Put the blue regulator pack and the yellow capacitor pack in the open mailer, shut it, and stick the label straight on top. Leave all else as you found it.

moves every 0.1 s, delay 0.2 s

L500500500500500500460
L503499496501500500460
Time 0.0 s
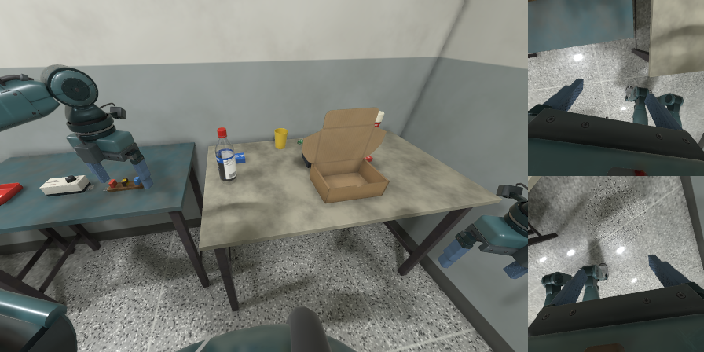C538 R610597298501600500598499482110e635550228 L417575337500600500599500483110e376531276

L508496490502500500460
L516491480505500499462
L525487471510500498500
L527486468511500498500
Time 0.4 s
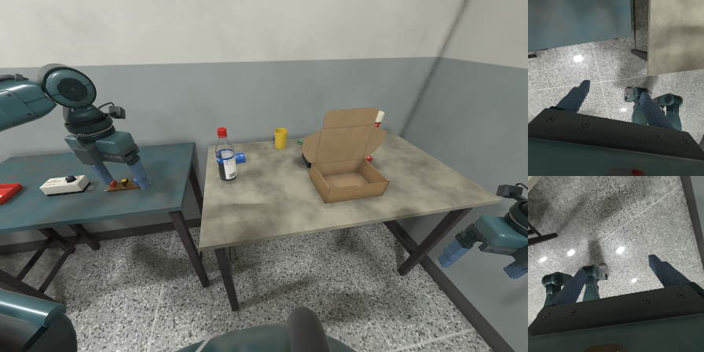C538 R610597298501600500598499482110e635550227 L421573333500600504598500483080e374532273

L525487470510500498500
L519491477506500498500
L510495487502500499500
L504498495
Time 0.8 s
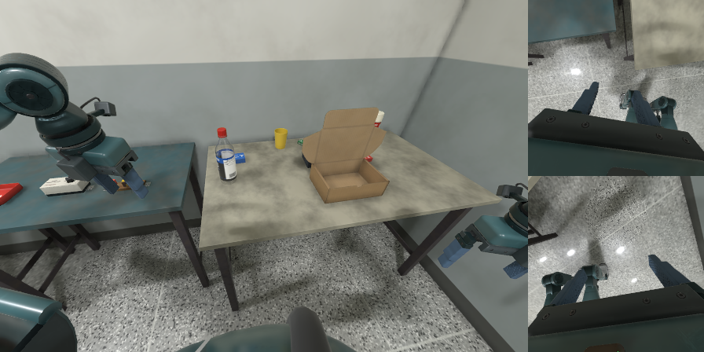C538 R610597298501600500598499482110e635550228 L431568321503598519599500483060e372535267

hold
hold
hold
B502499500
B507495500
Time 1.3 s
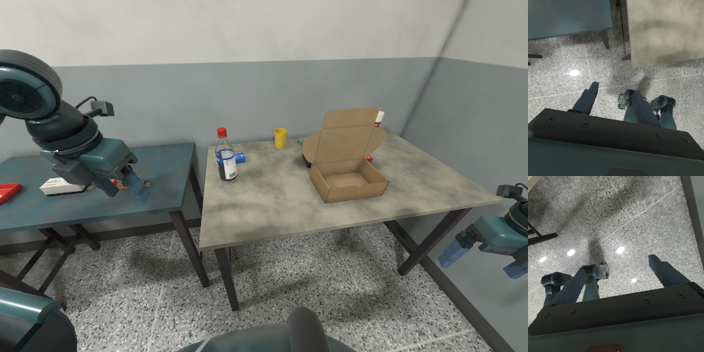C538 R610597298501600500598499482110e635550228 L432567319503598519599500483060e372534267

B514489501
B522484501
B529480501
B535476501
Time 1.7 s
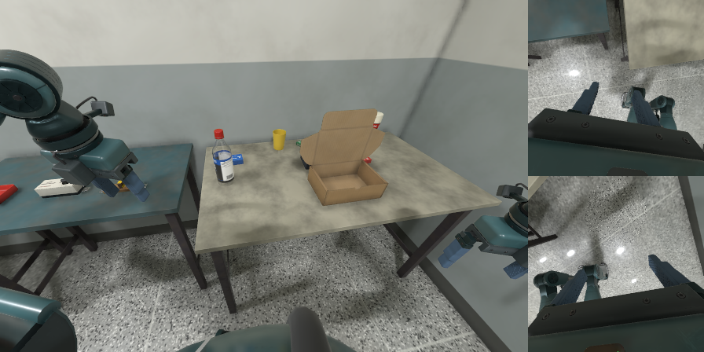C538 R610597298501600500598499482110e635550228 L432567319503598519598500483060e372534267

B539472502
B544468502
B547466502
B549466502
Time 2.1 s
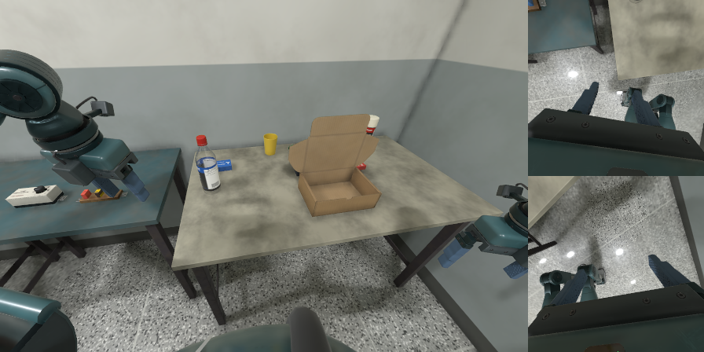C538 R610597298501600500598499482110e635550228 L432567319503598519599500483060e372534267

B551464502
B551464502
B550464502
B548466502
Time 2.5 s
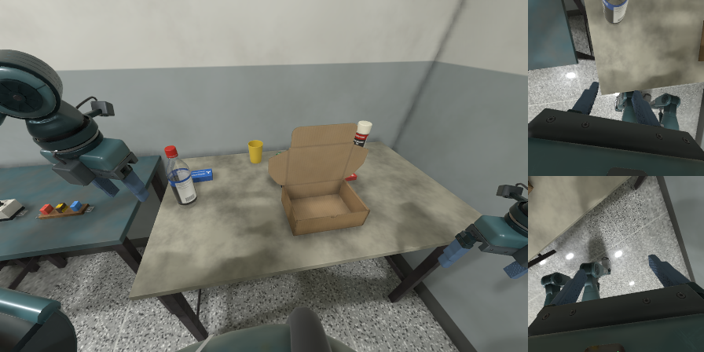C538 R610597298501600500598499482110e635550227 L432567319503598519599500483060e372534267

B545468501
B542470501
B536474501
B531478502
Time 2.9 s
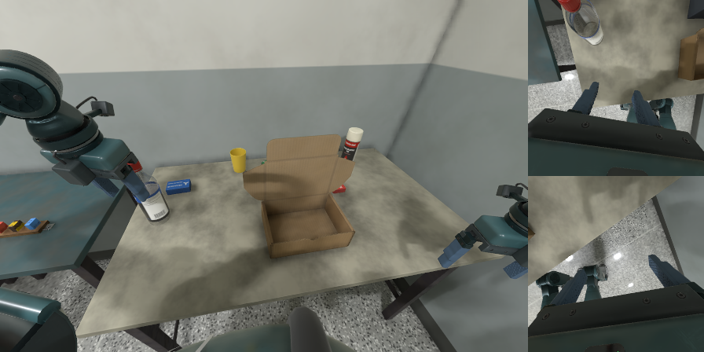C538 R609597298501600500598499482110e635550227 L432567319503598519599500483060e372534267

B526482501
B519486501
B511492500
B504497500
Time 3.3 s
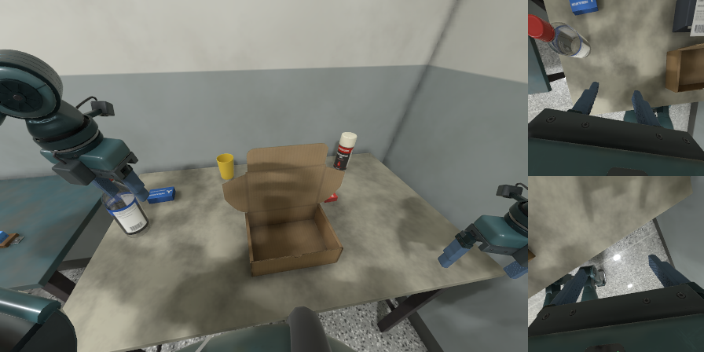C538 R610597298501600500598499482110e635550227 L432567319503598519599500483060e372534267

hold
hold
hold
hold
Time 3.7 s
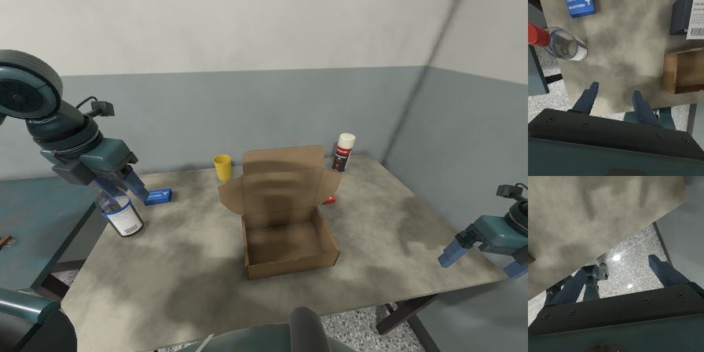C538 R610597298501600500598499482110e635550228 L432567319503598519599500483060e372534267

L498505507499503501519
L495510515497507501500
L491518525494513502500
L487525535493518503500
L485529540492521504500
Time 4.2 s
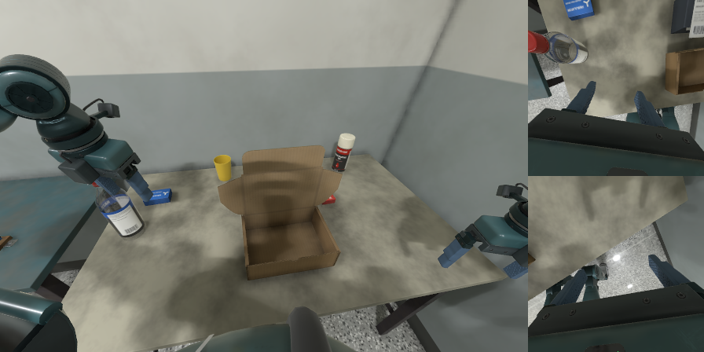C538 R610597298501600500598499482110e635550228 L430570324503599515597501476078e373534270

L485529542492522505500
L485529543492522505500
L485529544493522506500e522493534
L485530545495524507500e525495534
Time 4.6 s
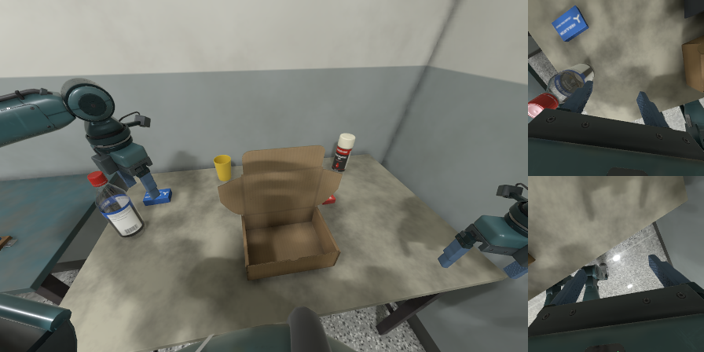C538 R610597298501600500598499482110e635550228 L424582341500600502585501447079e379531283

L485529544497524508500e527499533
L485530543497524508500
L484531544497524508500
L484534540496522507500
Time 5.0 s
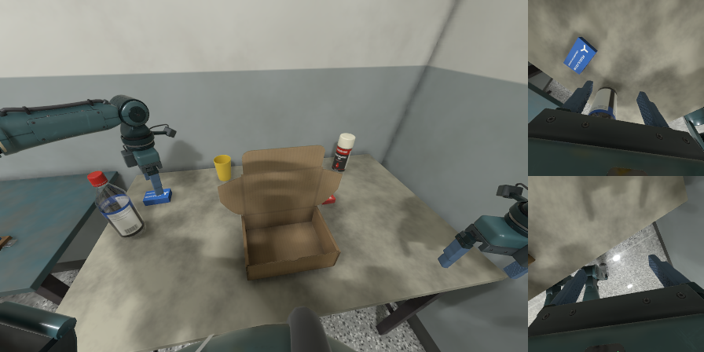C538 R610597298501600500598499482110e635550228 L417595360489599495561503421079e391531298

L485536533496520507500
L488533524496517505500
L491525515497513503500
L495514508499507501500
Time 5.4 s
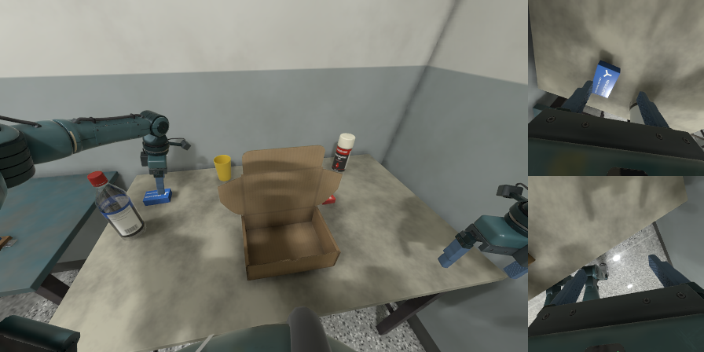C538 R610597298501600500598499482110e635550227 L410610375477597493532501405079e405539310

L498505503
L499501501501501500500
hold
hold
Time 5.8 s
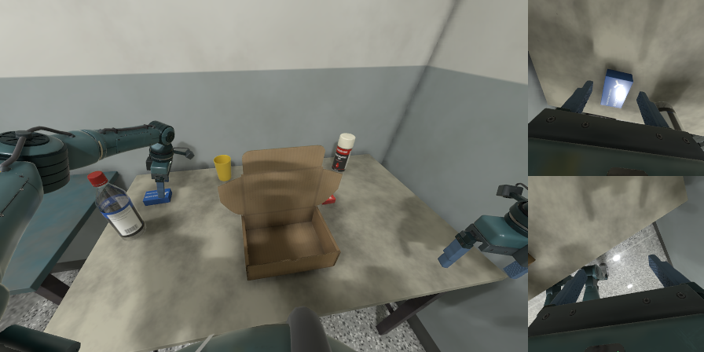C538 R610597298501600500598499482110e635550228 L408616378475597493523499403079e408542311

hold
L499505499500500500493
L498510498500500500486
L496517497
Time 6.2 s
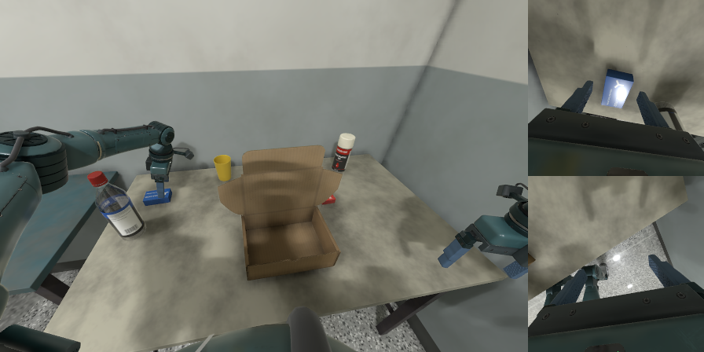C538 R610597298501600500598499482110e635550228 L408616378475597494523500403079e407542311

L496521497
L496517498
L498511499e502503501
Le502498501
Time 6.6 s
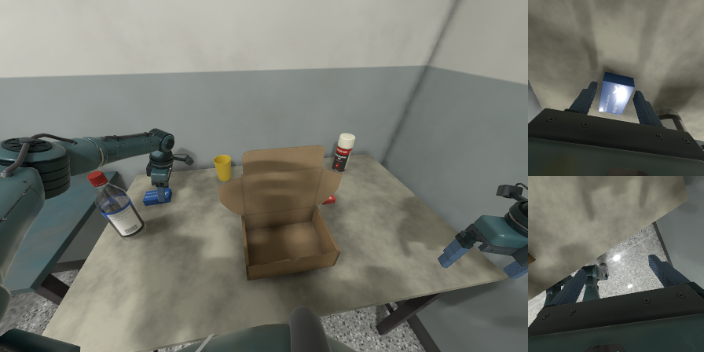C538 R610597298501600500598499482110e635550227 L406623377475597494523500403065e407546311

L500501500
hold
hold
L500500500500500500497
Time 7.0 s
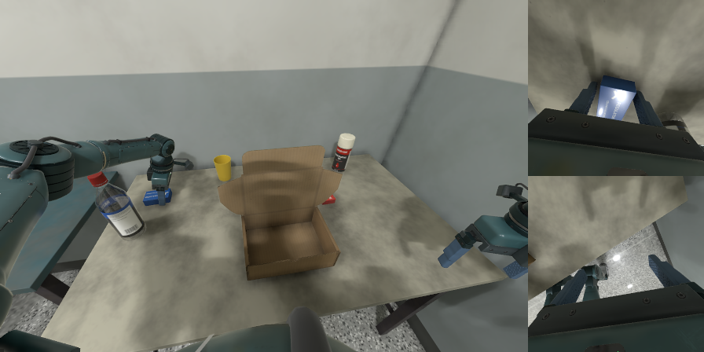C538 R610597298501600500598499482110e635550228 L406625377475597494523500403065e408546311

hold
hold
L500500500500500500497
hold
L500500500500500500497
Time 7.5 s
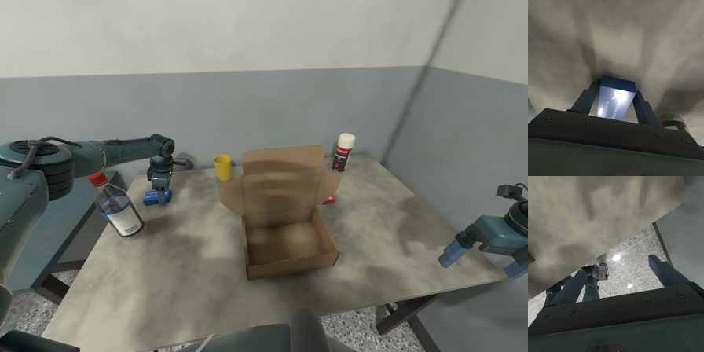C538 R610597298501600500598499482110e635550228 L406625377475597494523500403059e408546311

hold
L500500500500500500497
hold
L500500500500500500497
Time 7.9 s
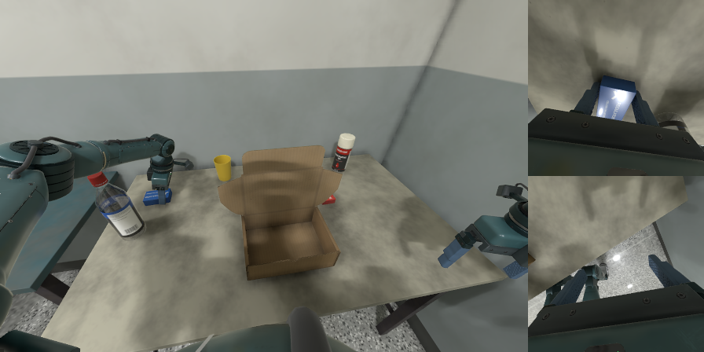C538 R610597298501600500598499482110e635550228 L406625377475597494523500403053e408546311

hold
L500500500500500500497
hold
L500500500500500500497
L501495500500500500497
L503487501500500500497
L508476501500500500497
L515465498501500500497
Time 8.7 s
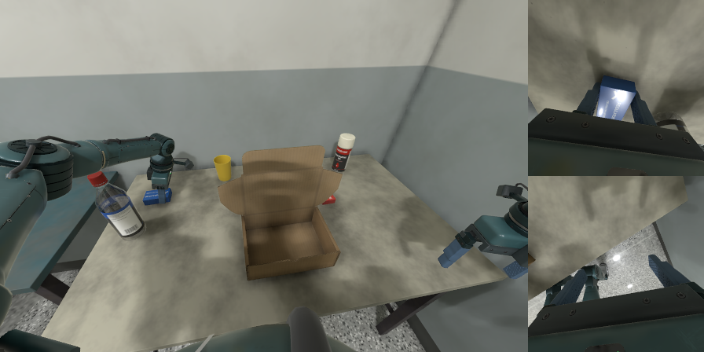C538 R610597298501600500598499482110e635550227 L406623377475597494523500403051e408544311

L524465492
L532474482500499500497
L537486473e491486493
L540493467499499499500e492489494
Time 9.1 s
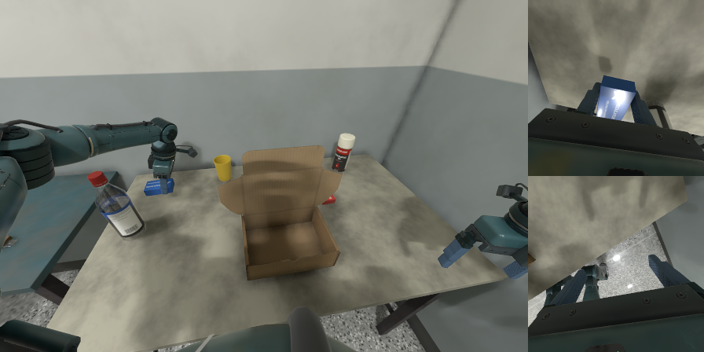C538 R610597298501600500598499482110e635550228 L416610373475597495523501403051e404537309

L537497462e492492494
L534497458e491493493
L530495454499501500500e490494492
L525494452e488494490
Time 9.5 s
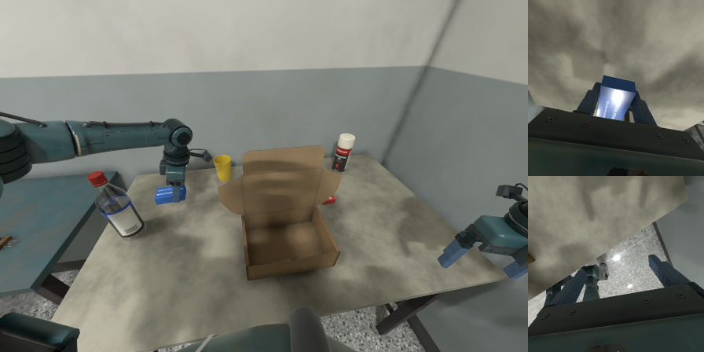C538 R610597298501600500598499482110e635550227 L433607357476597495524501403051e400533305

L522494449499501501500
L522493449499501501500
L522493450499502500500
L522493449499502500500
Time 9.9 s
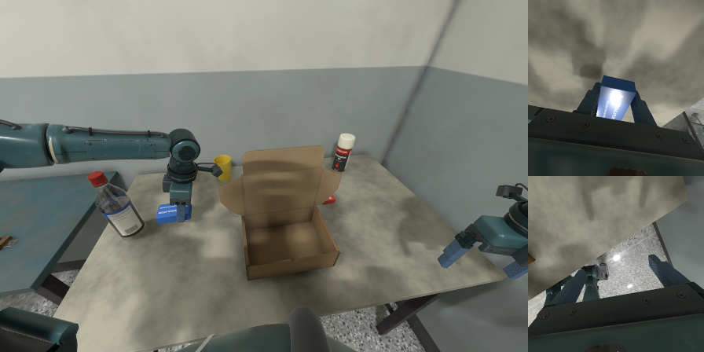C538 R610597298501600500598499482110e635550228 L443604336474597495522501402051e396531302

L524494454499501501500e508493505
L530496463499501501500
L537498477
L546500491
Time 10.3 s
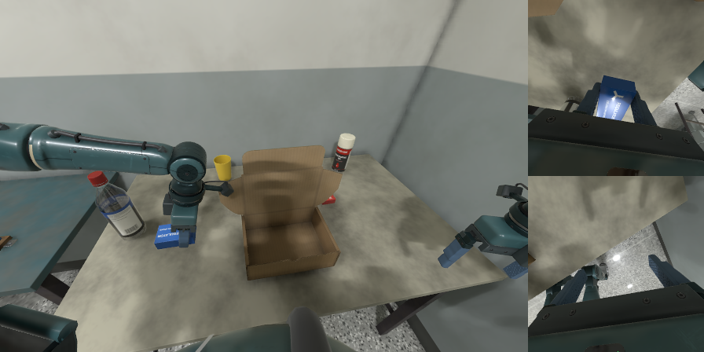C538 R610597298501600500598499482110e635550228 L454601317473596496519501402051e399528304

L552501502499501499500
L555501507e554500524
L554501508e554499519
L556502508500501499500e554502515
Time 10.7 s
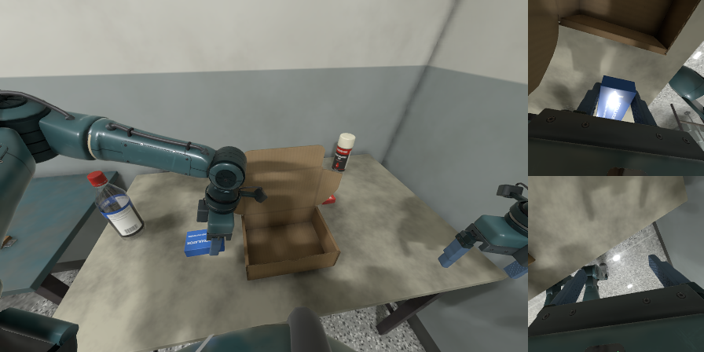C538 R610597298501600500598499482110e635550228 L476602316474596495518500402051e418528315

L555502508e553503510
L554501508
L550501507
L541501506500501499500
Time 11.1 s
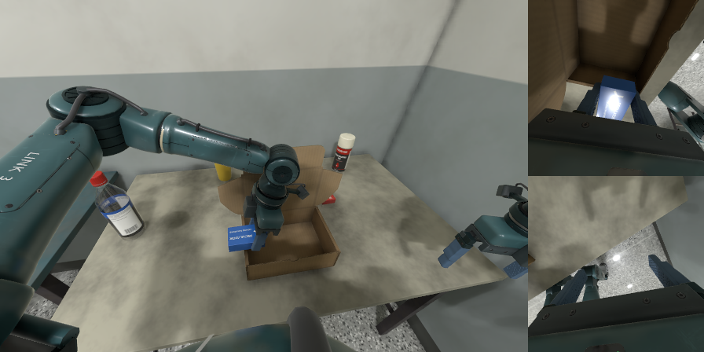C538 R610597298501600500598499482110e635550228 L500602320474596495518500402051e442529320

L526501505
L512500503
L503500501501500500500
hold
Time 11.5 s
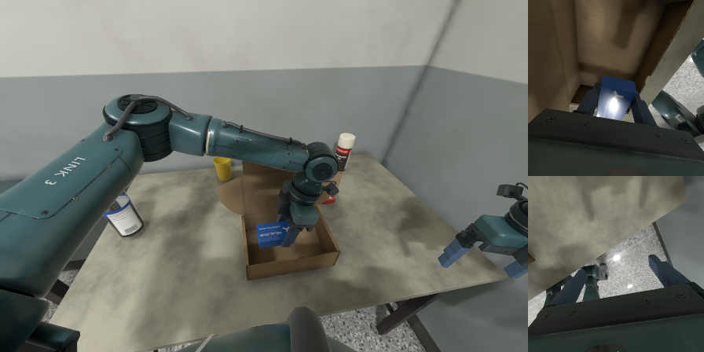C538 R610597298501600500598499482110e635550228 L512603322474597495517500401051e454531320

hold
L500499501
hold
L500504500
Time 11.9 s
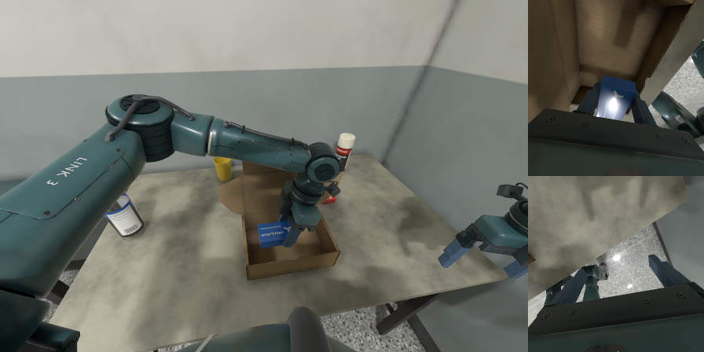C538 R610597298501600500598499482110e635550228 L512603322474597496517500401051e454531320

L499512501
L499523501
L499535501e504518501
L499539501e505520501
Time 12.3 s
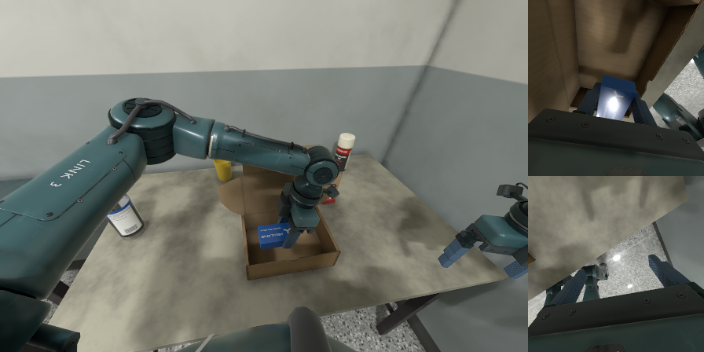C538 R610597298501600500598499482110e635550228 L512608322474597496517500401051e454534320

Re500500500 L499535501500501500500e505518500
L500524500e504512500
L501513499
L500505500500500500515
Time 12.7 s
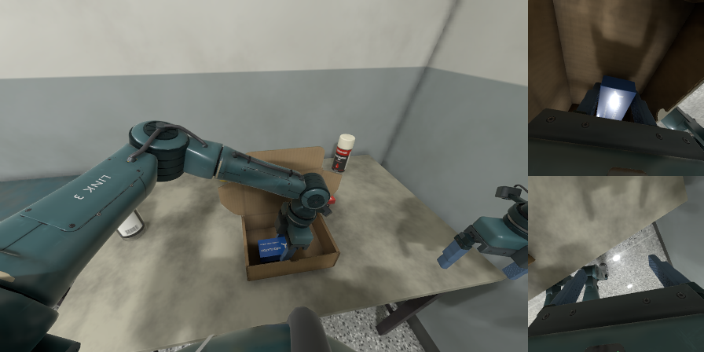C538 R610597298501600500598499482110e635550227 L512622322474596496516500401051e457541320

hold
hold
hold
hold
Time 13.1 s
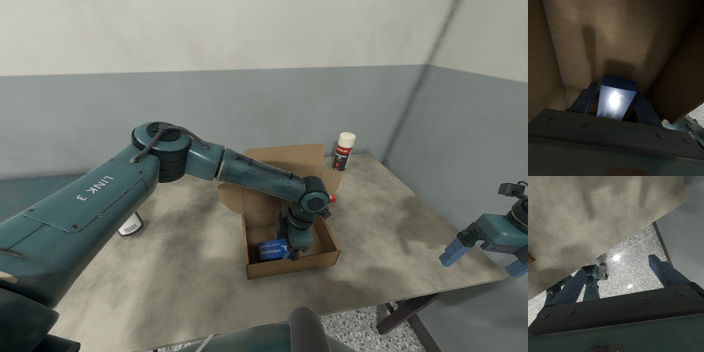C538 R610596298501600500598499482110e635550228 L512623323474596496516500401066e457542320

hold
L500491500
L500481500
L500467499
L499458496
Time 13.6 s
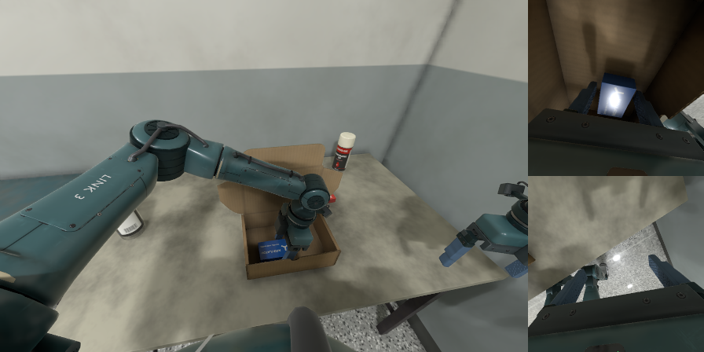C538 R610596298501600500598499482110e635550228 L512619323474597496516500401066e456540320

L495458486e489473499
L491466474
L490475468
L490484468
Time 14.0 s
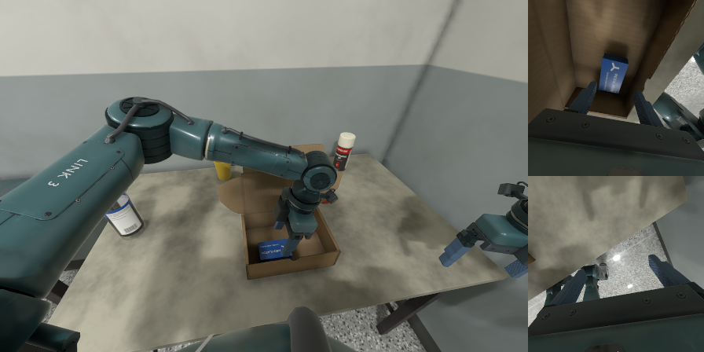C538 R610596298501600500598499482110e635550228 L510603316474597496516500401066e452530320

L493492479
L496497490
hold
L500500499
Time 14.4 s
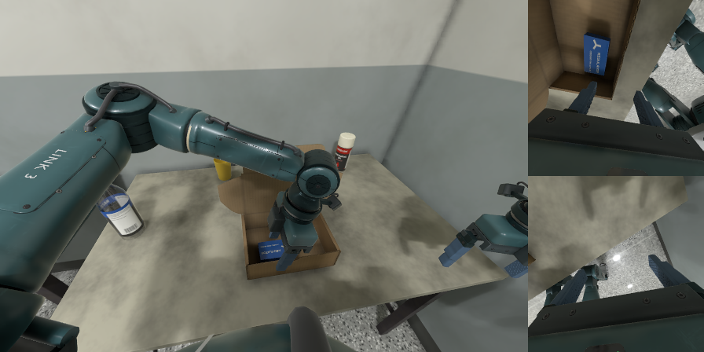C538 R610596298501600500598499482110e635550228 L507598307474597496516500401066e449527320

hold
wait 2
B500497506
B499492518
B499487531
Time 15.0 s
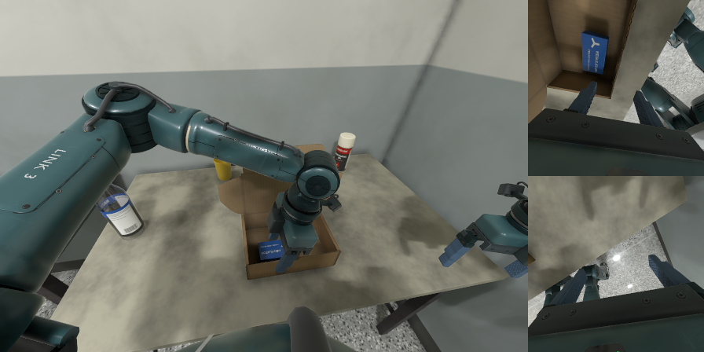C538 R610596298501600500598499482110e635550228 L507598306474597496516500401066e449527320

B499482542
B500476552
B500472562
B500470568
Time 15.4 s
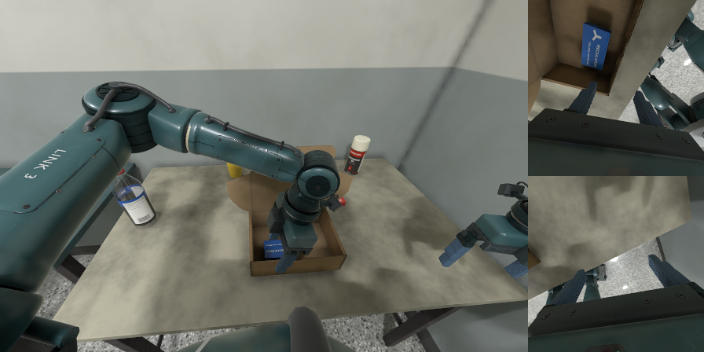C538 R610596298501600500598499482110e635550228 L507598307474597496516500401066e449527320

B500468573
B500466575
B501466576
B501467575
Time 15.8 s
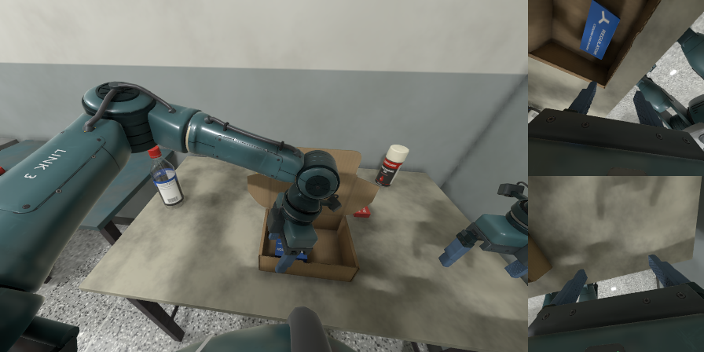C538 R610596298501600500598499482110e635550228 L507598307474597496516500401066e449527320

B500469571
B500471565
B500475557
B500479549
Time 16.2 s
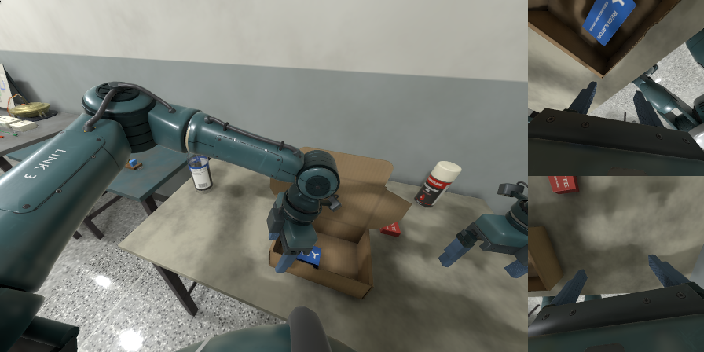C538 R610596298501600500598499482110e635550228 L507598307474597496516500401066e449527320

B499484538
B499489525
B500494513
hold
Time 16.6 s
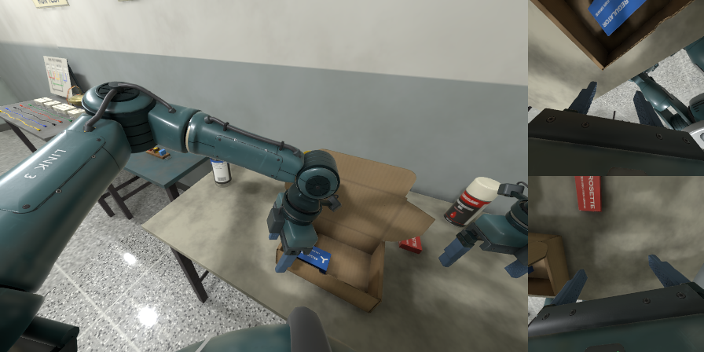C538 R610596298501600500598499482110e635550228 L507598307474597496516500401066e449527320

hold
hold
hold
R500500501500500500460 L499500500500500500494
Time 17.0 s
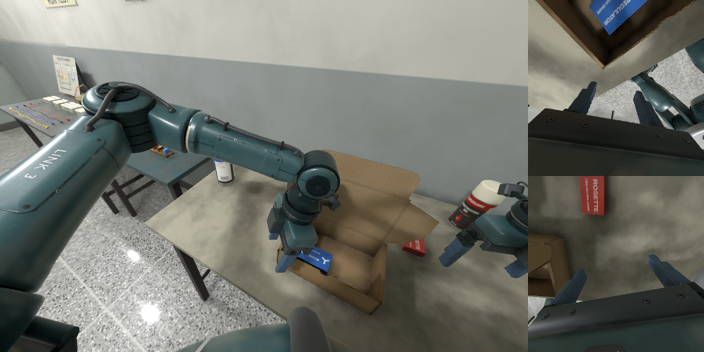C538 R610596298501600500598499482110e635550228 L507598307474597496516500401066e449527320

R501502508500501500460 L492497501
R503504519501503501460 L483493503
R506506533501505501500 L469487505
R508508545502507501500 L458483507
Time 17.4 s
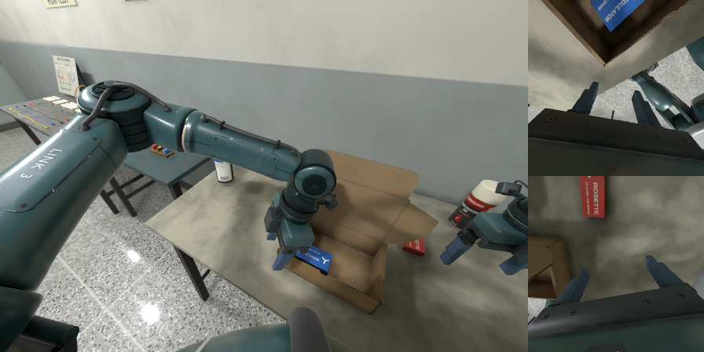C538 R610597302500600500598500480091e635552231 L503597307474597496516500401060e445526319

R508509552503509500500 L452481508
R508509555504513498500 L449479508e447488485
R506508556506518495500 L449479508e447490481
R505506556507522493500 L450480508e449495478
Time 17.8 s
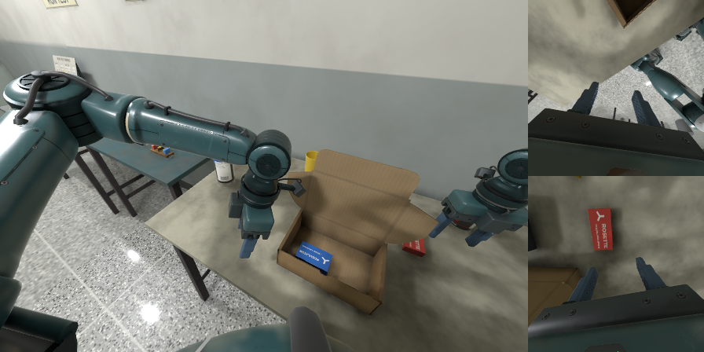C538 R614601323500600504594501467069e629560248 L483588310475597496516500401060e423522315

R503506557507522493500 L450480508e451497474
R501507557507521494500 L449479508e452499470
R499510553507519495500 L449480508e456502468
R499514548507516496500 L450480508
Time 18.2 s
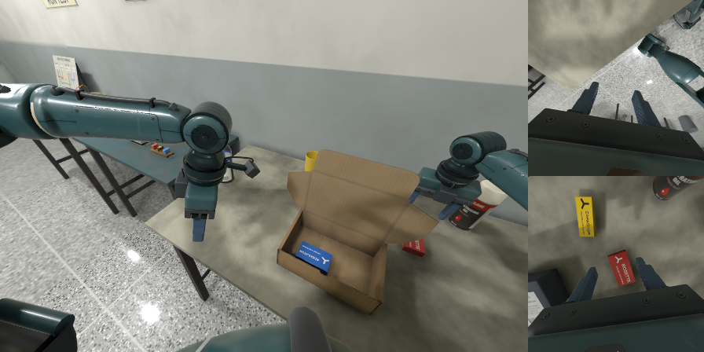C538 R615604347512599511579498439069e618562268 L461579313475597496516500401060e401520303

R502521536506513497500 L450479508
R504524523504511497500 L450479508
R504518511503507498500 L458483507
R502509505 L468487505
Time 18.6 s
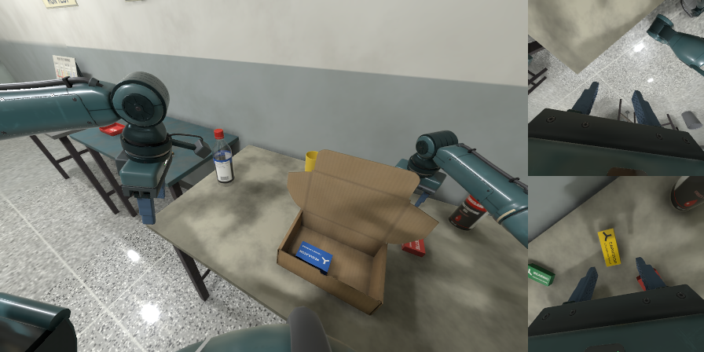C538 R615612363519597515565499424069e606564280 L439570316475597496516500401060e384524288

R502504501 L481492503
L492497502
hold
hold
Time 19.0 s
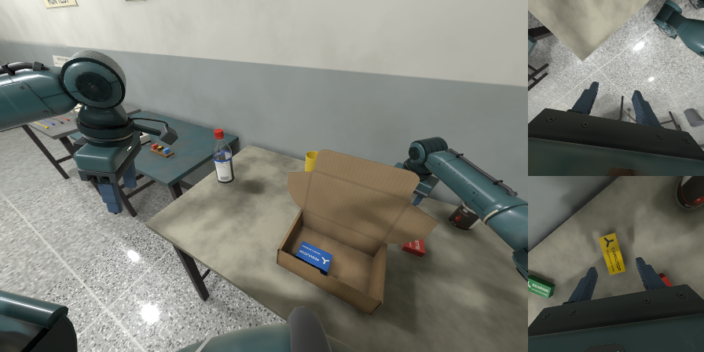C538 R616614364520597516563500422069e606564280 L429567318475597495516500401060e380527283

hold
R499505501500499500485
R499511501500498500478
R500518502500496500500
R501522502500496500500
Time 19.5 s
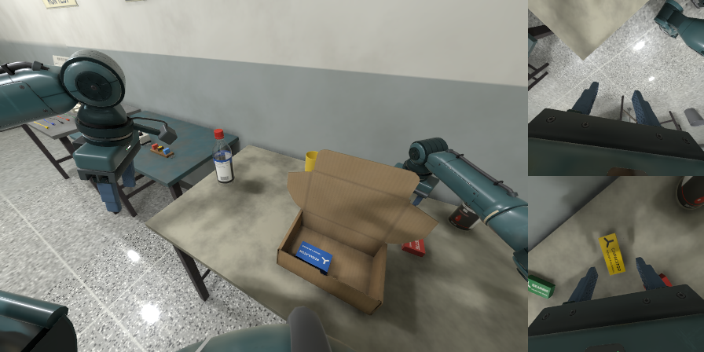C538 R616616364520597516564500423062e605565280 L429567318474597496516500401060e380526283

R501519502
R501512502501499500500
R501505501
hold
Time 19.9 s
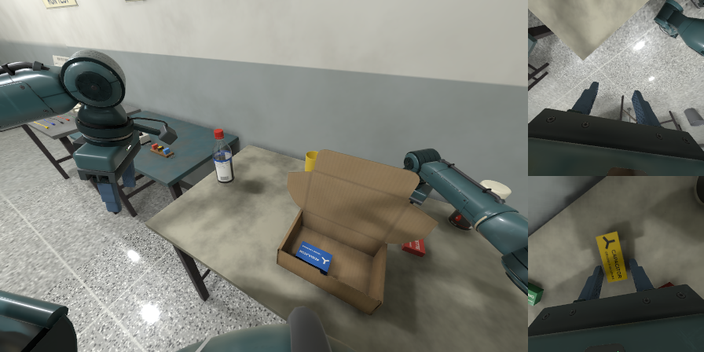C538 R616624365519597517567500426047e603568280 L429567318474597495516500401060e380526283

hold
R500500500500500500497
hold
R500500500500500500497
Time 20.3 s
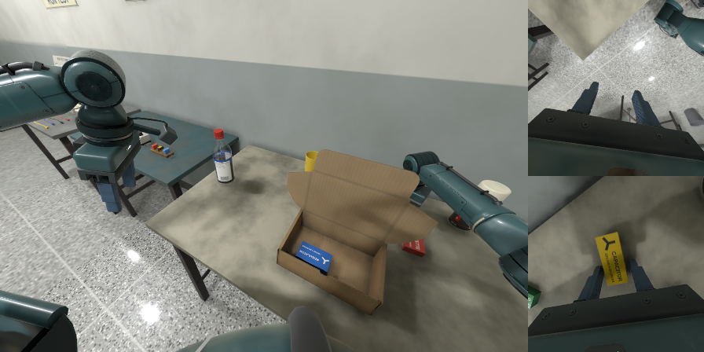C538 R616625365519597518567500426044e603568280 L429567318474597495516500401060e380526283

hold
R500500500500500500497
hold
R500500500500500500497
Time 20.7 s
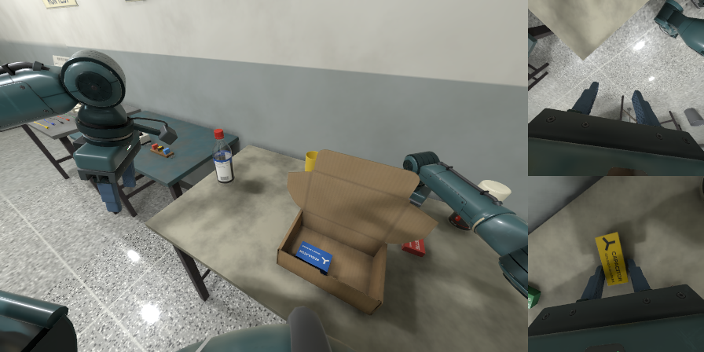C538 R616625365519597518567500426038e603568280 L429567318474597495516500401060e380526283

hold
R500500500500500500497
hold
R500500500500500500497
hold
R500499500500500500497
R498492498500500500497
R497481498500500500497
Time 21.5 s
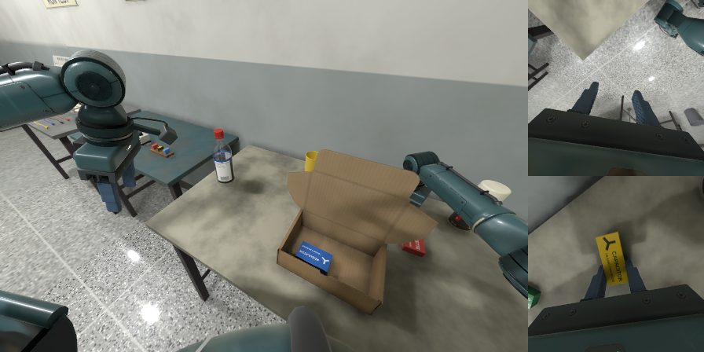C538 R616625365519597518567500426033e603568280 L429567318474597495516500401060e380526283

R495467501500497500497e508486499
R493458503500494500497
R494458502501492500500
R497464496501492501497
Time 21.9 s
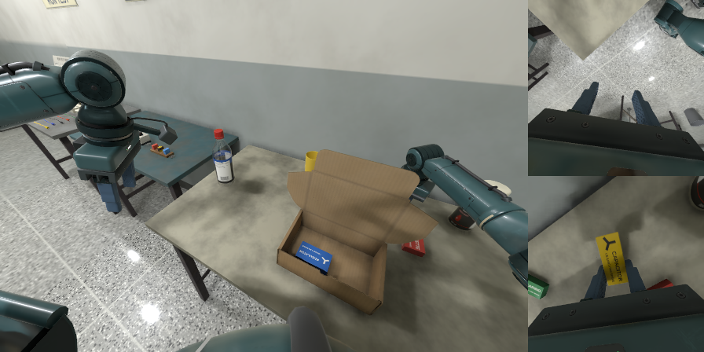C538 R614614365519596519570500428033e606563280 L429567318474597495516500401060e380526283

R503475479500494500500
R507485461
R509492450499499500500
R509494446499499500500e533499453
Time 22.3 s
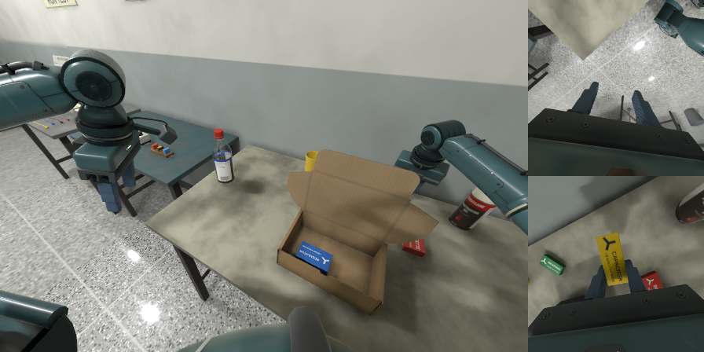C538 R614601359517596521576501435033e615561272 L429567318474597495516500401060e380526283

R509495444
R509495444498500500500
R505496445497499501500
R498497447497497503500
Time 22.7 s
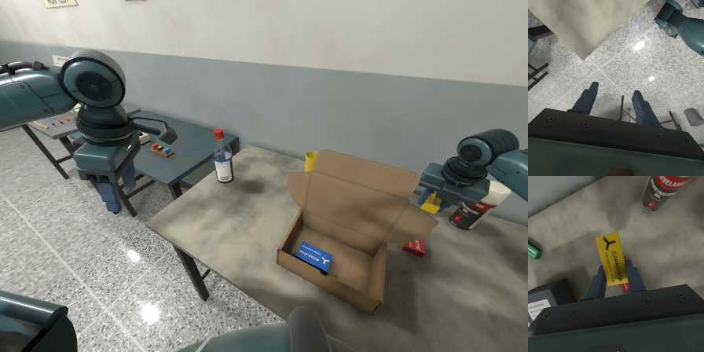C538 R618598336517596521577500436033e628560251 L429567318474597495516500401060e380526283

R489500447497495505500
R482502446496494506500
R479503447495493507500
R477503449495493507500
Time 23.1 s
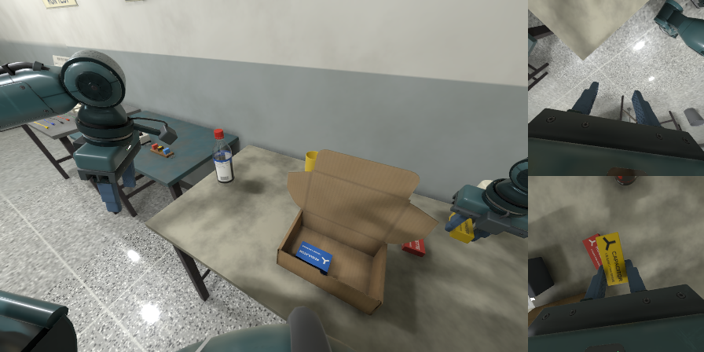C538 R616597313512598518581501441033e634553230 L429567318474597495516500401060e380526283

R474503456496494506500
R469504465497495505500
R462504485499497502500
R455505502501499499500
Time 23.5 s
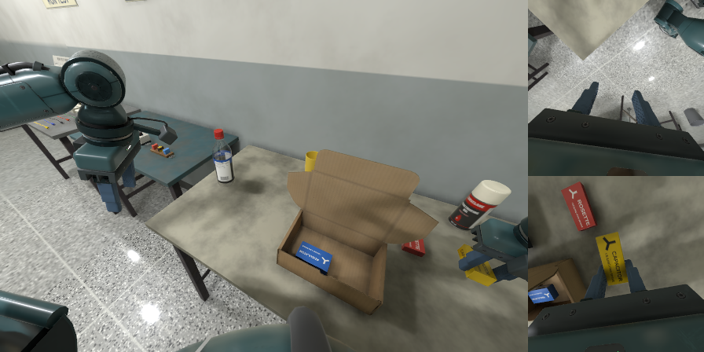C538 R606598293502599513586505449033e635543216 L429567318474597495516500401060e380526283

R451505514502500497500e496538548
R450504517503501496500
R450504518504501496500
R450504518503500496500
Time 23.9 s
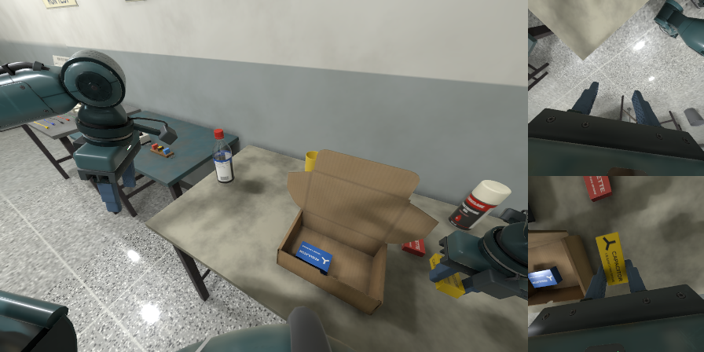C538 R586600294504599515587504450033e633557234 L429567318474597495516500401060e380526283

R450504519503500496500e471520562
R453504517503501497500e473502556 L500500500
R464503512503501497500e480493542
R477502508502500498500e484492528
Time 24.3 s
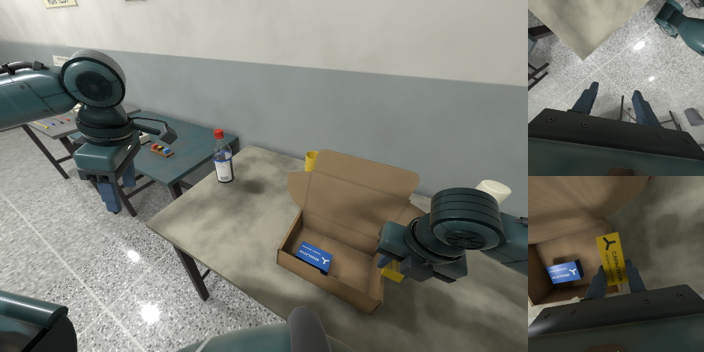C538 R564602302511597520586501450033e622566260 L429567318474597496516500401060e380526283

R489501504e492494513
R496500501e498498503
hold
hold
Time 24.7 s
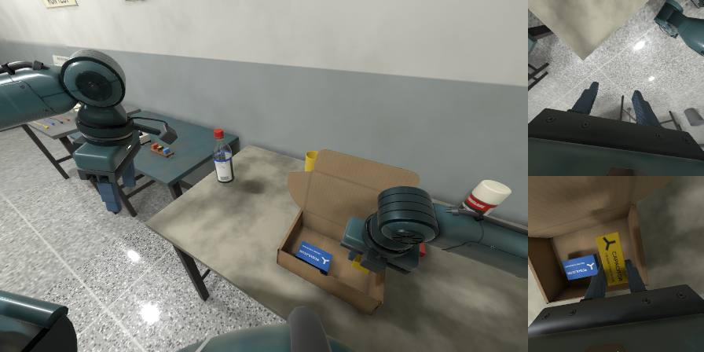C538 R555602305513597522586500449033e617564268 L429567318474597496516500401060e380526283

R501508501
R501518502
R501530502
R500538502
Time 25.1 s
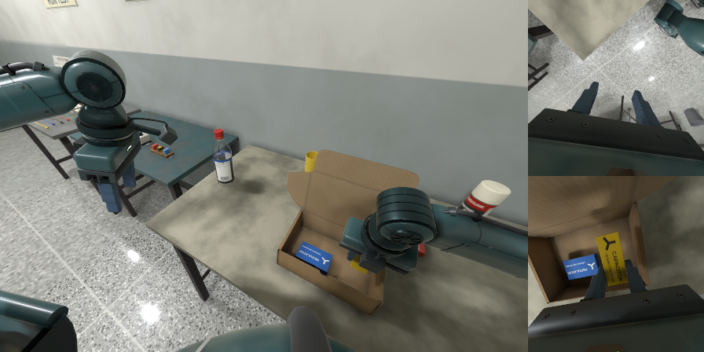C538 R555605305513597522586500449033e617566267 L429567318474597496516500401060e380526283

R500537501
R500528500
R500517500
R500510499501500500515
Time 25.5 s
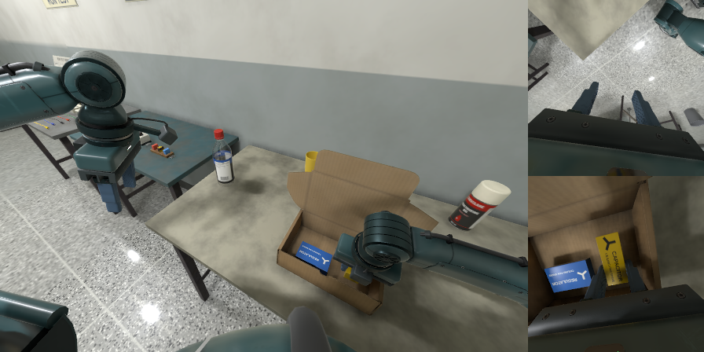C538 R555620306513597522586500449033e617572263 L429567318474597495516500401060e380526283

hold
hold
hold
hold
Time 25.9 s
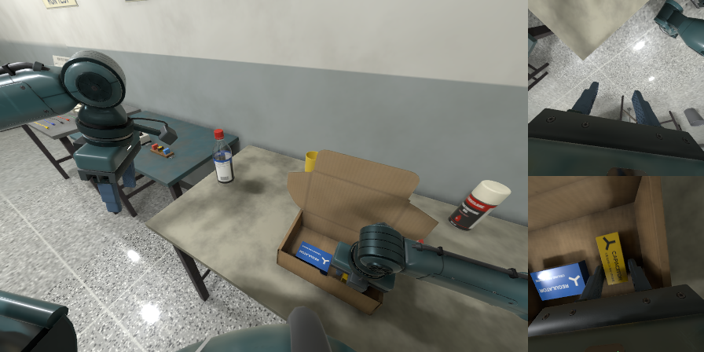C538 R555624306513596523586500450048e617573263 L429567318474597496516500401060e380526283

hold
R500492500
R500481500
R500466501e502484509
R500456501
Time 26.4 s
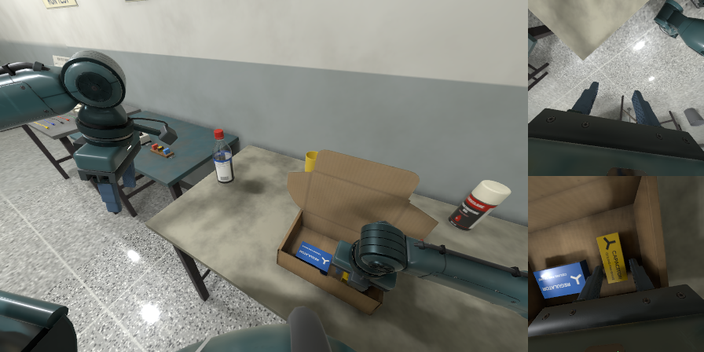C538 R555620306513596523586500450048e617572263 L429567318474597495516500401060e380526283

R500458500e501479511
R500467500e502476510
R500480500e502481507
R500493500
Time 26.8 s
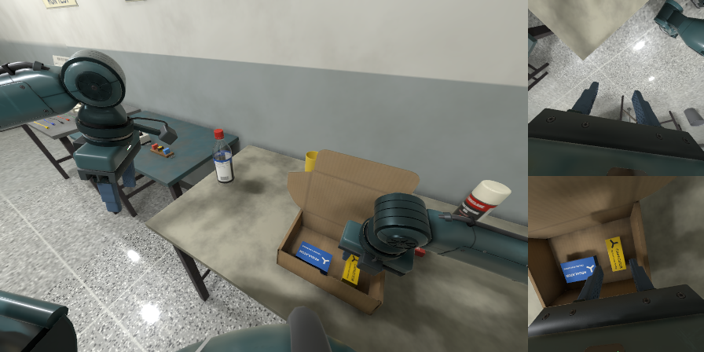C538 R555602306513596523586501449048e618562268 L429567318474597496516500401060e380526283

hold
hold
hold
R500500500 B498501496
B492505483
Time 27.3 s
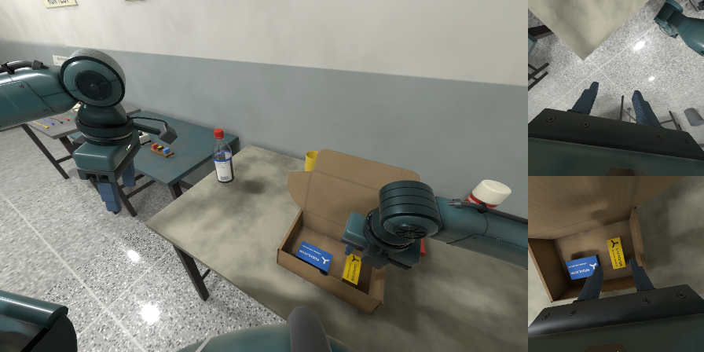C538 R555600306513596523586500449048e618560269 L429566318474597496516500401060e380526283

B485510466
B478514451
B473517441
B470519435
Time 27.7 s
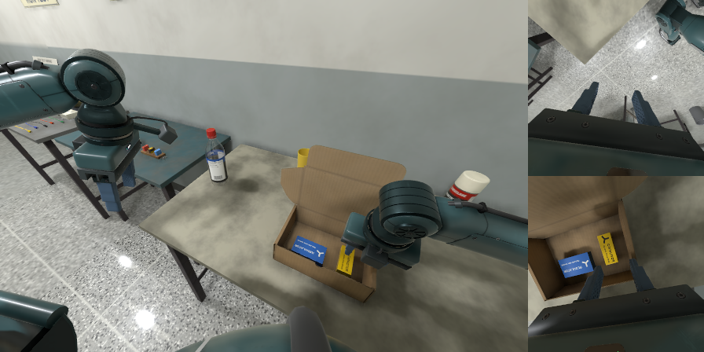C538 R555600306513597523586500449048e618560269 L429567318474597495516500401060e380526283

B470519435
B474517442
B479514452
B485510466
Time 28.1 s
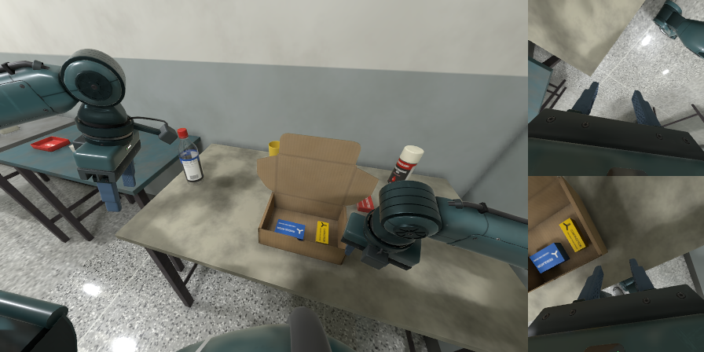C538 R555600306513596523586500449048e618560269 L429566318474597495516500401060e380526283

B492505483
hold
hold
hold
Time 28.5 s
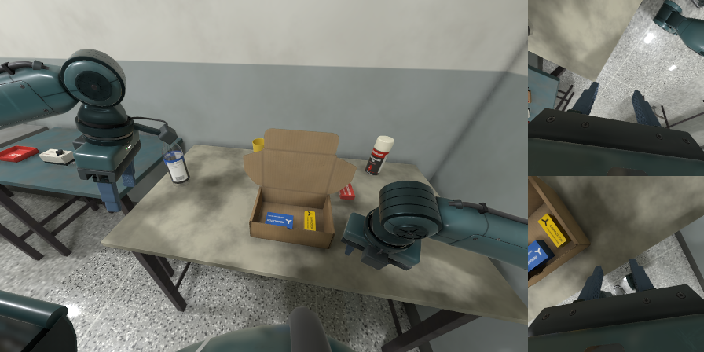C538 R555600306513596523586500449048e618560269 L429567318474597495516500401060e380526283

hold
R501496505501495500485 L507502506500501495472
R503491512502489501500 L515505515500502490500
R506484520504482502500 L525509525500503483500
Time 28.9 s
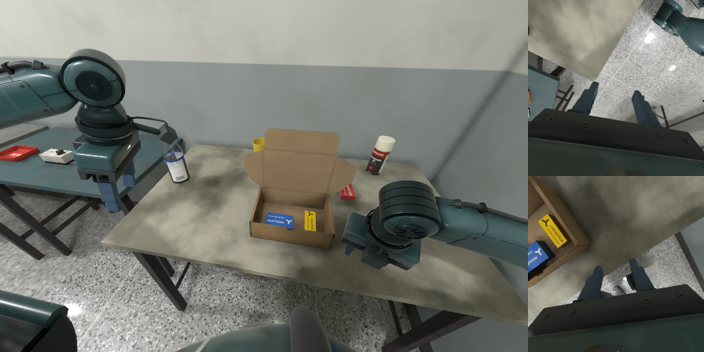C538 R555600307512596524588501452041e619559269 L431567319477597496515499401060e380526283

R508479527505475503500 L535511534501504476500
R509476531506470503500 L539511540501505475500
R509476531506470503500 L538510542500504479500
R509475532506469503500 L539508544499504480500e519501524
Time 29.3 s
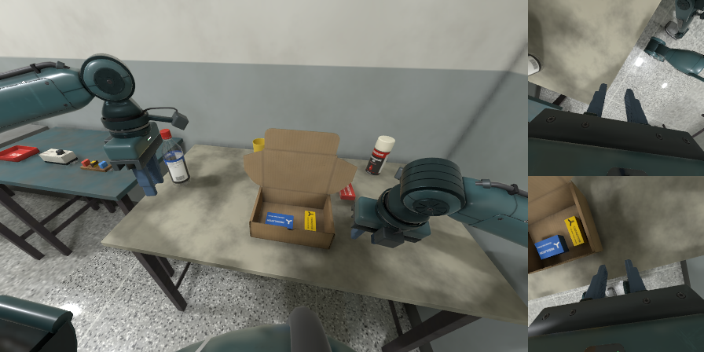C538 R559591317499595532599506485033e623554263 L444571333507600496509496400032e383528288

R508477530506469502500 L538507544500505480500e521501524
R509477530506468502500 L538507544501506478500
R509478530506469502500 L538506544500507475500
R508481532507469502500 L538503545500508473500
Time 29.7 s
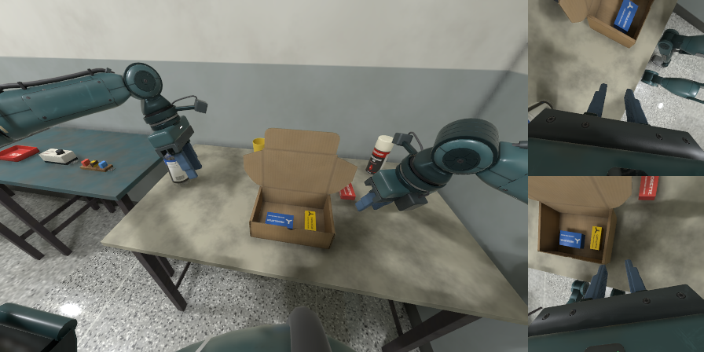C538 R562580331479592534594509532033e625551261 L460574352536593494500493400032e392530298

R508484533507469502500 L536502545501507473500
R509487533507469503500e488497519 L532501541502507476500
R509490533507469503500e485496522 L526500535502506481500
R509495531507469503500 L517499522501504488500
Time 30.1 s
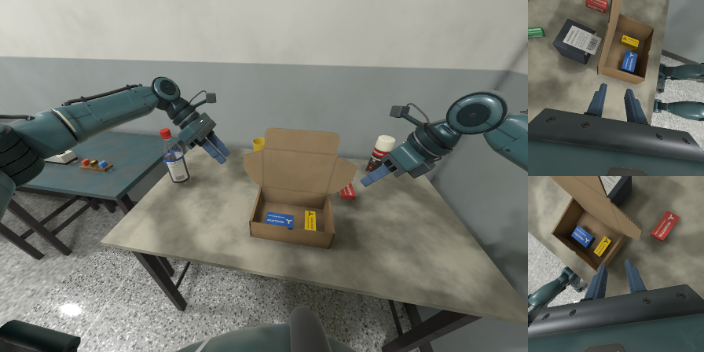C538 R566573345460587528569508572033e622550267 L475575371567573488486497401032e406539310

R509500529507470502500 L509500511500502493500
R508502525506474502500
R506503520505479501500
R504502513503486500500 L500499500
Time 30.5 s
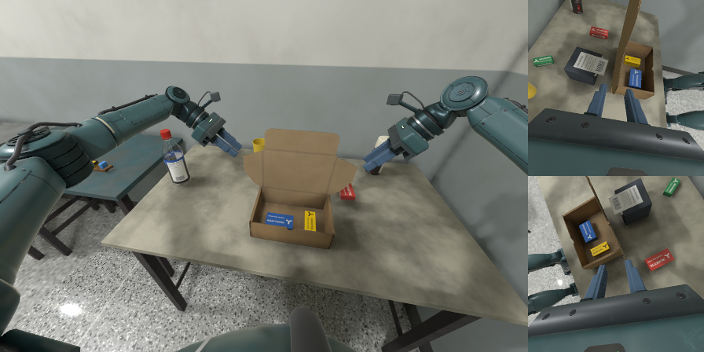C538 R570573357447583515531503595033e612550279 L480576377575564485482499402032e414543314

R503501506502494500500
hold
hold
hold
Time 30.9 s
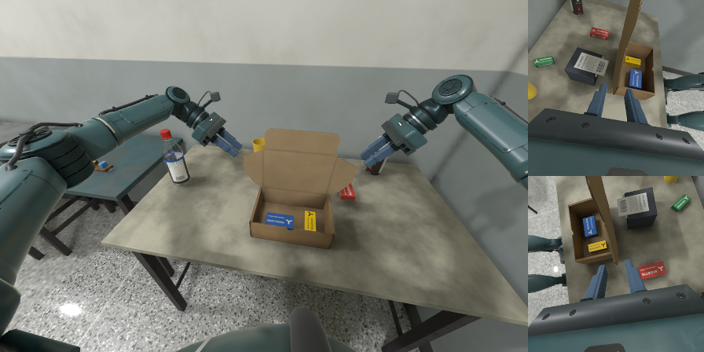C538 R571573361444583510518500598033e607548283 L480575377575564486482499402032e414543314

R497504500 L503504499
R494509500499500499500 L506508497
R490516501 L511513496
R487521501500500500494 L516517495500500500494
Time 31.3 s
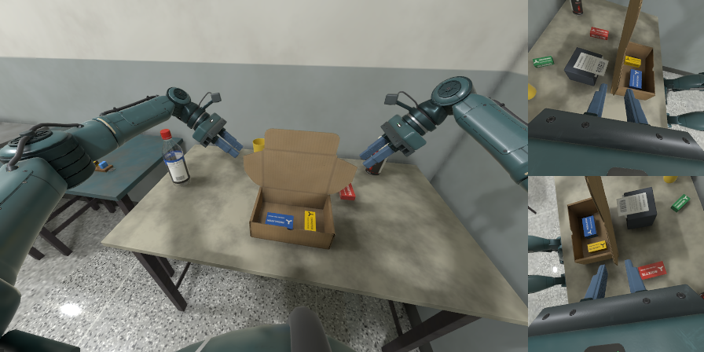C538 R570575361445583510518501598033e607549283 L481577376575564486482499402032e414544314

R485524502500500500500 L520519495
R486522502 L519517496e505504501
R488517502 L514513497
R492512501 L510508498
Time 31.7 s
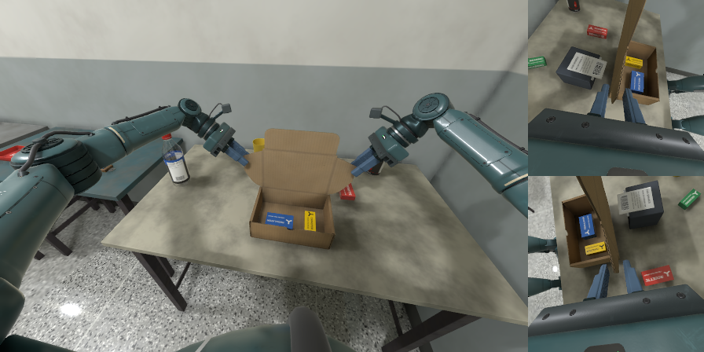C538 R564584362445583509518501598027e605554284 L489585374575564486482499402026e416547315

R496505501
R499502500
hold
R501500500500500500474 L500500500500500500474
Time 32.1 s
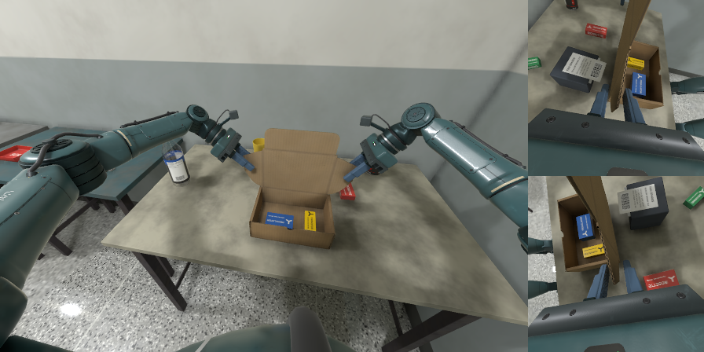C538 R561587362445583509518501598027e604556284 L492587374575564486482499402026e417547315

L500500500
hold
hold
hold
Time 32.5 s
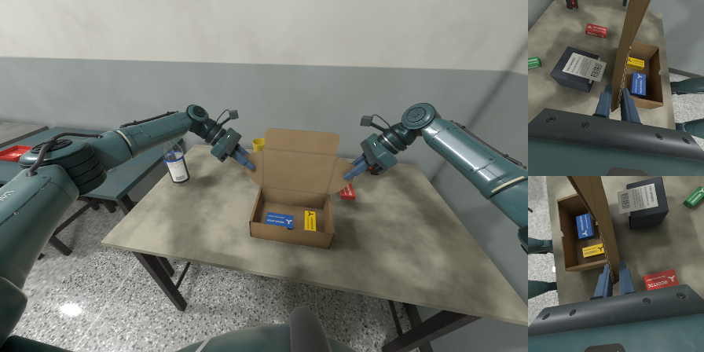C538 R562587362445583509518501598003e604556284 L492587374575564486482499402008e417547315

hold
hold
hold
R499499498500504500506 L500500498500495500506
R499499496500510500500e513501489 L500500497500489500500
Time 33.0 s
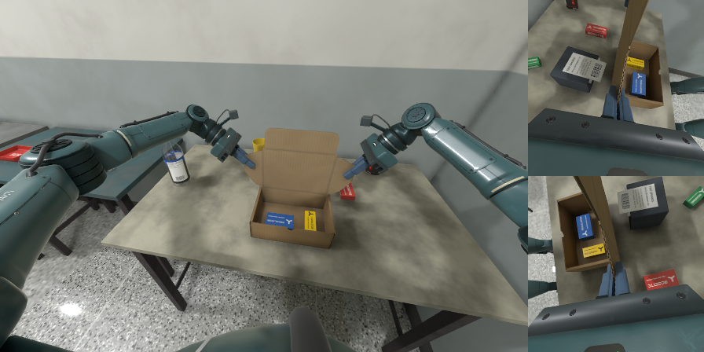C538 R562587362445583509518501598002e604556284 L492587374575564486482499402002e417547315

R498499494500518500500e519503483 L500500495501482500500
R496499492500524501500e522504479 L500500493501476501500
R495499490499528501500 L501500491500472501500
R494499491499528501500 L502501491500472500500
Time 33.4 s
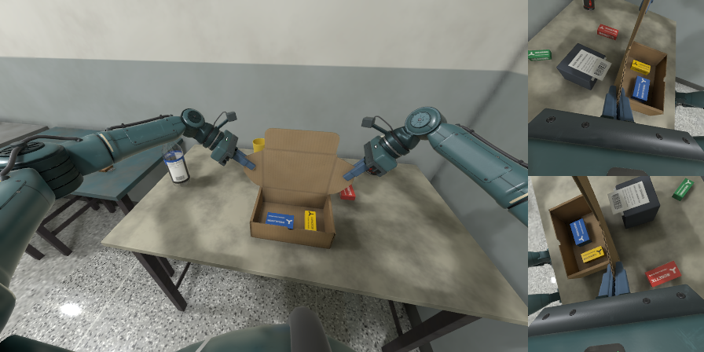C538 R561587360450583523542500591002e612557277 L492587372576564506508500400002e405545309

R494499493500525501500e508502491 L503501492500475500500e486476490
R494499495499521501500e506499493 L503501493499480501500e496470496
R495500496499519501500 L503501494499482501500
R495499496499517501500 L504501494499483501500e505478501
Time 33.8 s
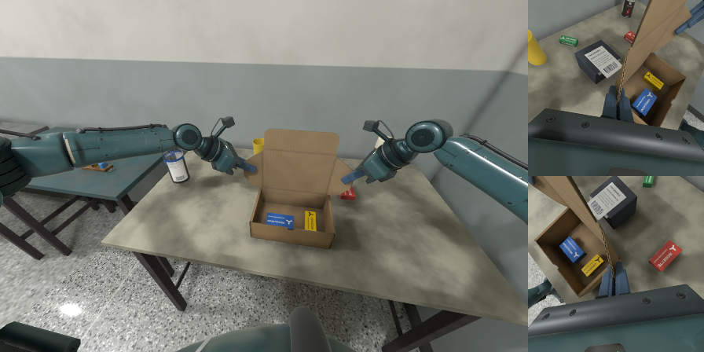C538 R559587357462583541572500569002e617558271 L492587369569564534544500410002e397536304

R495500497499516500500 L504501495499484501500e504494502
R494499498500517500500 L505502495499484501500e502508503
R493500497500519500500 L505502495499482501500e503520505
R491500497499523501500 L507502495499477501500
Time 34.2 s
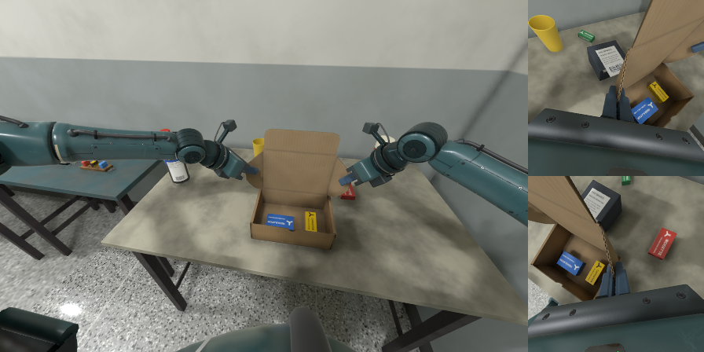C538 R557587355474583550588499547002e618557270 L493586367558564551566500425002e398532304

R490500498499527501500 L508502496499472501500
R489500499499528501500 L510502496499471500500
R489501500500528501500 L510502497500472500500
R489501500500527501500 L510503497500473500500
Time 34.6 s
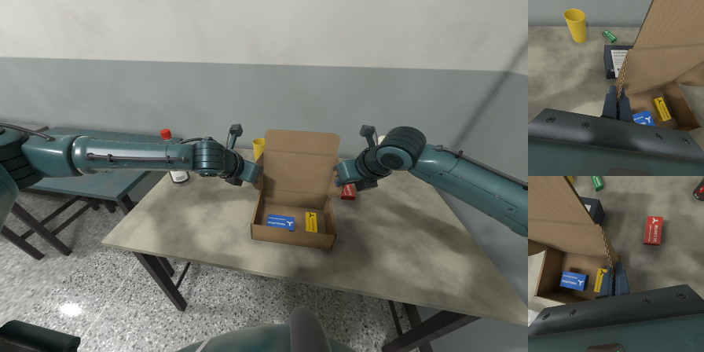C538 R553587354495583556600500510002e613558276 L496586365533564569590501456002e406539310

R490502499502524500500 L509504496502476499500e540506518
R491505495507517500500e488504509 L507506492507483498500e530508511
R493508491513510499500e496510500 L504509489513490497500e519514506
R494510488517504498500 L501512486517496496500e510519502
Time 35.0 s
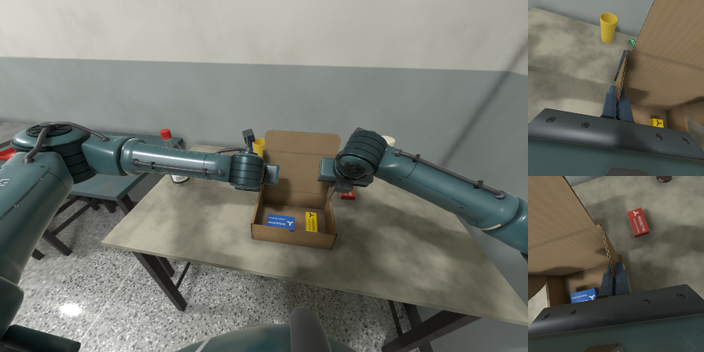C538 R550588353516578560596500474002e605559283 L498587362507558581600500491002e421541317

R495512487519499497500 L499514486519501496500e505520500
R497514486520496495500 L498516486521504497500
R497514487519494494500 L498516488519505499500
R498512491514494495500 L498514491514504499500
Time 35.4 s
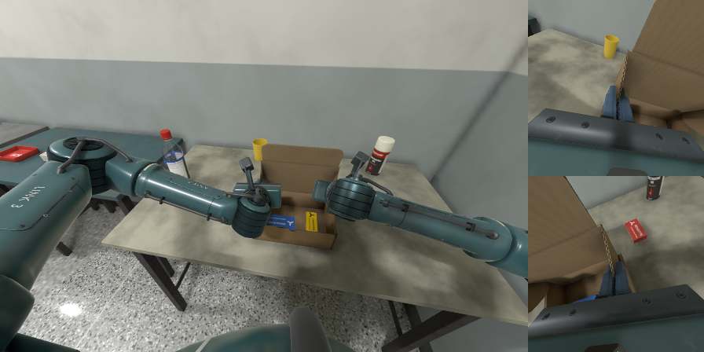C538 R549592347521555581596504472003e608566278 L498590357509529595600497491003e423549317

R498508494509495496500 L499512494509504500500
R498505497503496497500 L500508497
hold
L501505499498500501500
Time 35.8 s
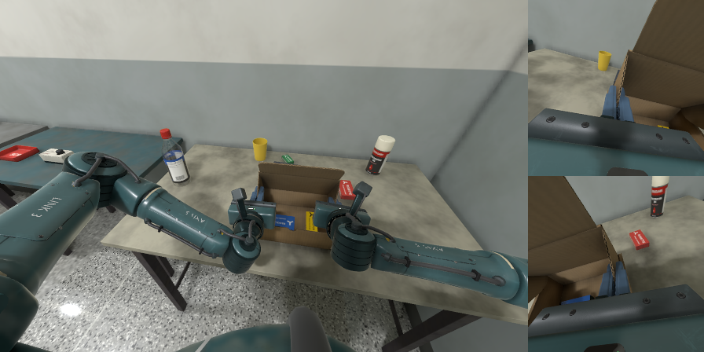C538 R549595344519540590598502478002e610570273 L497593354514512598599498486002e423555317

R497501501499499500500
hold
hold
R498501501498498500524
hold
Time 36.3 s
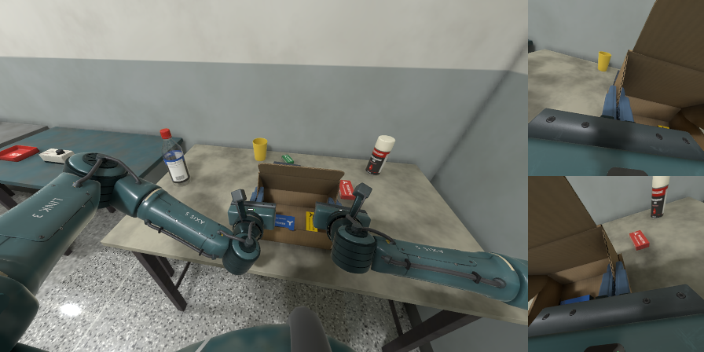C538 R549595344519539590597502478002e610570273 L497593354514512598599498486002e423555317

hold
hold
hold
hold
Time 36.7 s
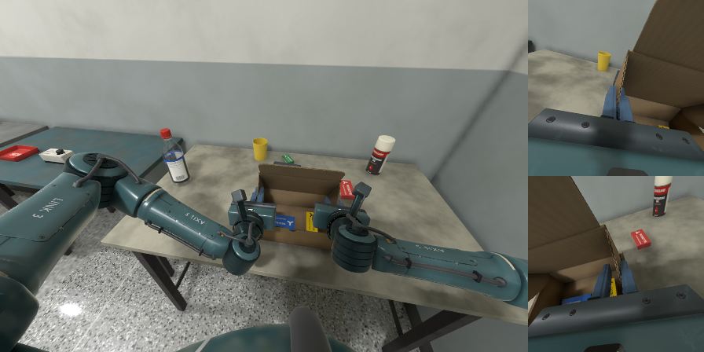C538 R548595344518541590598502479026e610570273 L497593353514512598599498486002e424555317

R500500499
R499498493
R497494486e501497500
R496490478e501497500
R499486475499498498524e504493498
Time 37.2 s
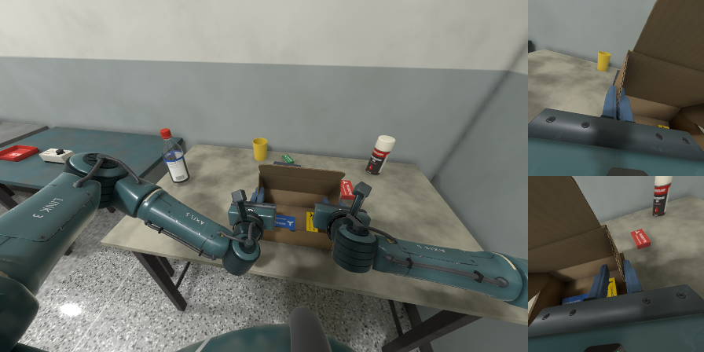C538 R548594342518541589598502480026e610570273 L497593353515512598599498486002e424555317

R508484483495494494500
R519481495491489490500
R530479507487484486500
R533477516485481484500
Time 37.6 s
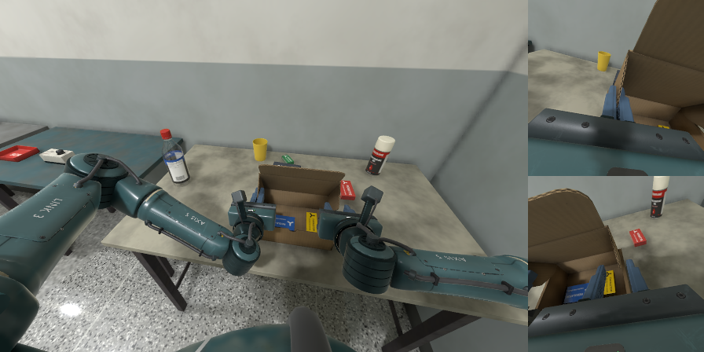C538 R549588334515545588599495486046e617563269 L497594353515512598599498486002e424555317

R525474522484479485500
R513471525483478486500
R502468527482478487500
R491469527481477487500
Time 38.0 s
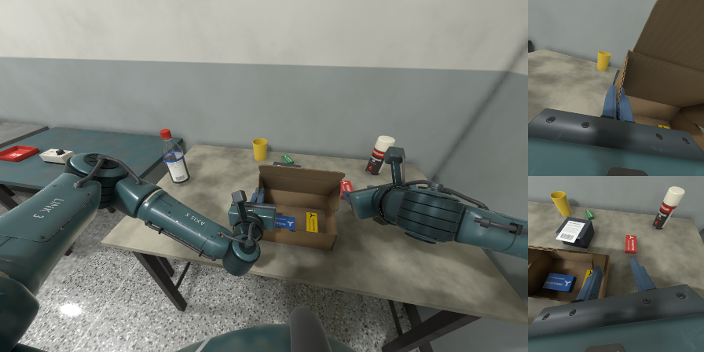C538 R561577341503562579595473518050e625546262 L497594353515512598599498485002e424555317

R484471525482477487500
R476477521483477485500
R464487514485477484500
R454495509487477484500e454479538
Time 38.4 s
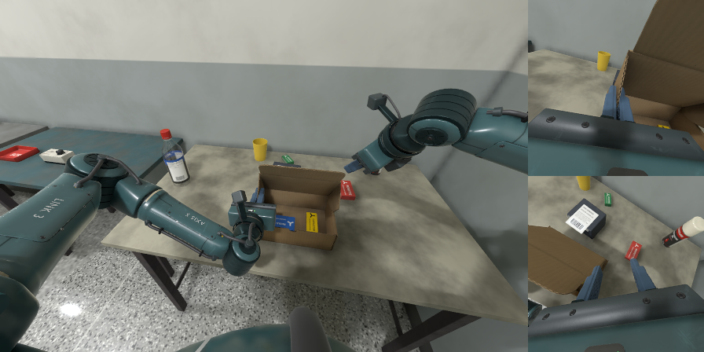C538 R557564352494581558576466555050e615534276 L497594353515512598599498485002e424555317

R449499505488478484500e448479535
R448501503489479485500
R447504502488481487500
R450505501488484490500
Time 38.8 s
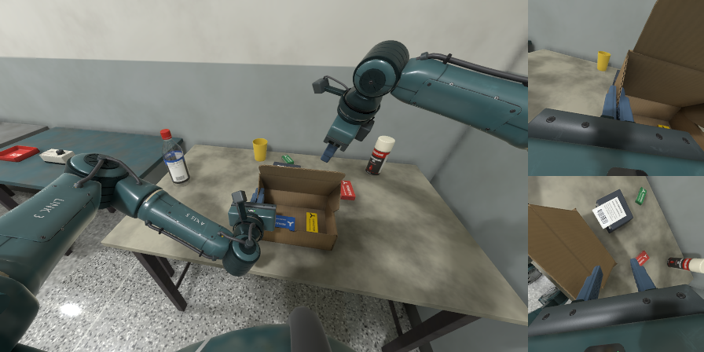C538 R537561356499592539544465583050e593525291 L497594353515512598599498485002e424555317

R460503500491487493500
R473502500494491495500 L500504501
R487501500497496498500
hold
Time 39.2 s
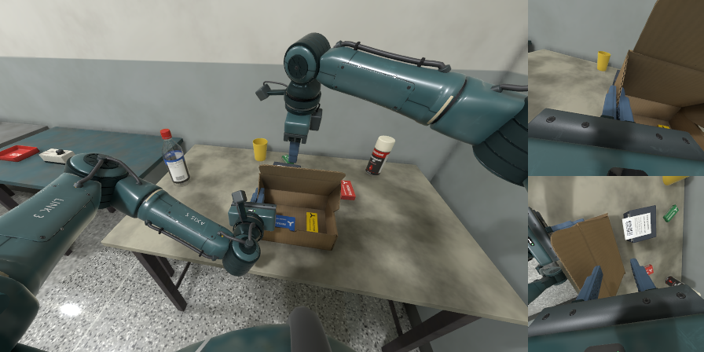C538 R517563356505597524519476595050e572524298 L497594353515512598599498485002e424555317

hold
R500501501500500500500
hold
hold
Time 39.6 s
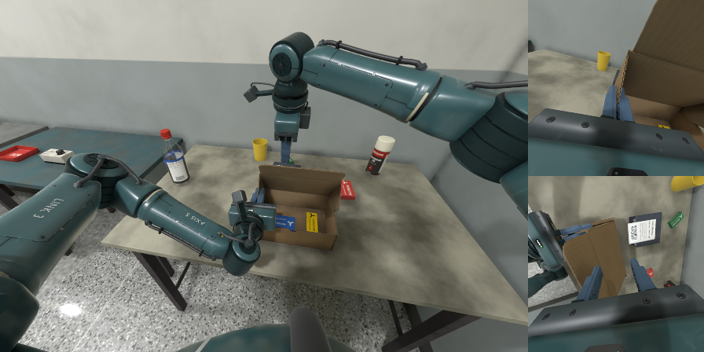C538 R515563356505597523517477596050e570524298 L497594353515512598599498485002e424555317

hold
hold
hold
R501501501
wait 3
R501500496
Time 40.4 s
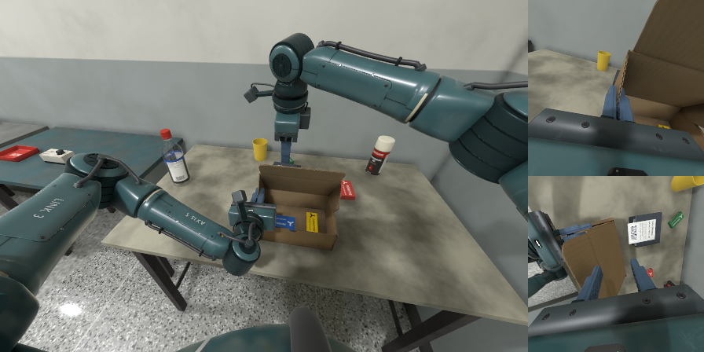C538 R515563356506597522517477596050e570524298 L497594353515512598599498485002e424555317

R502502492501500501500
R502506486500500502500
R501510481498500501500
R499515481496499501500e509504499
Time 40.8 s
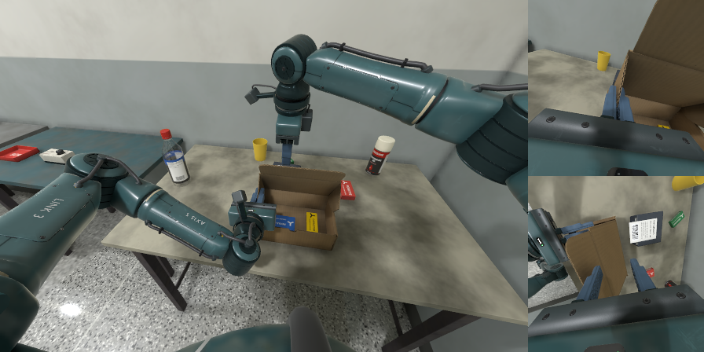C538 R516564352504597523517477596050e574525298 L497594353515512598599498485002e424555317

R498520483494499501500
R498525488493500501500
R499529493493500501500 L499500503498499500506
R500529499494500501500 L499500503
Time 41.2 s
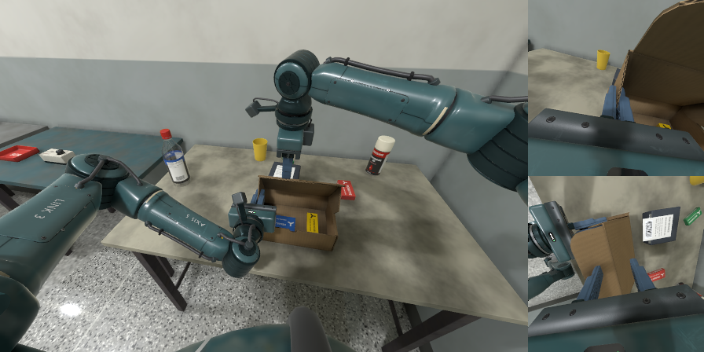C538 R515571346502599516517484597050e577528297 L497595353516513598599498485003e424555317

R501525502496500500500 L499501502499499500500
R501517500 L499502501501499500500
R500510495 L499504499502499500500
R499506491 L498505498503499500500
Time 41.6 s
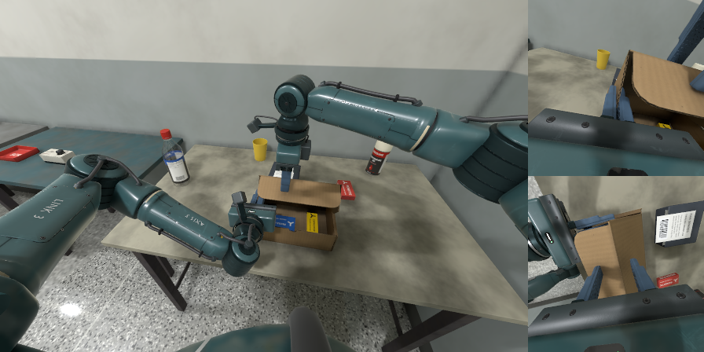C538 R515580345501599510517490598050e577533298 L497595353516512598599498484003e424556316

R499504490501500499500 L498506498503499499500e506505500
R499502492502500500500 L499505499
R500502496 L499504500500499500500
hold
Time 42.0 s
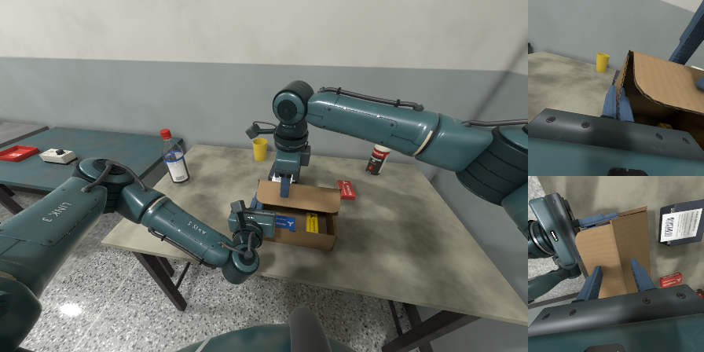C538 R515580342502599512517488598050e579533298 L497597352516506599599498484003e425558316

R500502500
R500502500
hold
L499502501498499500520
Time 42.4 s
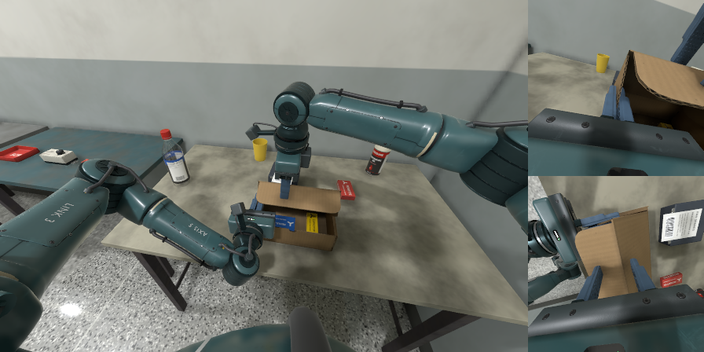C538 R515580341501599512517488598050e579533298 L497597352516505599599498484003e426558316

hold
hold
hold
L500500499
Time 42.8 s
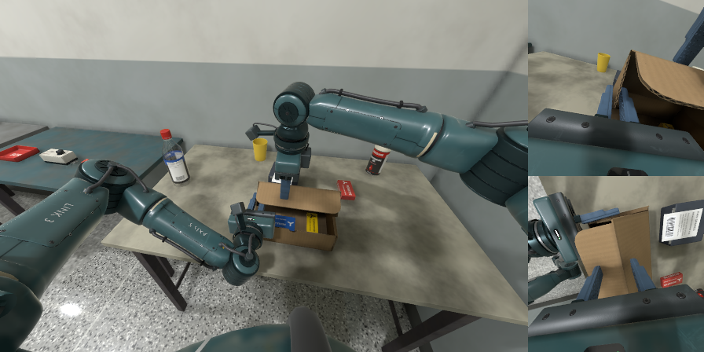C538 R515581341501599512517488598050e579533298 L497597352515506599599498485022e426558316

L499500493e497508497
L498500485e493515494
L496499473e491522491
L494498465e489526488
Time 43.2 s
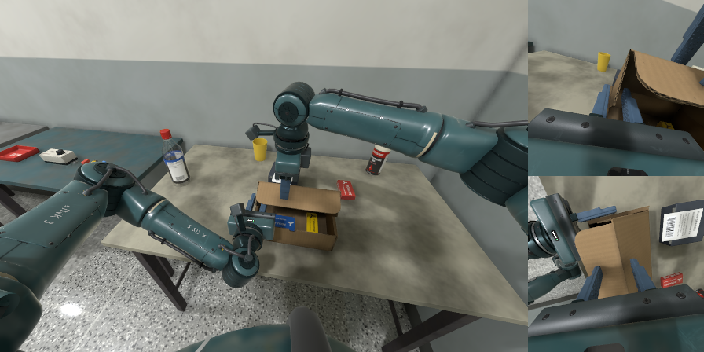C538 R515580341501599512517488598051e579533298 L496597349515507599599498485023e424561315

L491499470498503501500e483518487
L489500480496506503478e474507487
L486503494491513505500
L484506505486519507500
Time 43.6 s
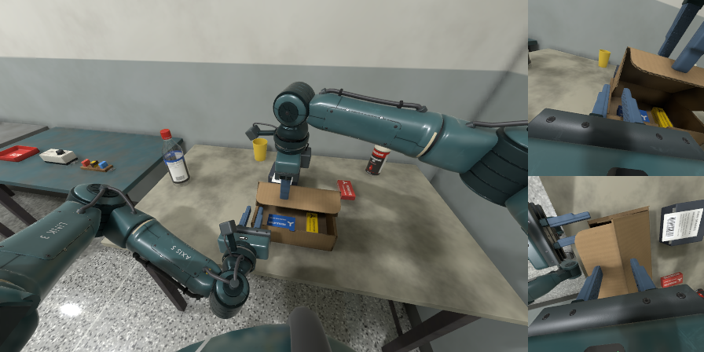C538 R515580341501599512517488598051e579533298 L493597336519510598598499481020e416569310

L488509513484522508500
L496511517484521507500
L502509517487517505500e480469489
L504506513491512504500
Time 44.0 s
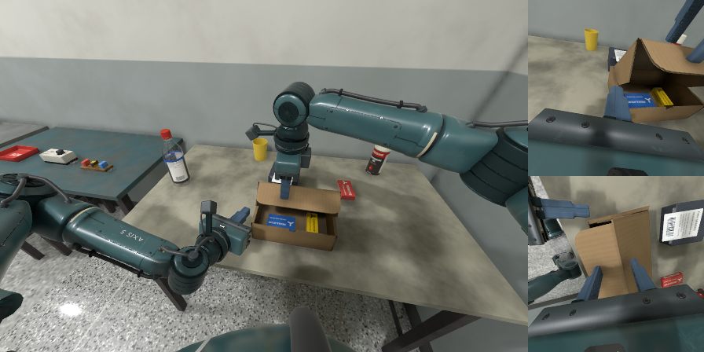C538 R515580341501599512517488598051e579533298 L488600341544534583588502453000e395553302

L503503507495506502500
hold
hold
hold
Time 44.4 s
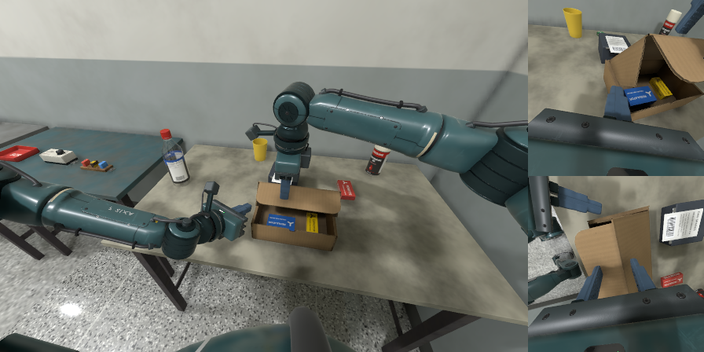C538 R515581341501599512517488598051e579533298 L489602344551542575583500443000e393547300

L504501505
L507503510
L509506514501500499500
L510508515
L507510510
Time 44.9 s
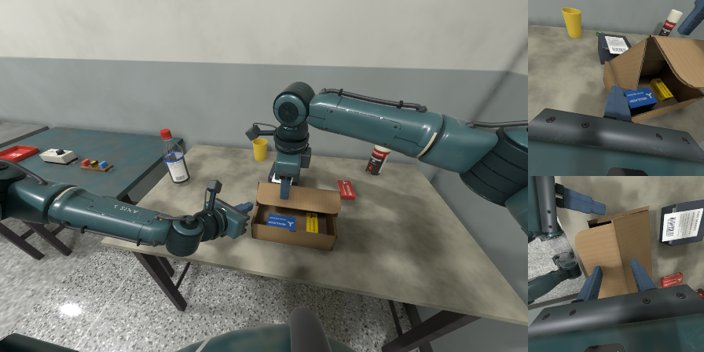C538 R515581341501599512517488598051e579533298 L491603347551542575583500444000e396548303

L504510505
L502507502e504502503
L501508501e504501503
Le503501502
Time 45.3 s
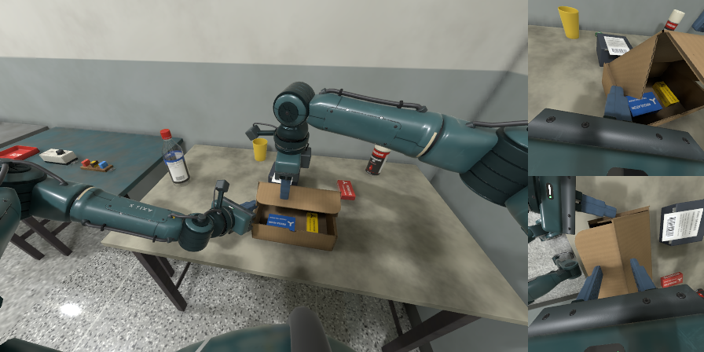C538 R515580341502599512517488598050e579533298 L494606351552540576583500444000e399550305

hold
hold
hold
R501505505502500499500
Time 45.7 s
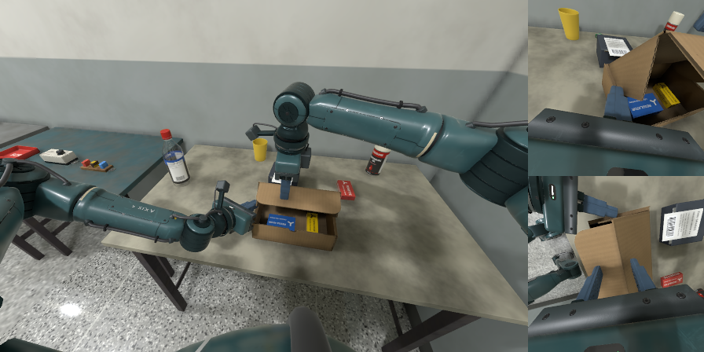C538 R515581341501599512517488598051e579533298 L494606352552539576583500444000e399550305

R502509508504500498500
R503515513502500499500
R503520516500501500500
R502523513 L500508499498500501500
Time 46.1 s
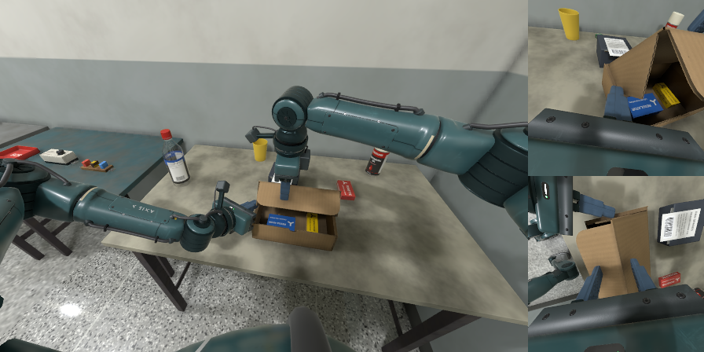C538 R515583343503599514517485597051e579535298 L494606352552539576583500444000e399550305

R501524507
R500524501506500499500e505507499
R499524496512500497500e508505498
R499523494515500497500e508505498
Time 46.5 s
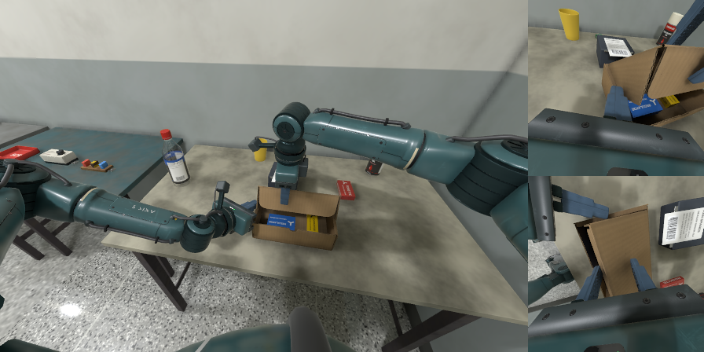C538 R516593345503599516517483597051e578539298 L494606352552539576583500444000e399551305

R498523493514500497500e507506498
R498522492508500499500e503506500
R498520492500500500503e500508500 L499507499
R498516492491500501500 L499505499
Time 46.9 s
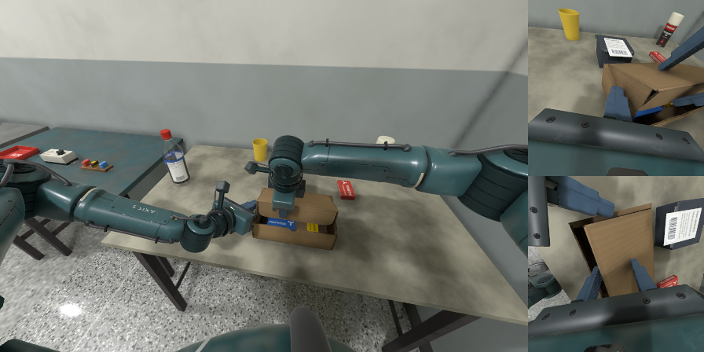C538 R515600342507593535517464592052e581540298 L494606352552539576583500444000e399551305

R498514491485500503505 L499502499
R498513491481500504500 L496495500
R498511494481500504500 L491488502500501502500
R499510495484500503500 L487481506504504504500
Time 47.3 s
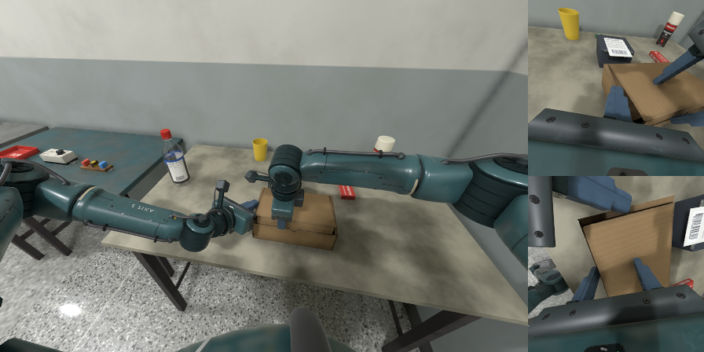C538 R514606338504598519518481597061e580544297 L493605351552540576583500444000e398549304

R499509497488500502500 L485480509508508506539
R499508498493500501500 L488482512514512510500e486486488
R499507498497500501500 L492485514519514515500e492487493
L494492513522513518500e496492497
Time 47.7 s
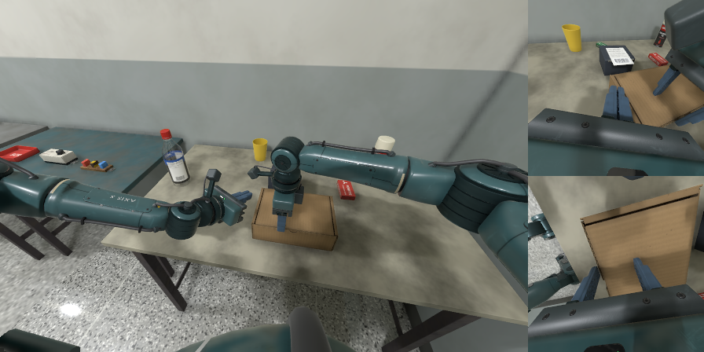C538 R514607338501600502518498598061e578547298 L488597355556536574575515436010e392543299

R500506499499500500500 L494499510522511518500
R500505499 L496503509522511517500
L498505509523512517500e497512496
L501506509523513516500
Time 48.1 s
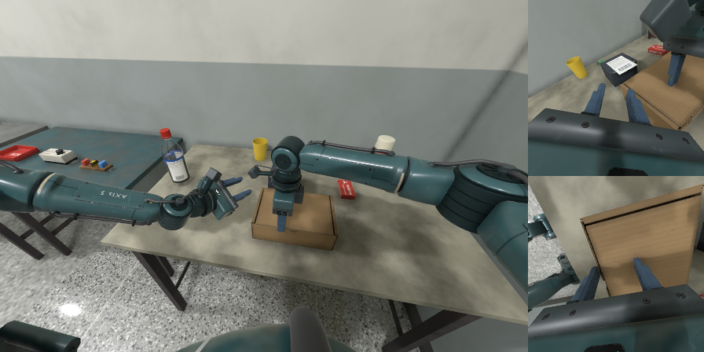C538 R514607338501600502518498598061e578547298 L485594360562527574553555435039e390542298

L504507509523515515500
L507507509522517514500
L507508509522517513500
L507509510519517512500e509506508
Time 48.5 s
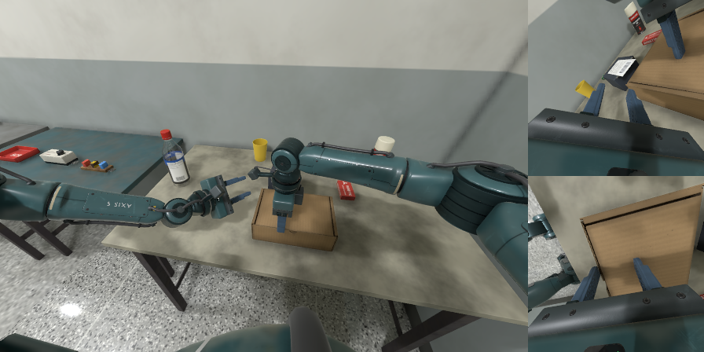C538 R514608338501600502518498598061e578547298 L487598363572519567523584451039e390548298

L508512511516517510500e515499514
L507511511513516508500
L506511508509514506500
L504507506505509504500
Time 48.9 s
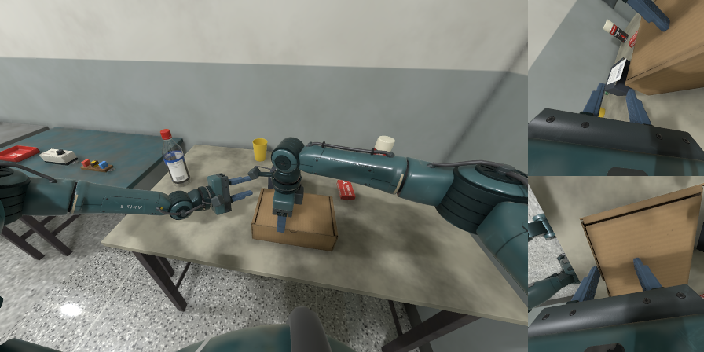C538 R514608338501600502518498598061e578547298 L490602368584516551499596471039e396549303

L502503503502504502500
L500501500
hold
hold
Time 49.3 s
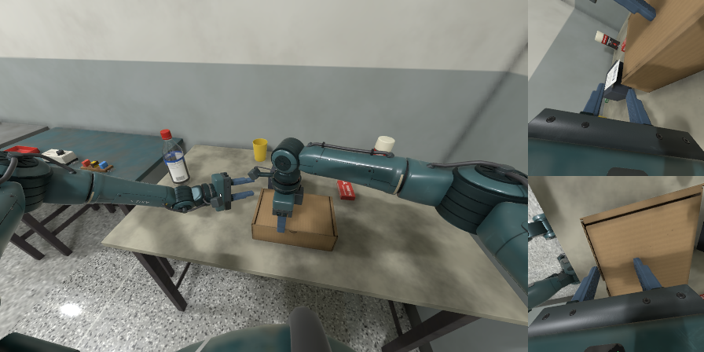C538 R514608338501600502518498598061e578547298 L491604370588517544493597476039e400548306

R501505497
R503505495
R508505492
R512505489
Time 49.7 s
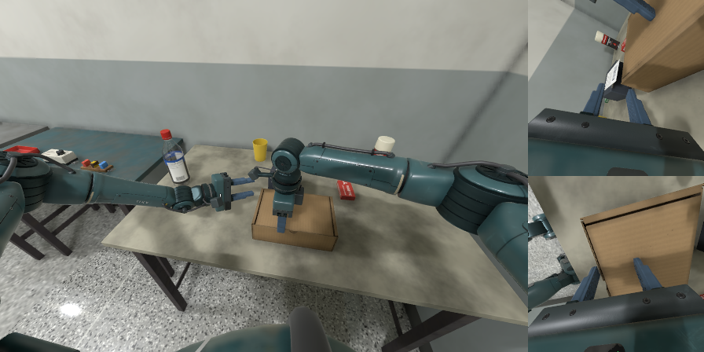C538 R514608337501600502518498598061e579547298 L491604369588517545494597476039e400548306

R515505488
R515505487
R512505489
R508505493
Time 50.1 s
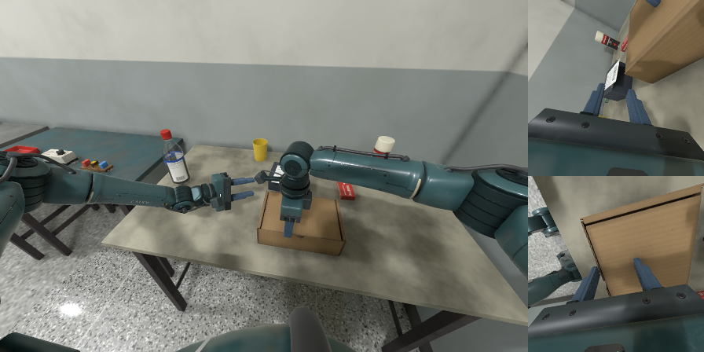C538 R520608333500600502518498598061e585548296 L491604369588517545494597476039e400548306

R504505496
R503505497
hold
hold
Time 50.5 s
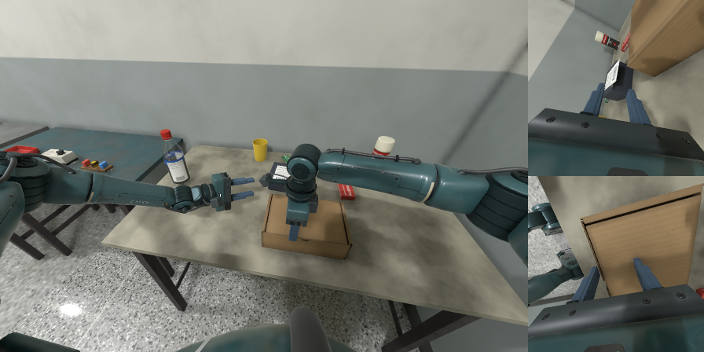C538 R521608331500600502518498598061e588548295 L491604369588517545494597476039e400548306

R502504498
R502499498
R503491499
R509481499 L501500501
R518475498499500500460e517484493 L502500501
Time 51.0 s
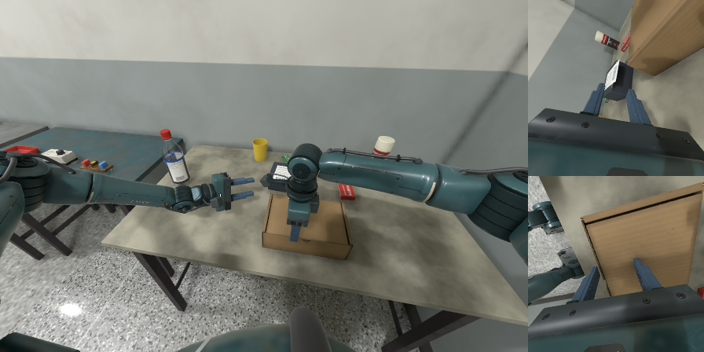C538 R522607330501600501518499598061e588547295 L491604369588517545493597476039e400548306

R533479497499500500460 L507501503
R545483495499500500460 L512502505
R551487494499499500460 L516502507
R552487494499499500462 L517502508
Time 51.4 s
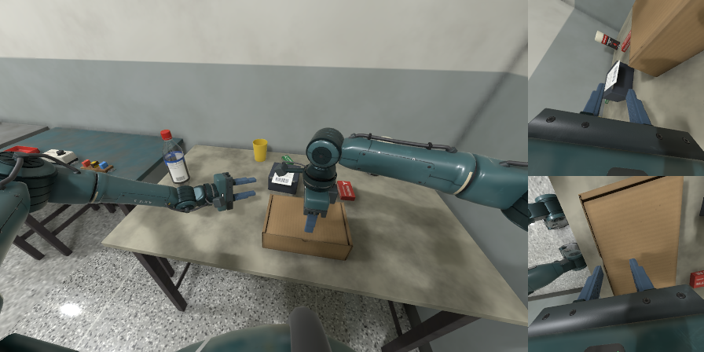C538 R536598329500600500518500598039e599542289 L494605371588517544494597476039e402549307

R552488495 L518502508
R554488495499500500500e531492470 L518502508
R553488494 L517501508
R553487494 L514501507500501500500
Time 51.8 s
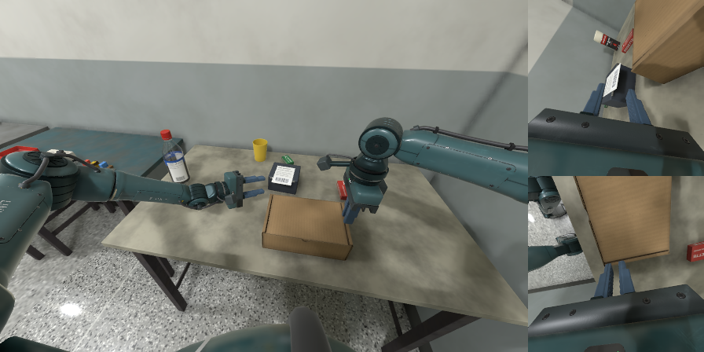C538 R559592326500600499517501599003e614539277 L501605374588517544494597476039e408550311

R549488495 L510500505
R543491496 L505501502
R530493497 L501501501
R516496498
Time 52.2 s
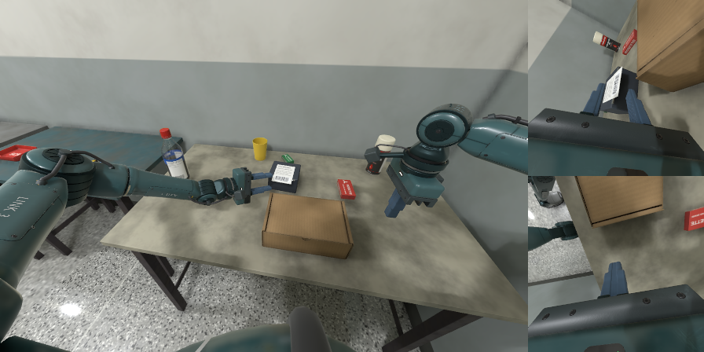C538 R580586324500600498517502599000e624537264 L506605377588517544493597476039e413550313

R506499500
R502500500
hold
hold
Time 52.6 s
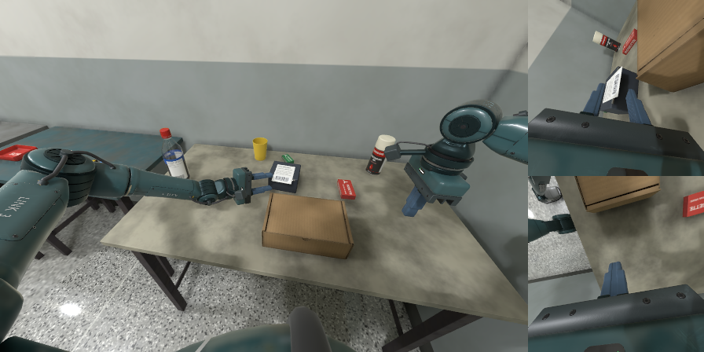C538 R585585324500600498517502599000e625537262 L506605377588517544493597476039e413551313

L504501502
L509501505501500499494
L515502507
L517503508500501500500
L516502508
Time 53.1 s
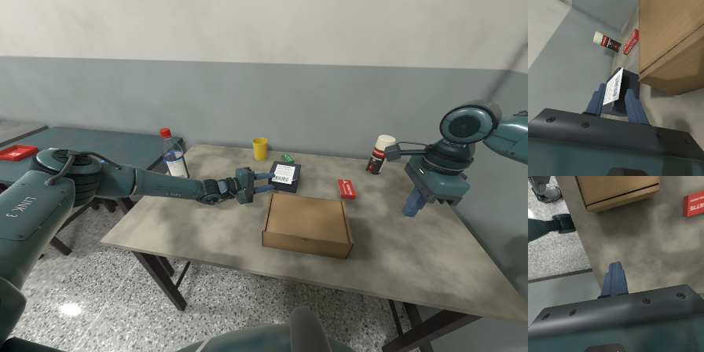C538 R584585324500600498517502599000e625537262 L510605379589516544494597477033e416552314

L512502506500500500500
L507502503
hold
hold
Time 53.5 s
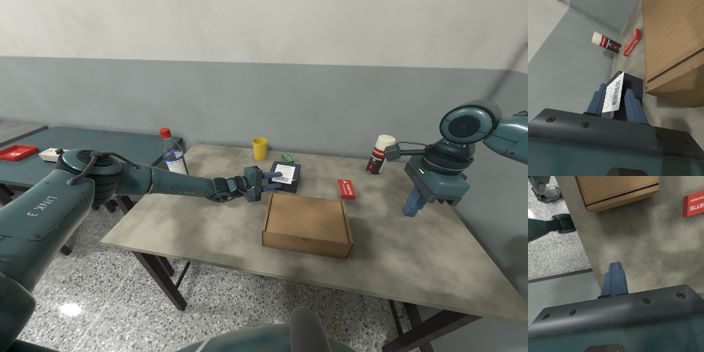C538 R584585324500600498517502599000e625537262 L515606381589516543494597477033e422553316

L500500500500500500467
hold
hold
hold
hold
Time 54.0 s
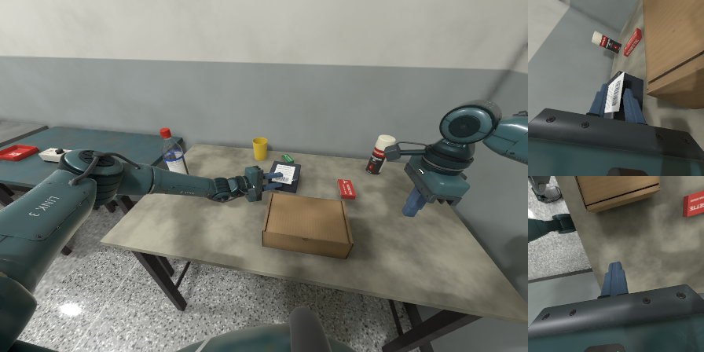C538 R584585324500600498517502599000e625537262 L515606381589516543494597477019e422553316

hold
hold
hold
L500497499
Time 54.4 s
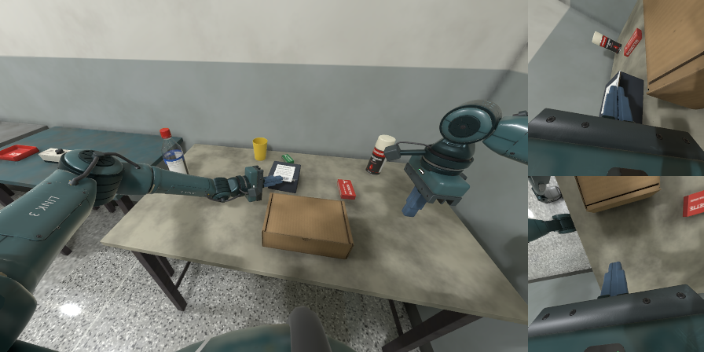C538 R584585324500600498517502599000e625537262 L515606381589516543494597477000e422553316

L500492498
L499481492
R499500501 L500472486
R493500504 L504471474500499500500e474494490
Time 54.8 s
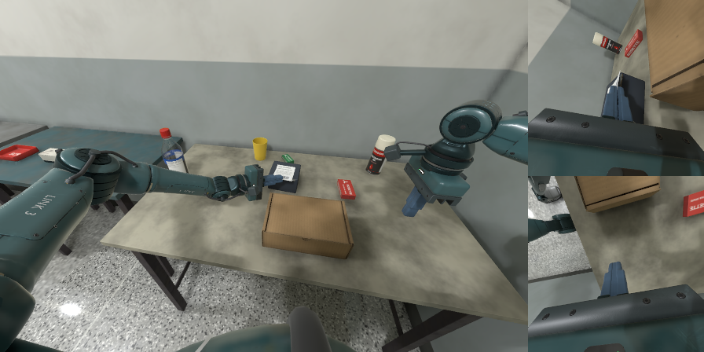C538 R584585324500600498517502599000e625537262 L515602380589516543494597477000e419551316

R484501509 L508475463501499500500e472507486
R473502515 L511478458e476512486
R465503520 L513479458502502499500e487500493
R460503523 L515485458502501499500e500479503
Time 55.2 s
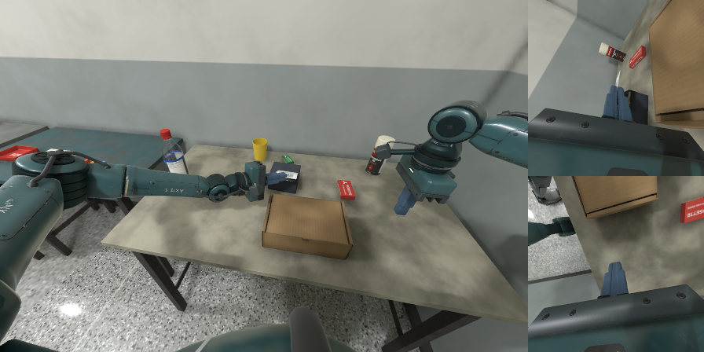C538 R578586327500600498517502599000e622537268 L518592366588516544494597477000e408553311

R457502525501499500500 L514493458503496501500e511472509
R454502526 L513504457502493501500e517483510
R453503527501500500500 L513514457501493501500e521500510
R452503528 L513515462500495500500e523509509
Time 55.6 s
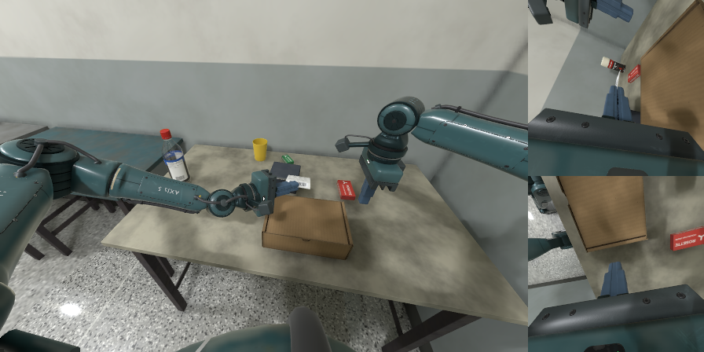C538 R559587338500600498516502599000e608537283 L524588347586514548495598480000e412545313

R454503527 L511512472499497499500
R458502524 L508506482499499499500
R468502518
R480501511502500501500 L501500499
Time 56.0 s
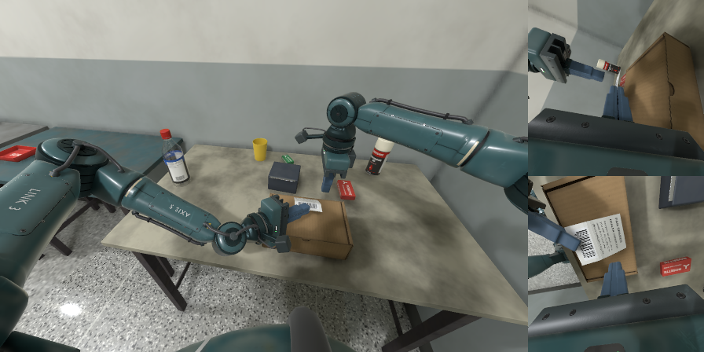C538 R539588349501600499516501599000e589538294 L529593334584514553497598479000e419548316

R492500505
hold
R500500500500500500500
hold
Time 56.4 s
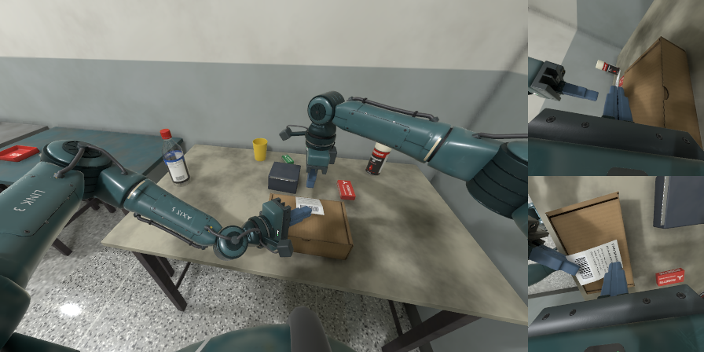C538 R534588353500600500516500599000e584538296 L529593333584514553497598479000e419548316

R500500500
hold
L500501499
R500501500 L500504499
R500509498e500501501 L500509497
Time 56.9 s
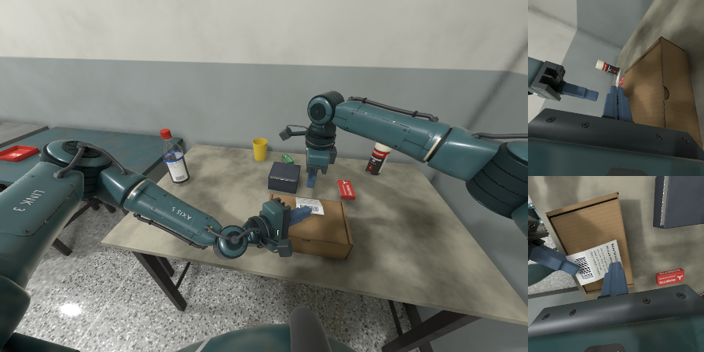C538 R534588353500600500516500599000e584538296 L529593333584514553497598479000e419549316

R500521496e504507499 L500514496
R501529495e505512499 L500516496499501500500
R501535494 L500515496
R501533495 L500512496
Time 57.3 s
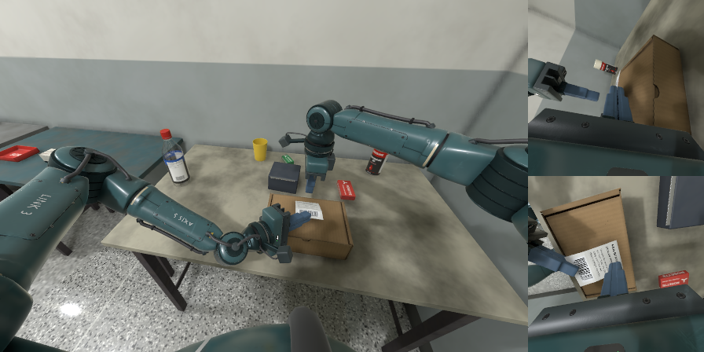C538 R534596351500600500516500599000e585541296 L529599332584514552497598479000e420553316

R500522497 L500507498
R500513499 L500504499
R500506500
R500502500
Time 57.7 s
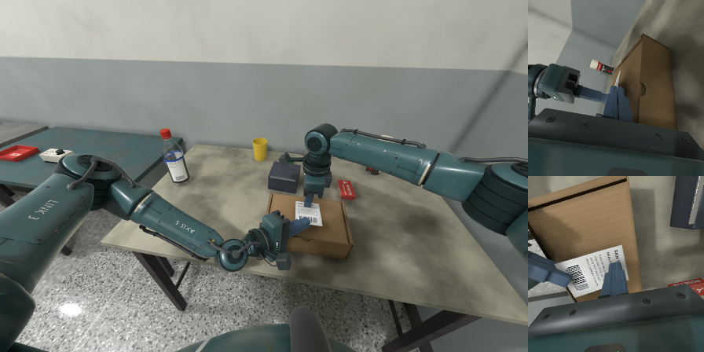C538 R534607350500600500516500599000e586546296 L529602331584514552497598479000e420555315

R500502500
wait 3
R500502500
R500503500
hold
hold
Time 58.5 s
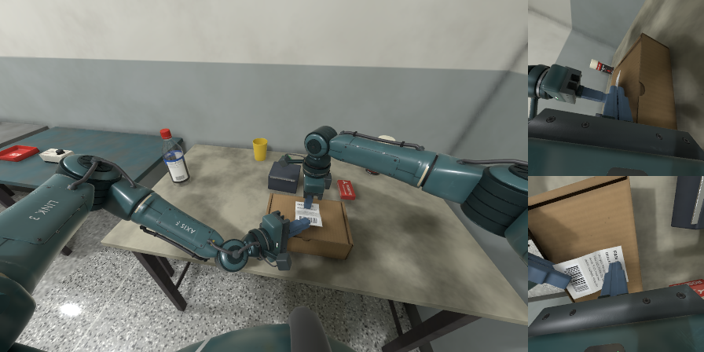C538 R534607350500600500516500599000e586546296 L529602331584514552496598479000e420555315

R500504500
hold
hold
hold
hold
hold
R500503500
hold
hold
hold
R500504500
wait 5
R500503500
hold
hold
hold
hold
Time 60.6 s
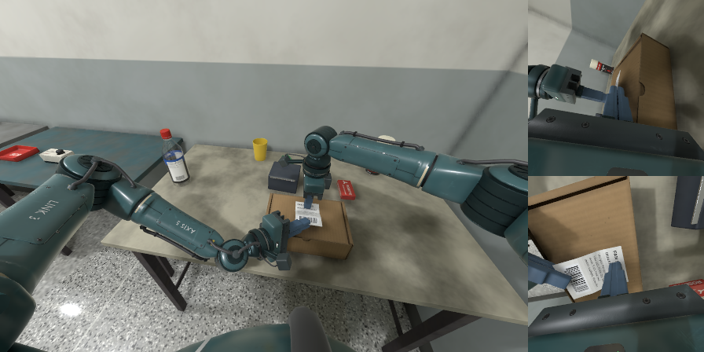C538 R534607350500600500516500599000e586546296 L529602331584514552496598479000e420555315

R500504500
hold
hold
R500503500
hold
R500504500
hold
hold
L500500499500500500512
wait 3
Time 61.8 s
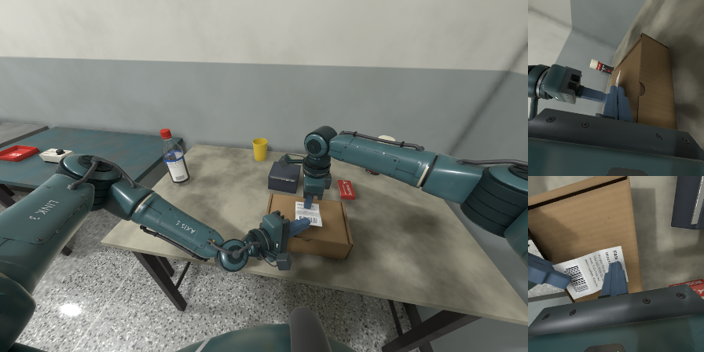C538 R534607350500600500516500599000e586546296 L529602331584514552496598479007e420555316

L498499499
L489497494
L479494490
L472494490e468499486
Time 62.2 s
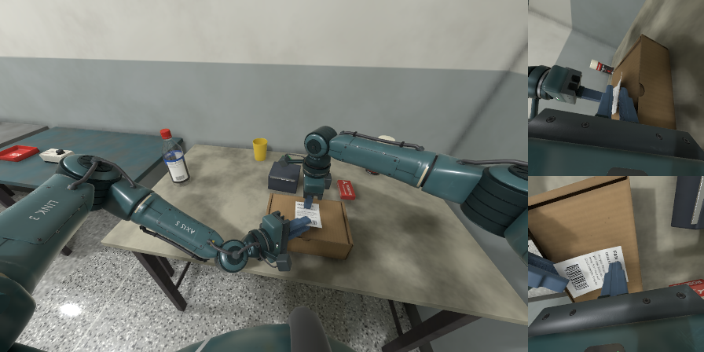C538 R534607350500600500516500599000e586546296 L528602330584514552496598479012e418555315

R500502500 L469495494500502499538e462499481
R500494500 L465494501500508499500
R499487498 L463493506501513499500
R498487489 L465493508501513500500e460489469
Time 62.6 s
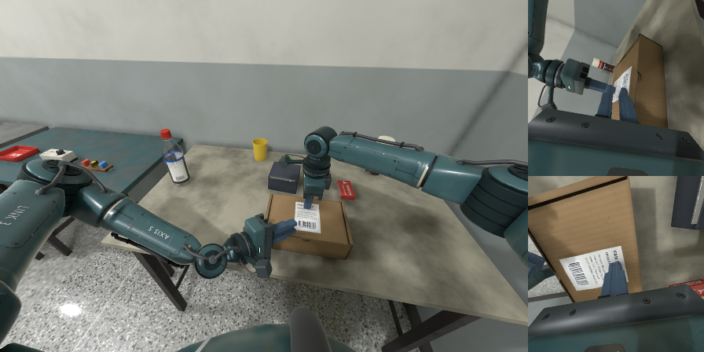C538 R534607350500600500516500599000e586546296 L516599326586514550497598479020e402553307

R497493480 L469496507500511501500e473483478
R497498479 L474496507500509501500
R497505485 L482497504500507500500
R499511492 L489499502500505500500e495494495
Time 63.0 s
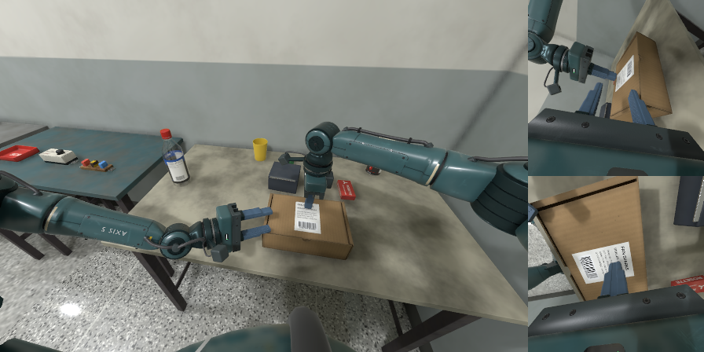C538 R533603344500600500516500599000e590544294 L501597329593514534492598481050e388547296

R500513496 L495500501
R500512498
R500507500
hold
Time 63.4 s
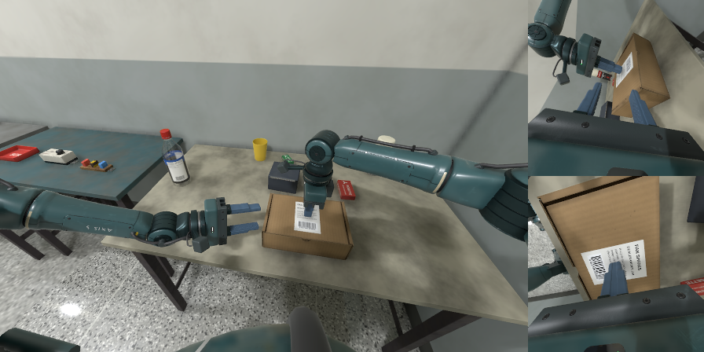C538 R532607341500600500516500599000e591547293 L497596330595514528491598481050e387545294

hold
R500501501
R500493501
R499486496
R497486483
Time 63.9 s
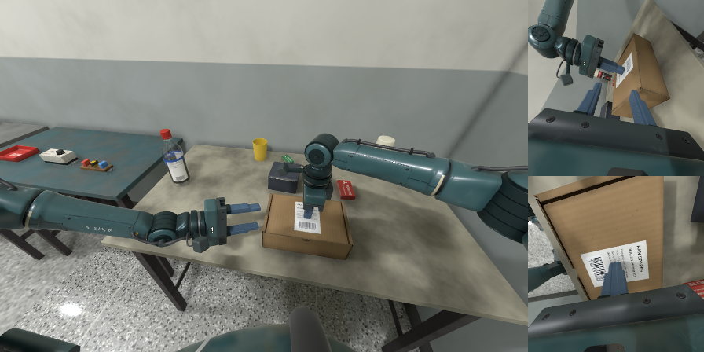C538 R532607341500600500516500599000e591546294 L497596330595514529491598481050e387545294

R496494475
R497504480e508498496
R498511489
R499513496
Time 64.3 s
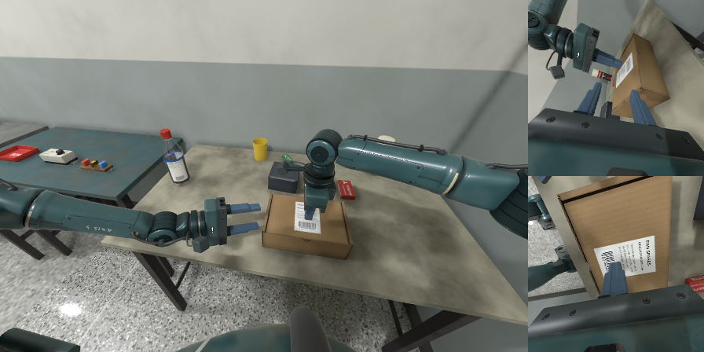C538 R531603333500600501516499599000e594545292 L497596330595514528491598481050e387545294

R500511499
R500507500
hold
L500500500
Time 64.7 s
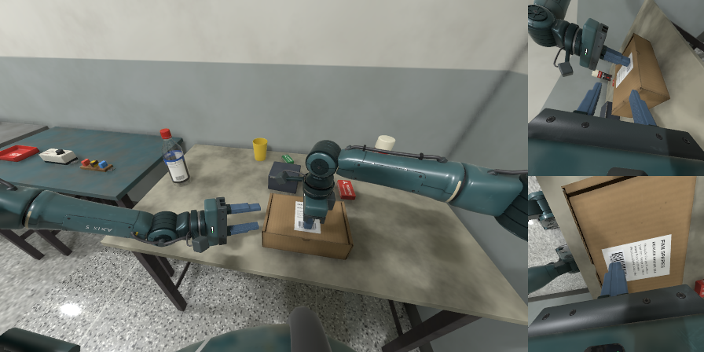C538 R531608332500600500516500599000e594546292 L497596330595514528491598481050e387545294

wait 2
R500497500
R500490500
R503477499
R507467497500500500540
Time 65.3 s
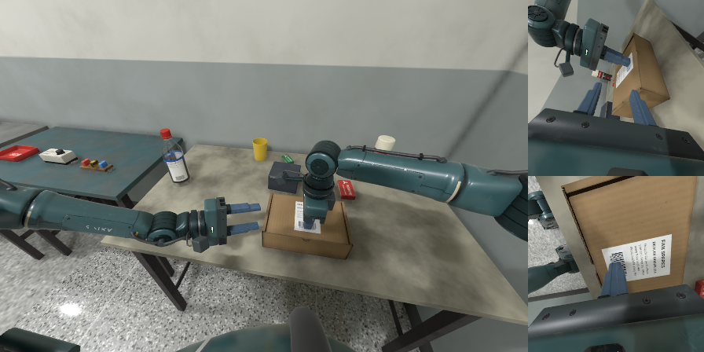C538 R531606332500600500516500599000e595545292 L497596330595514528491598481050e387545294

R519467492500500500540
R532473487500500500540
R542479483499500500540
R546483481499500500534e536489470
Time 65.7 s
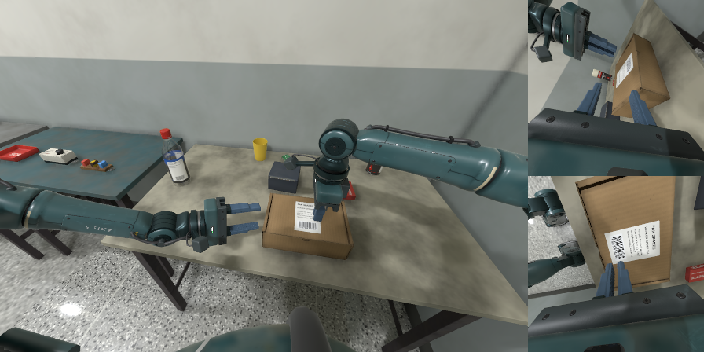C538 R539592328500600501517499599017e602540287 L497596330595514528491598481050e387545294

R544486482
R538488484
R527492489
R514495494
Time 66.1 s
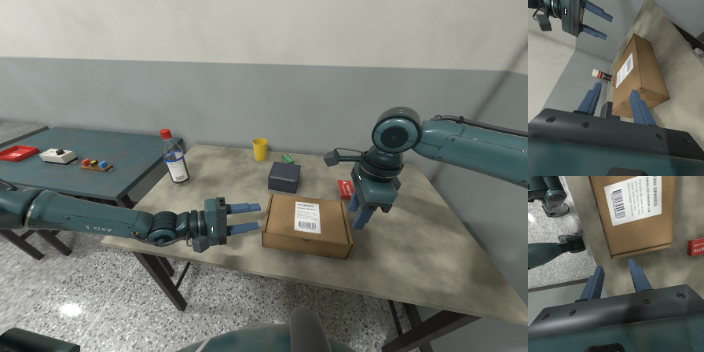C538 R558586321500600500517500599051e617536274 L497596330595514528491598481050e387545294

R505498498
hold
hold
hold
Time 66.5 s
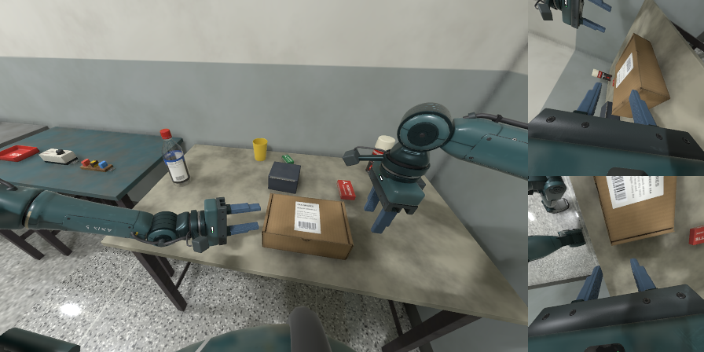C538 R562585319500600500517500599051e619536271 L497596330595514528491598481050e387545294

hold
hold
hold
hold
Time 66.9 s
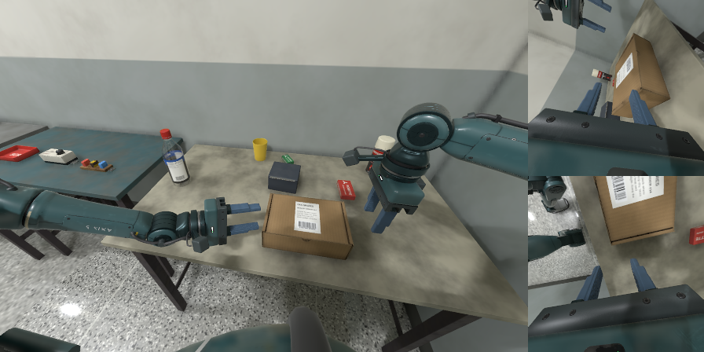C538 R562585319500600500517501599051e619536271 L497596330595514528491598481050e387545294

hold
hold
hold
hold
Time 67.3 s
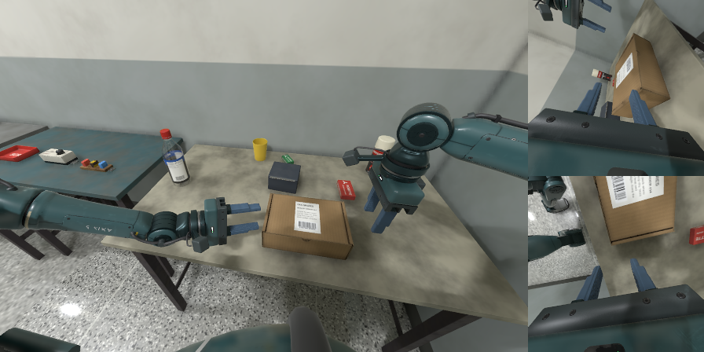C538 R562585319500600500517501599051e619536271 L497596330595514528491598481050e387545294

done
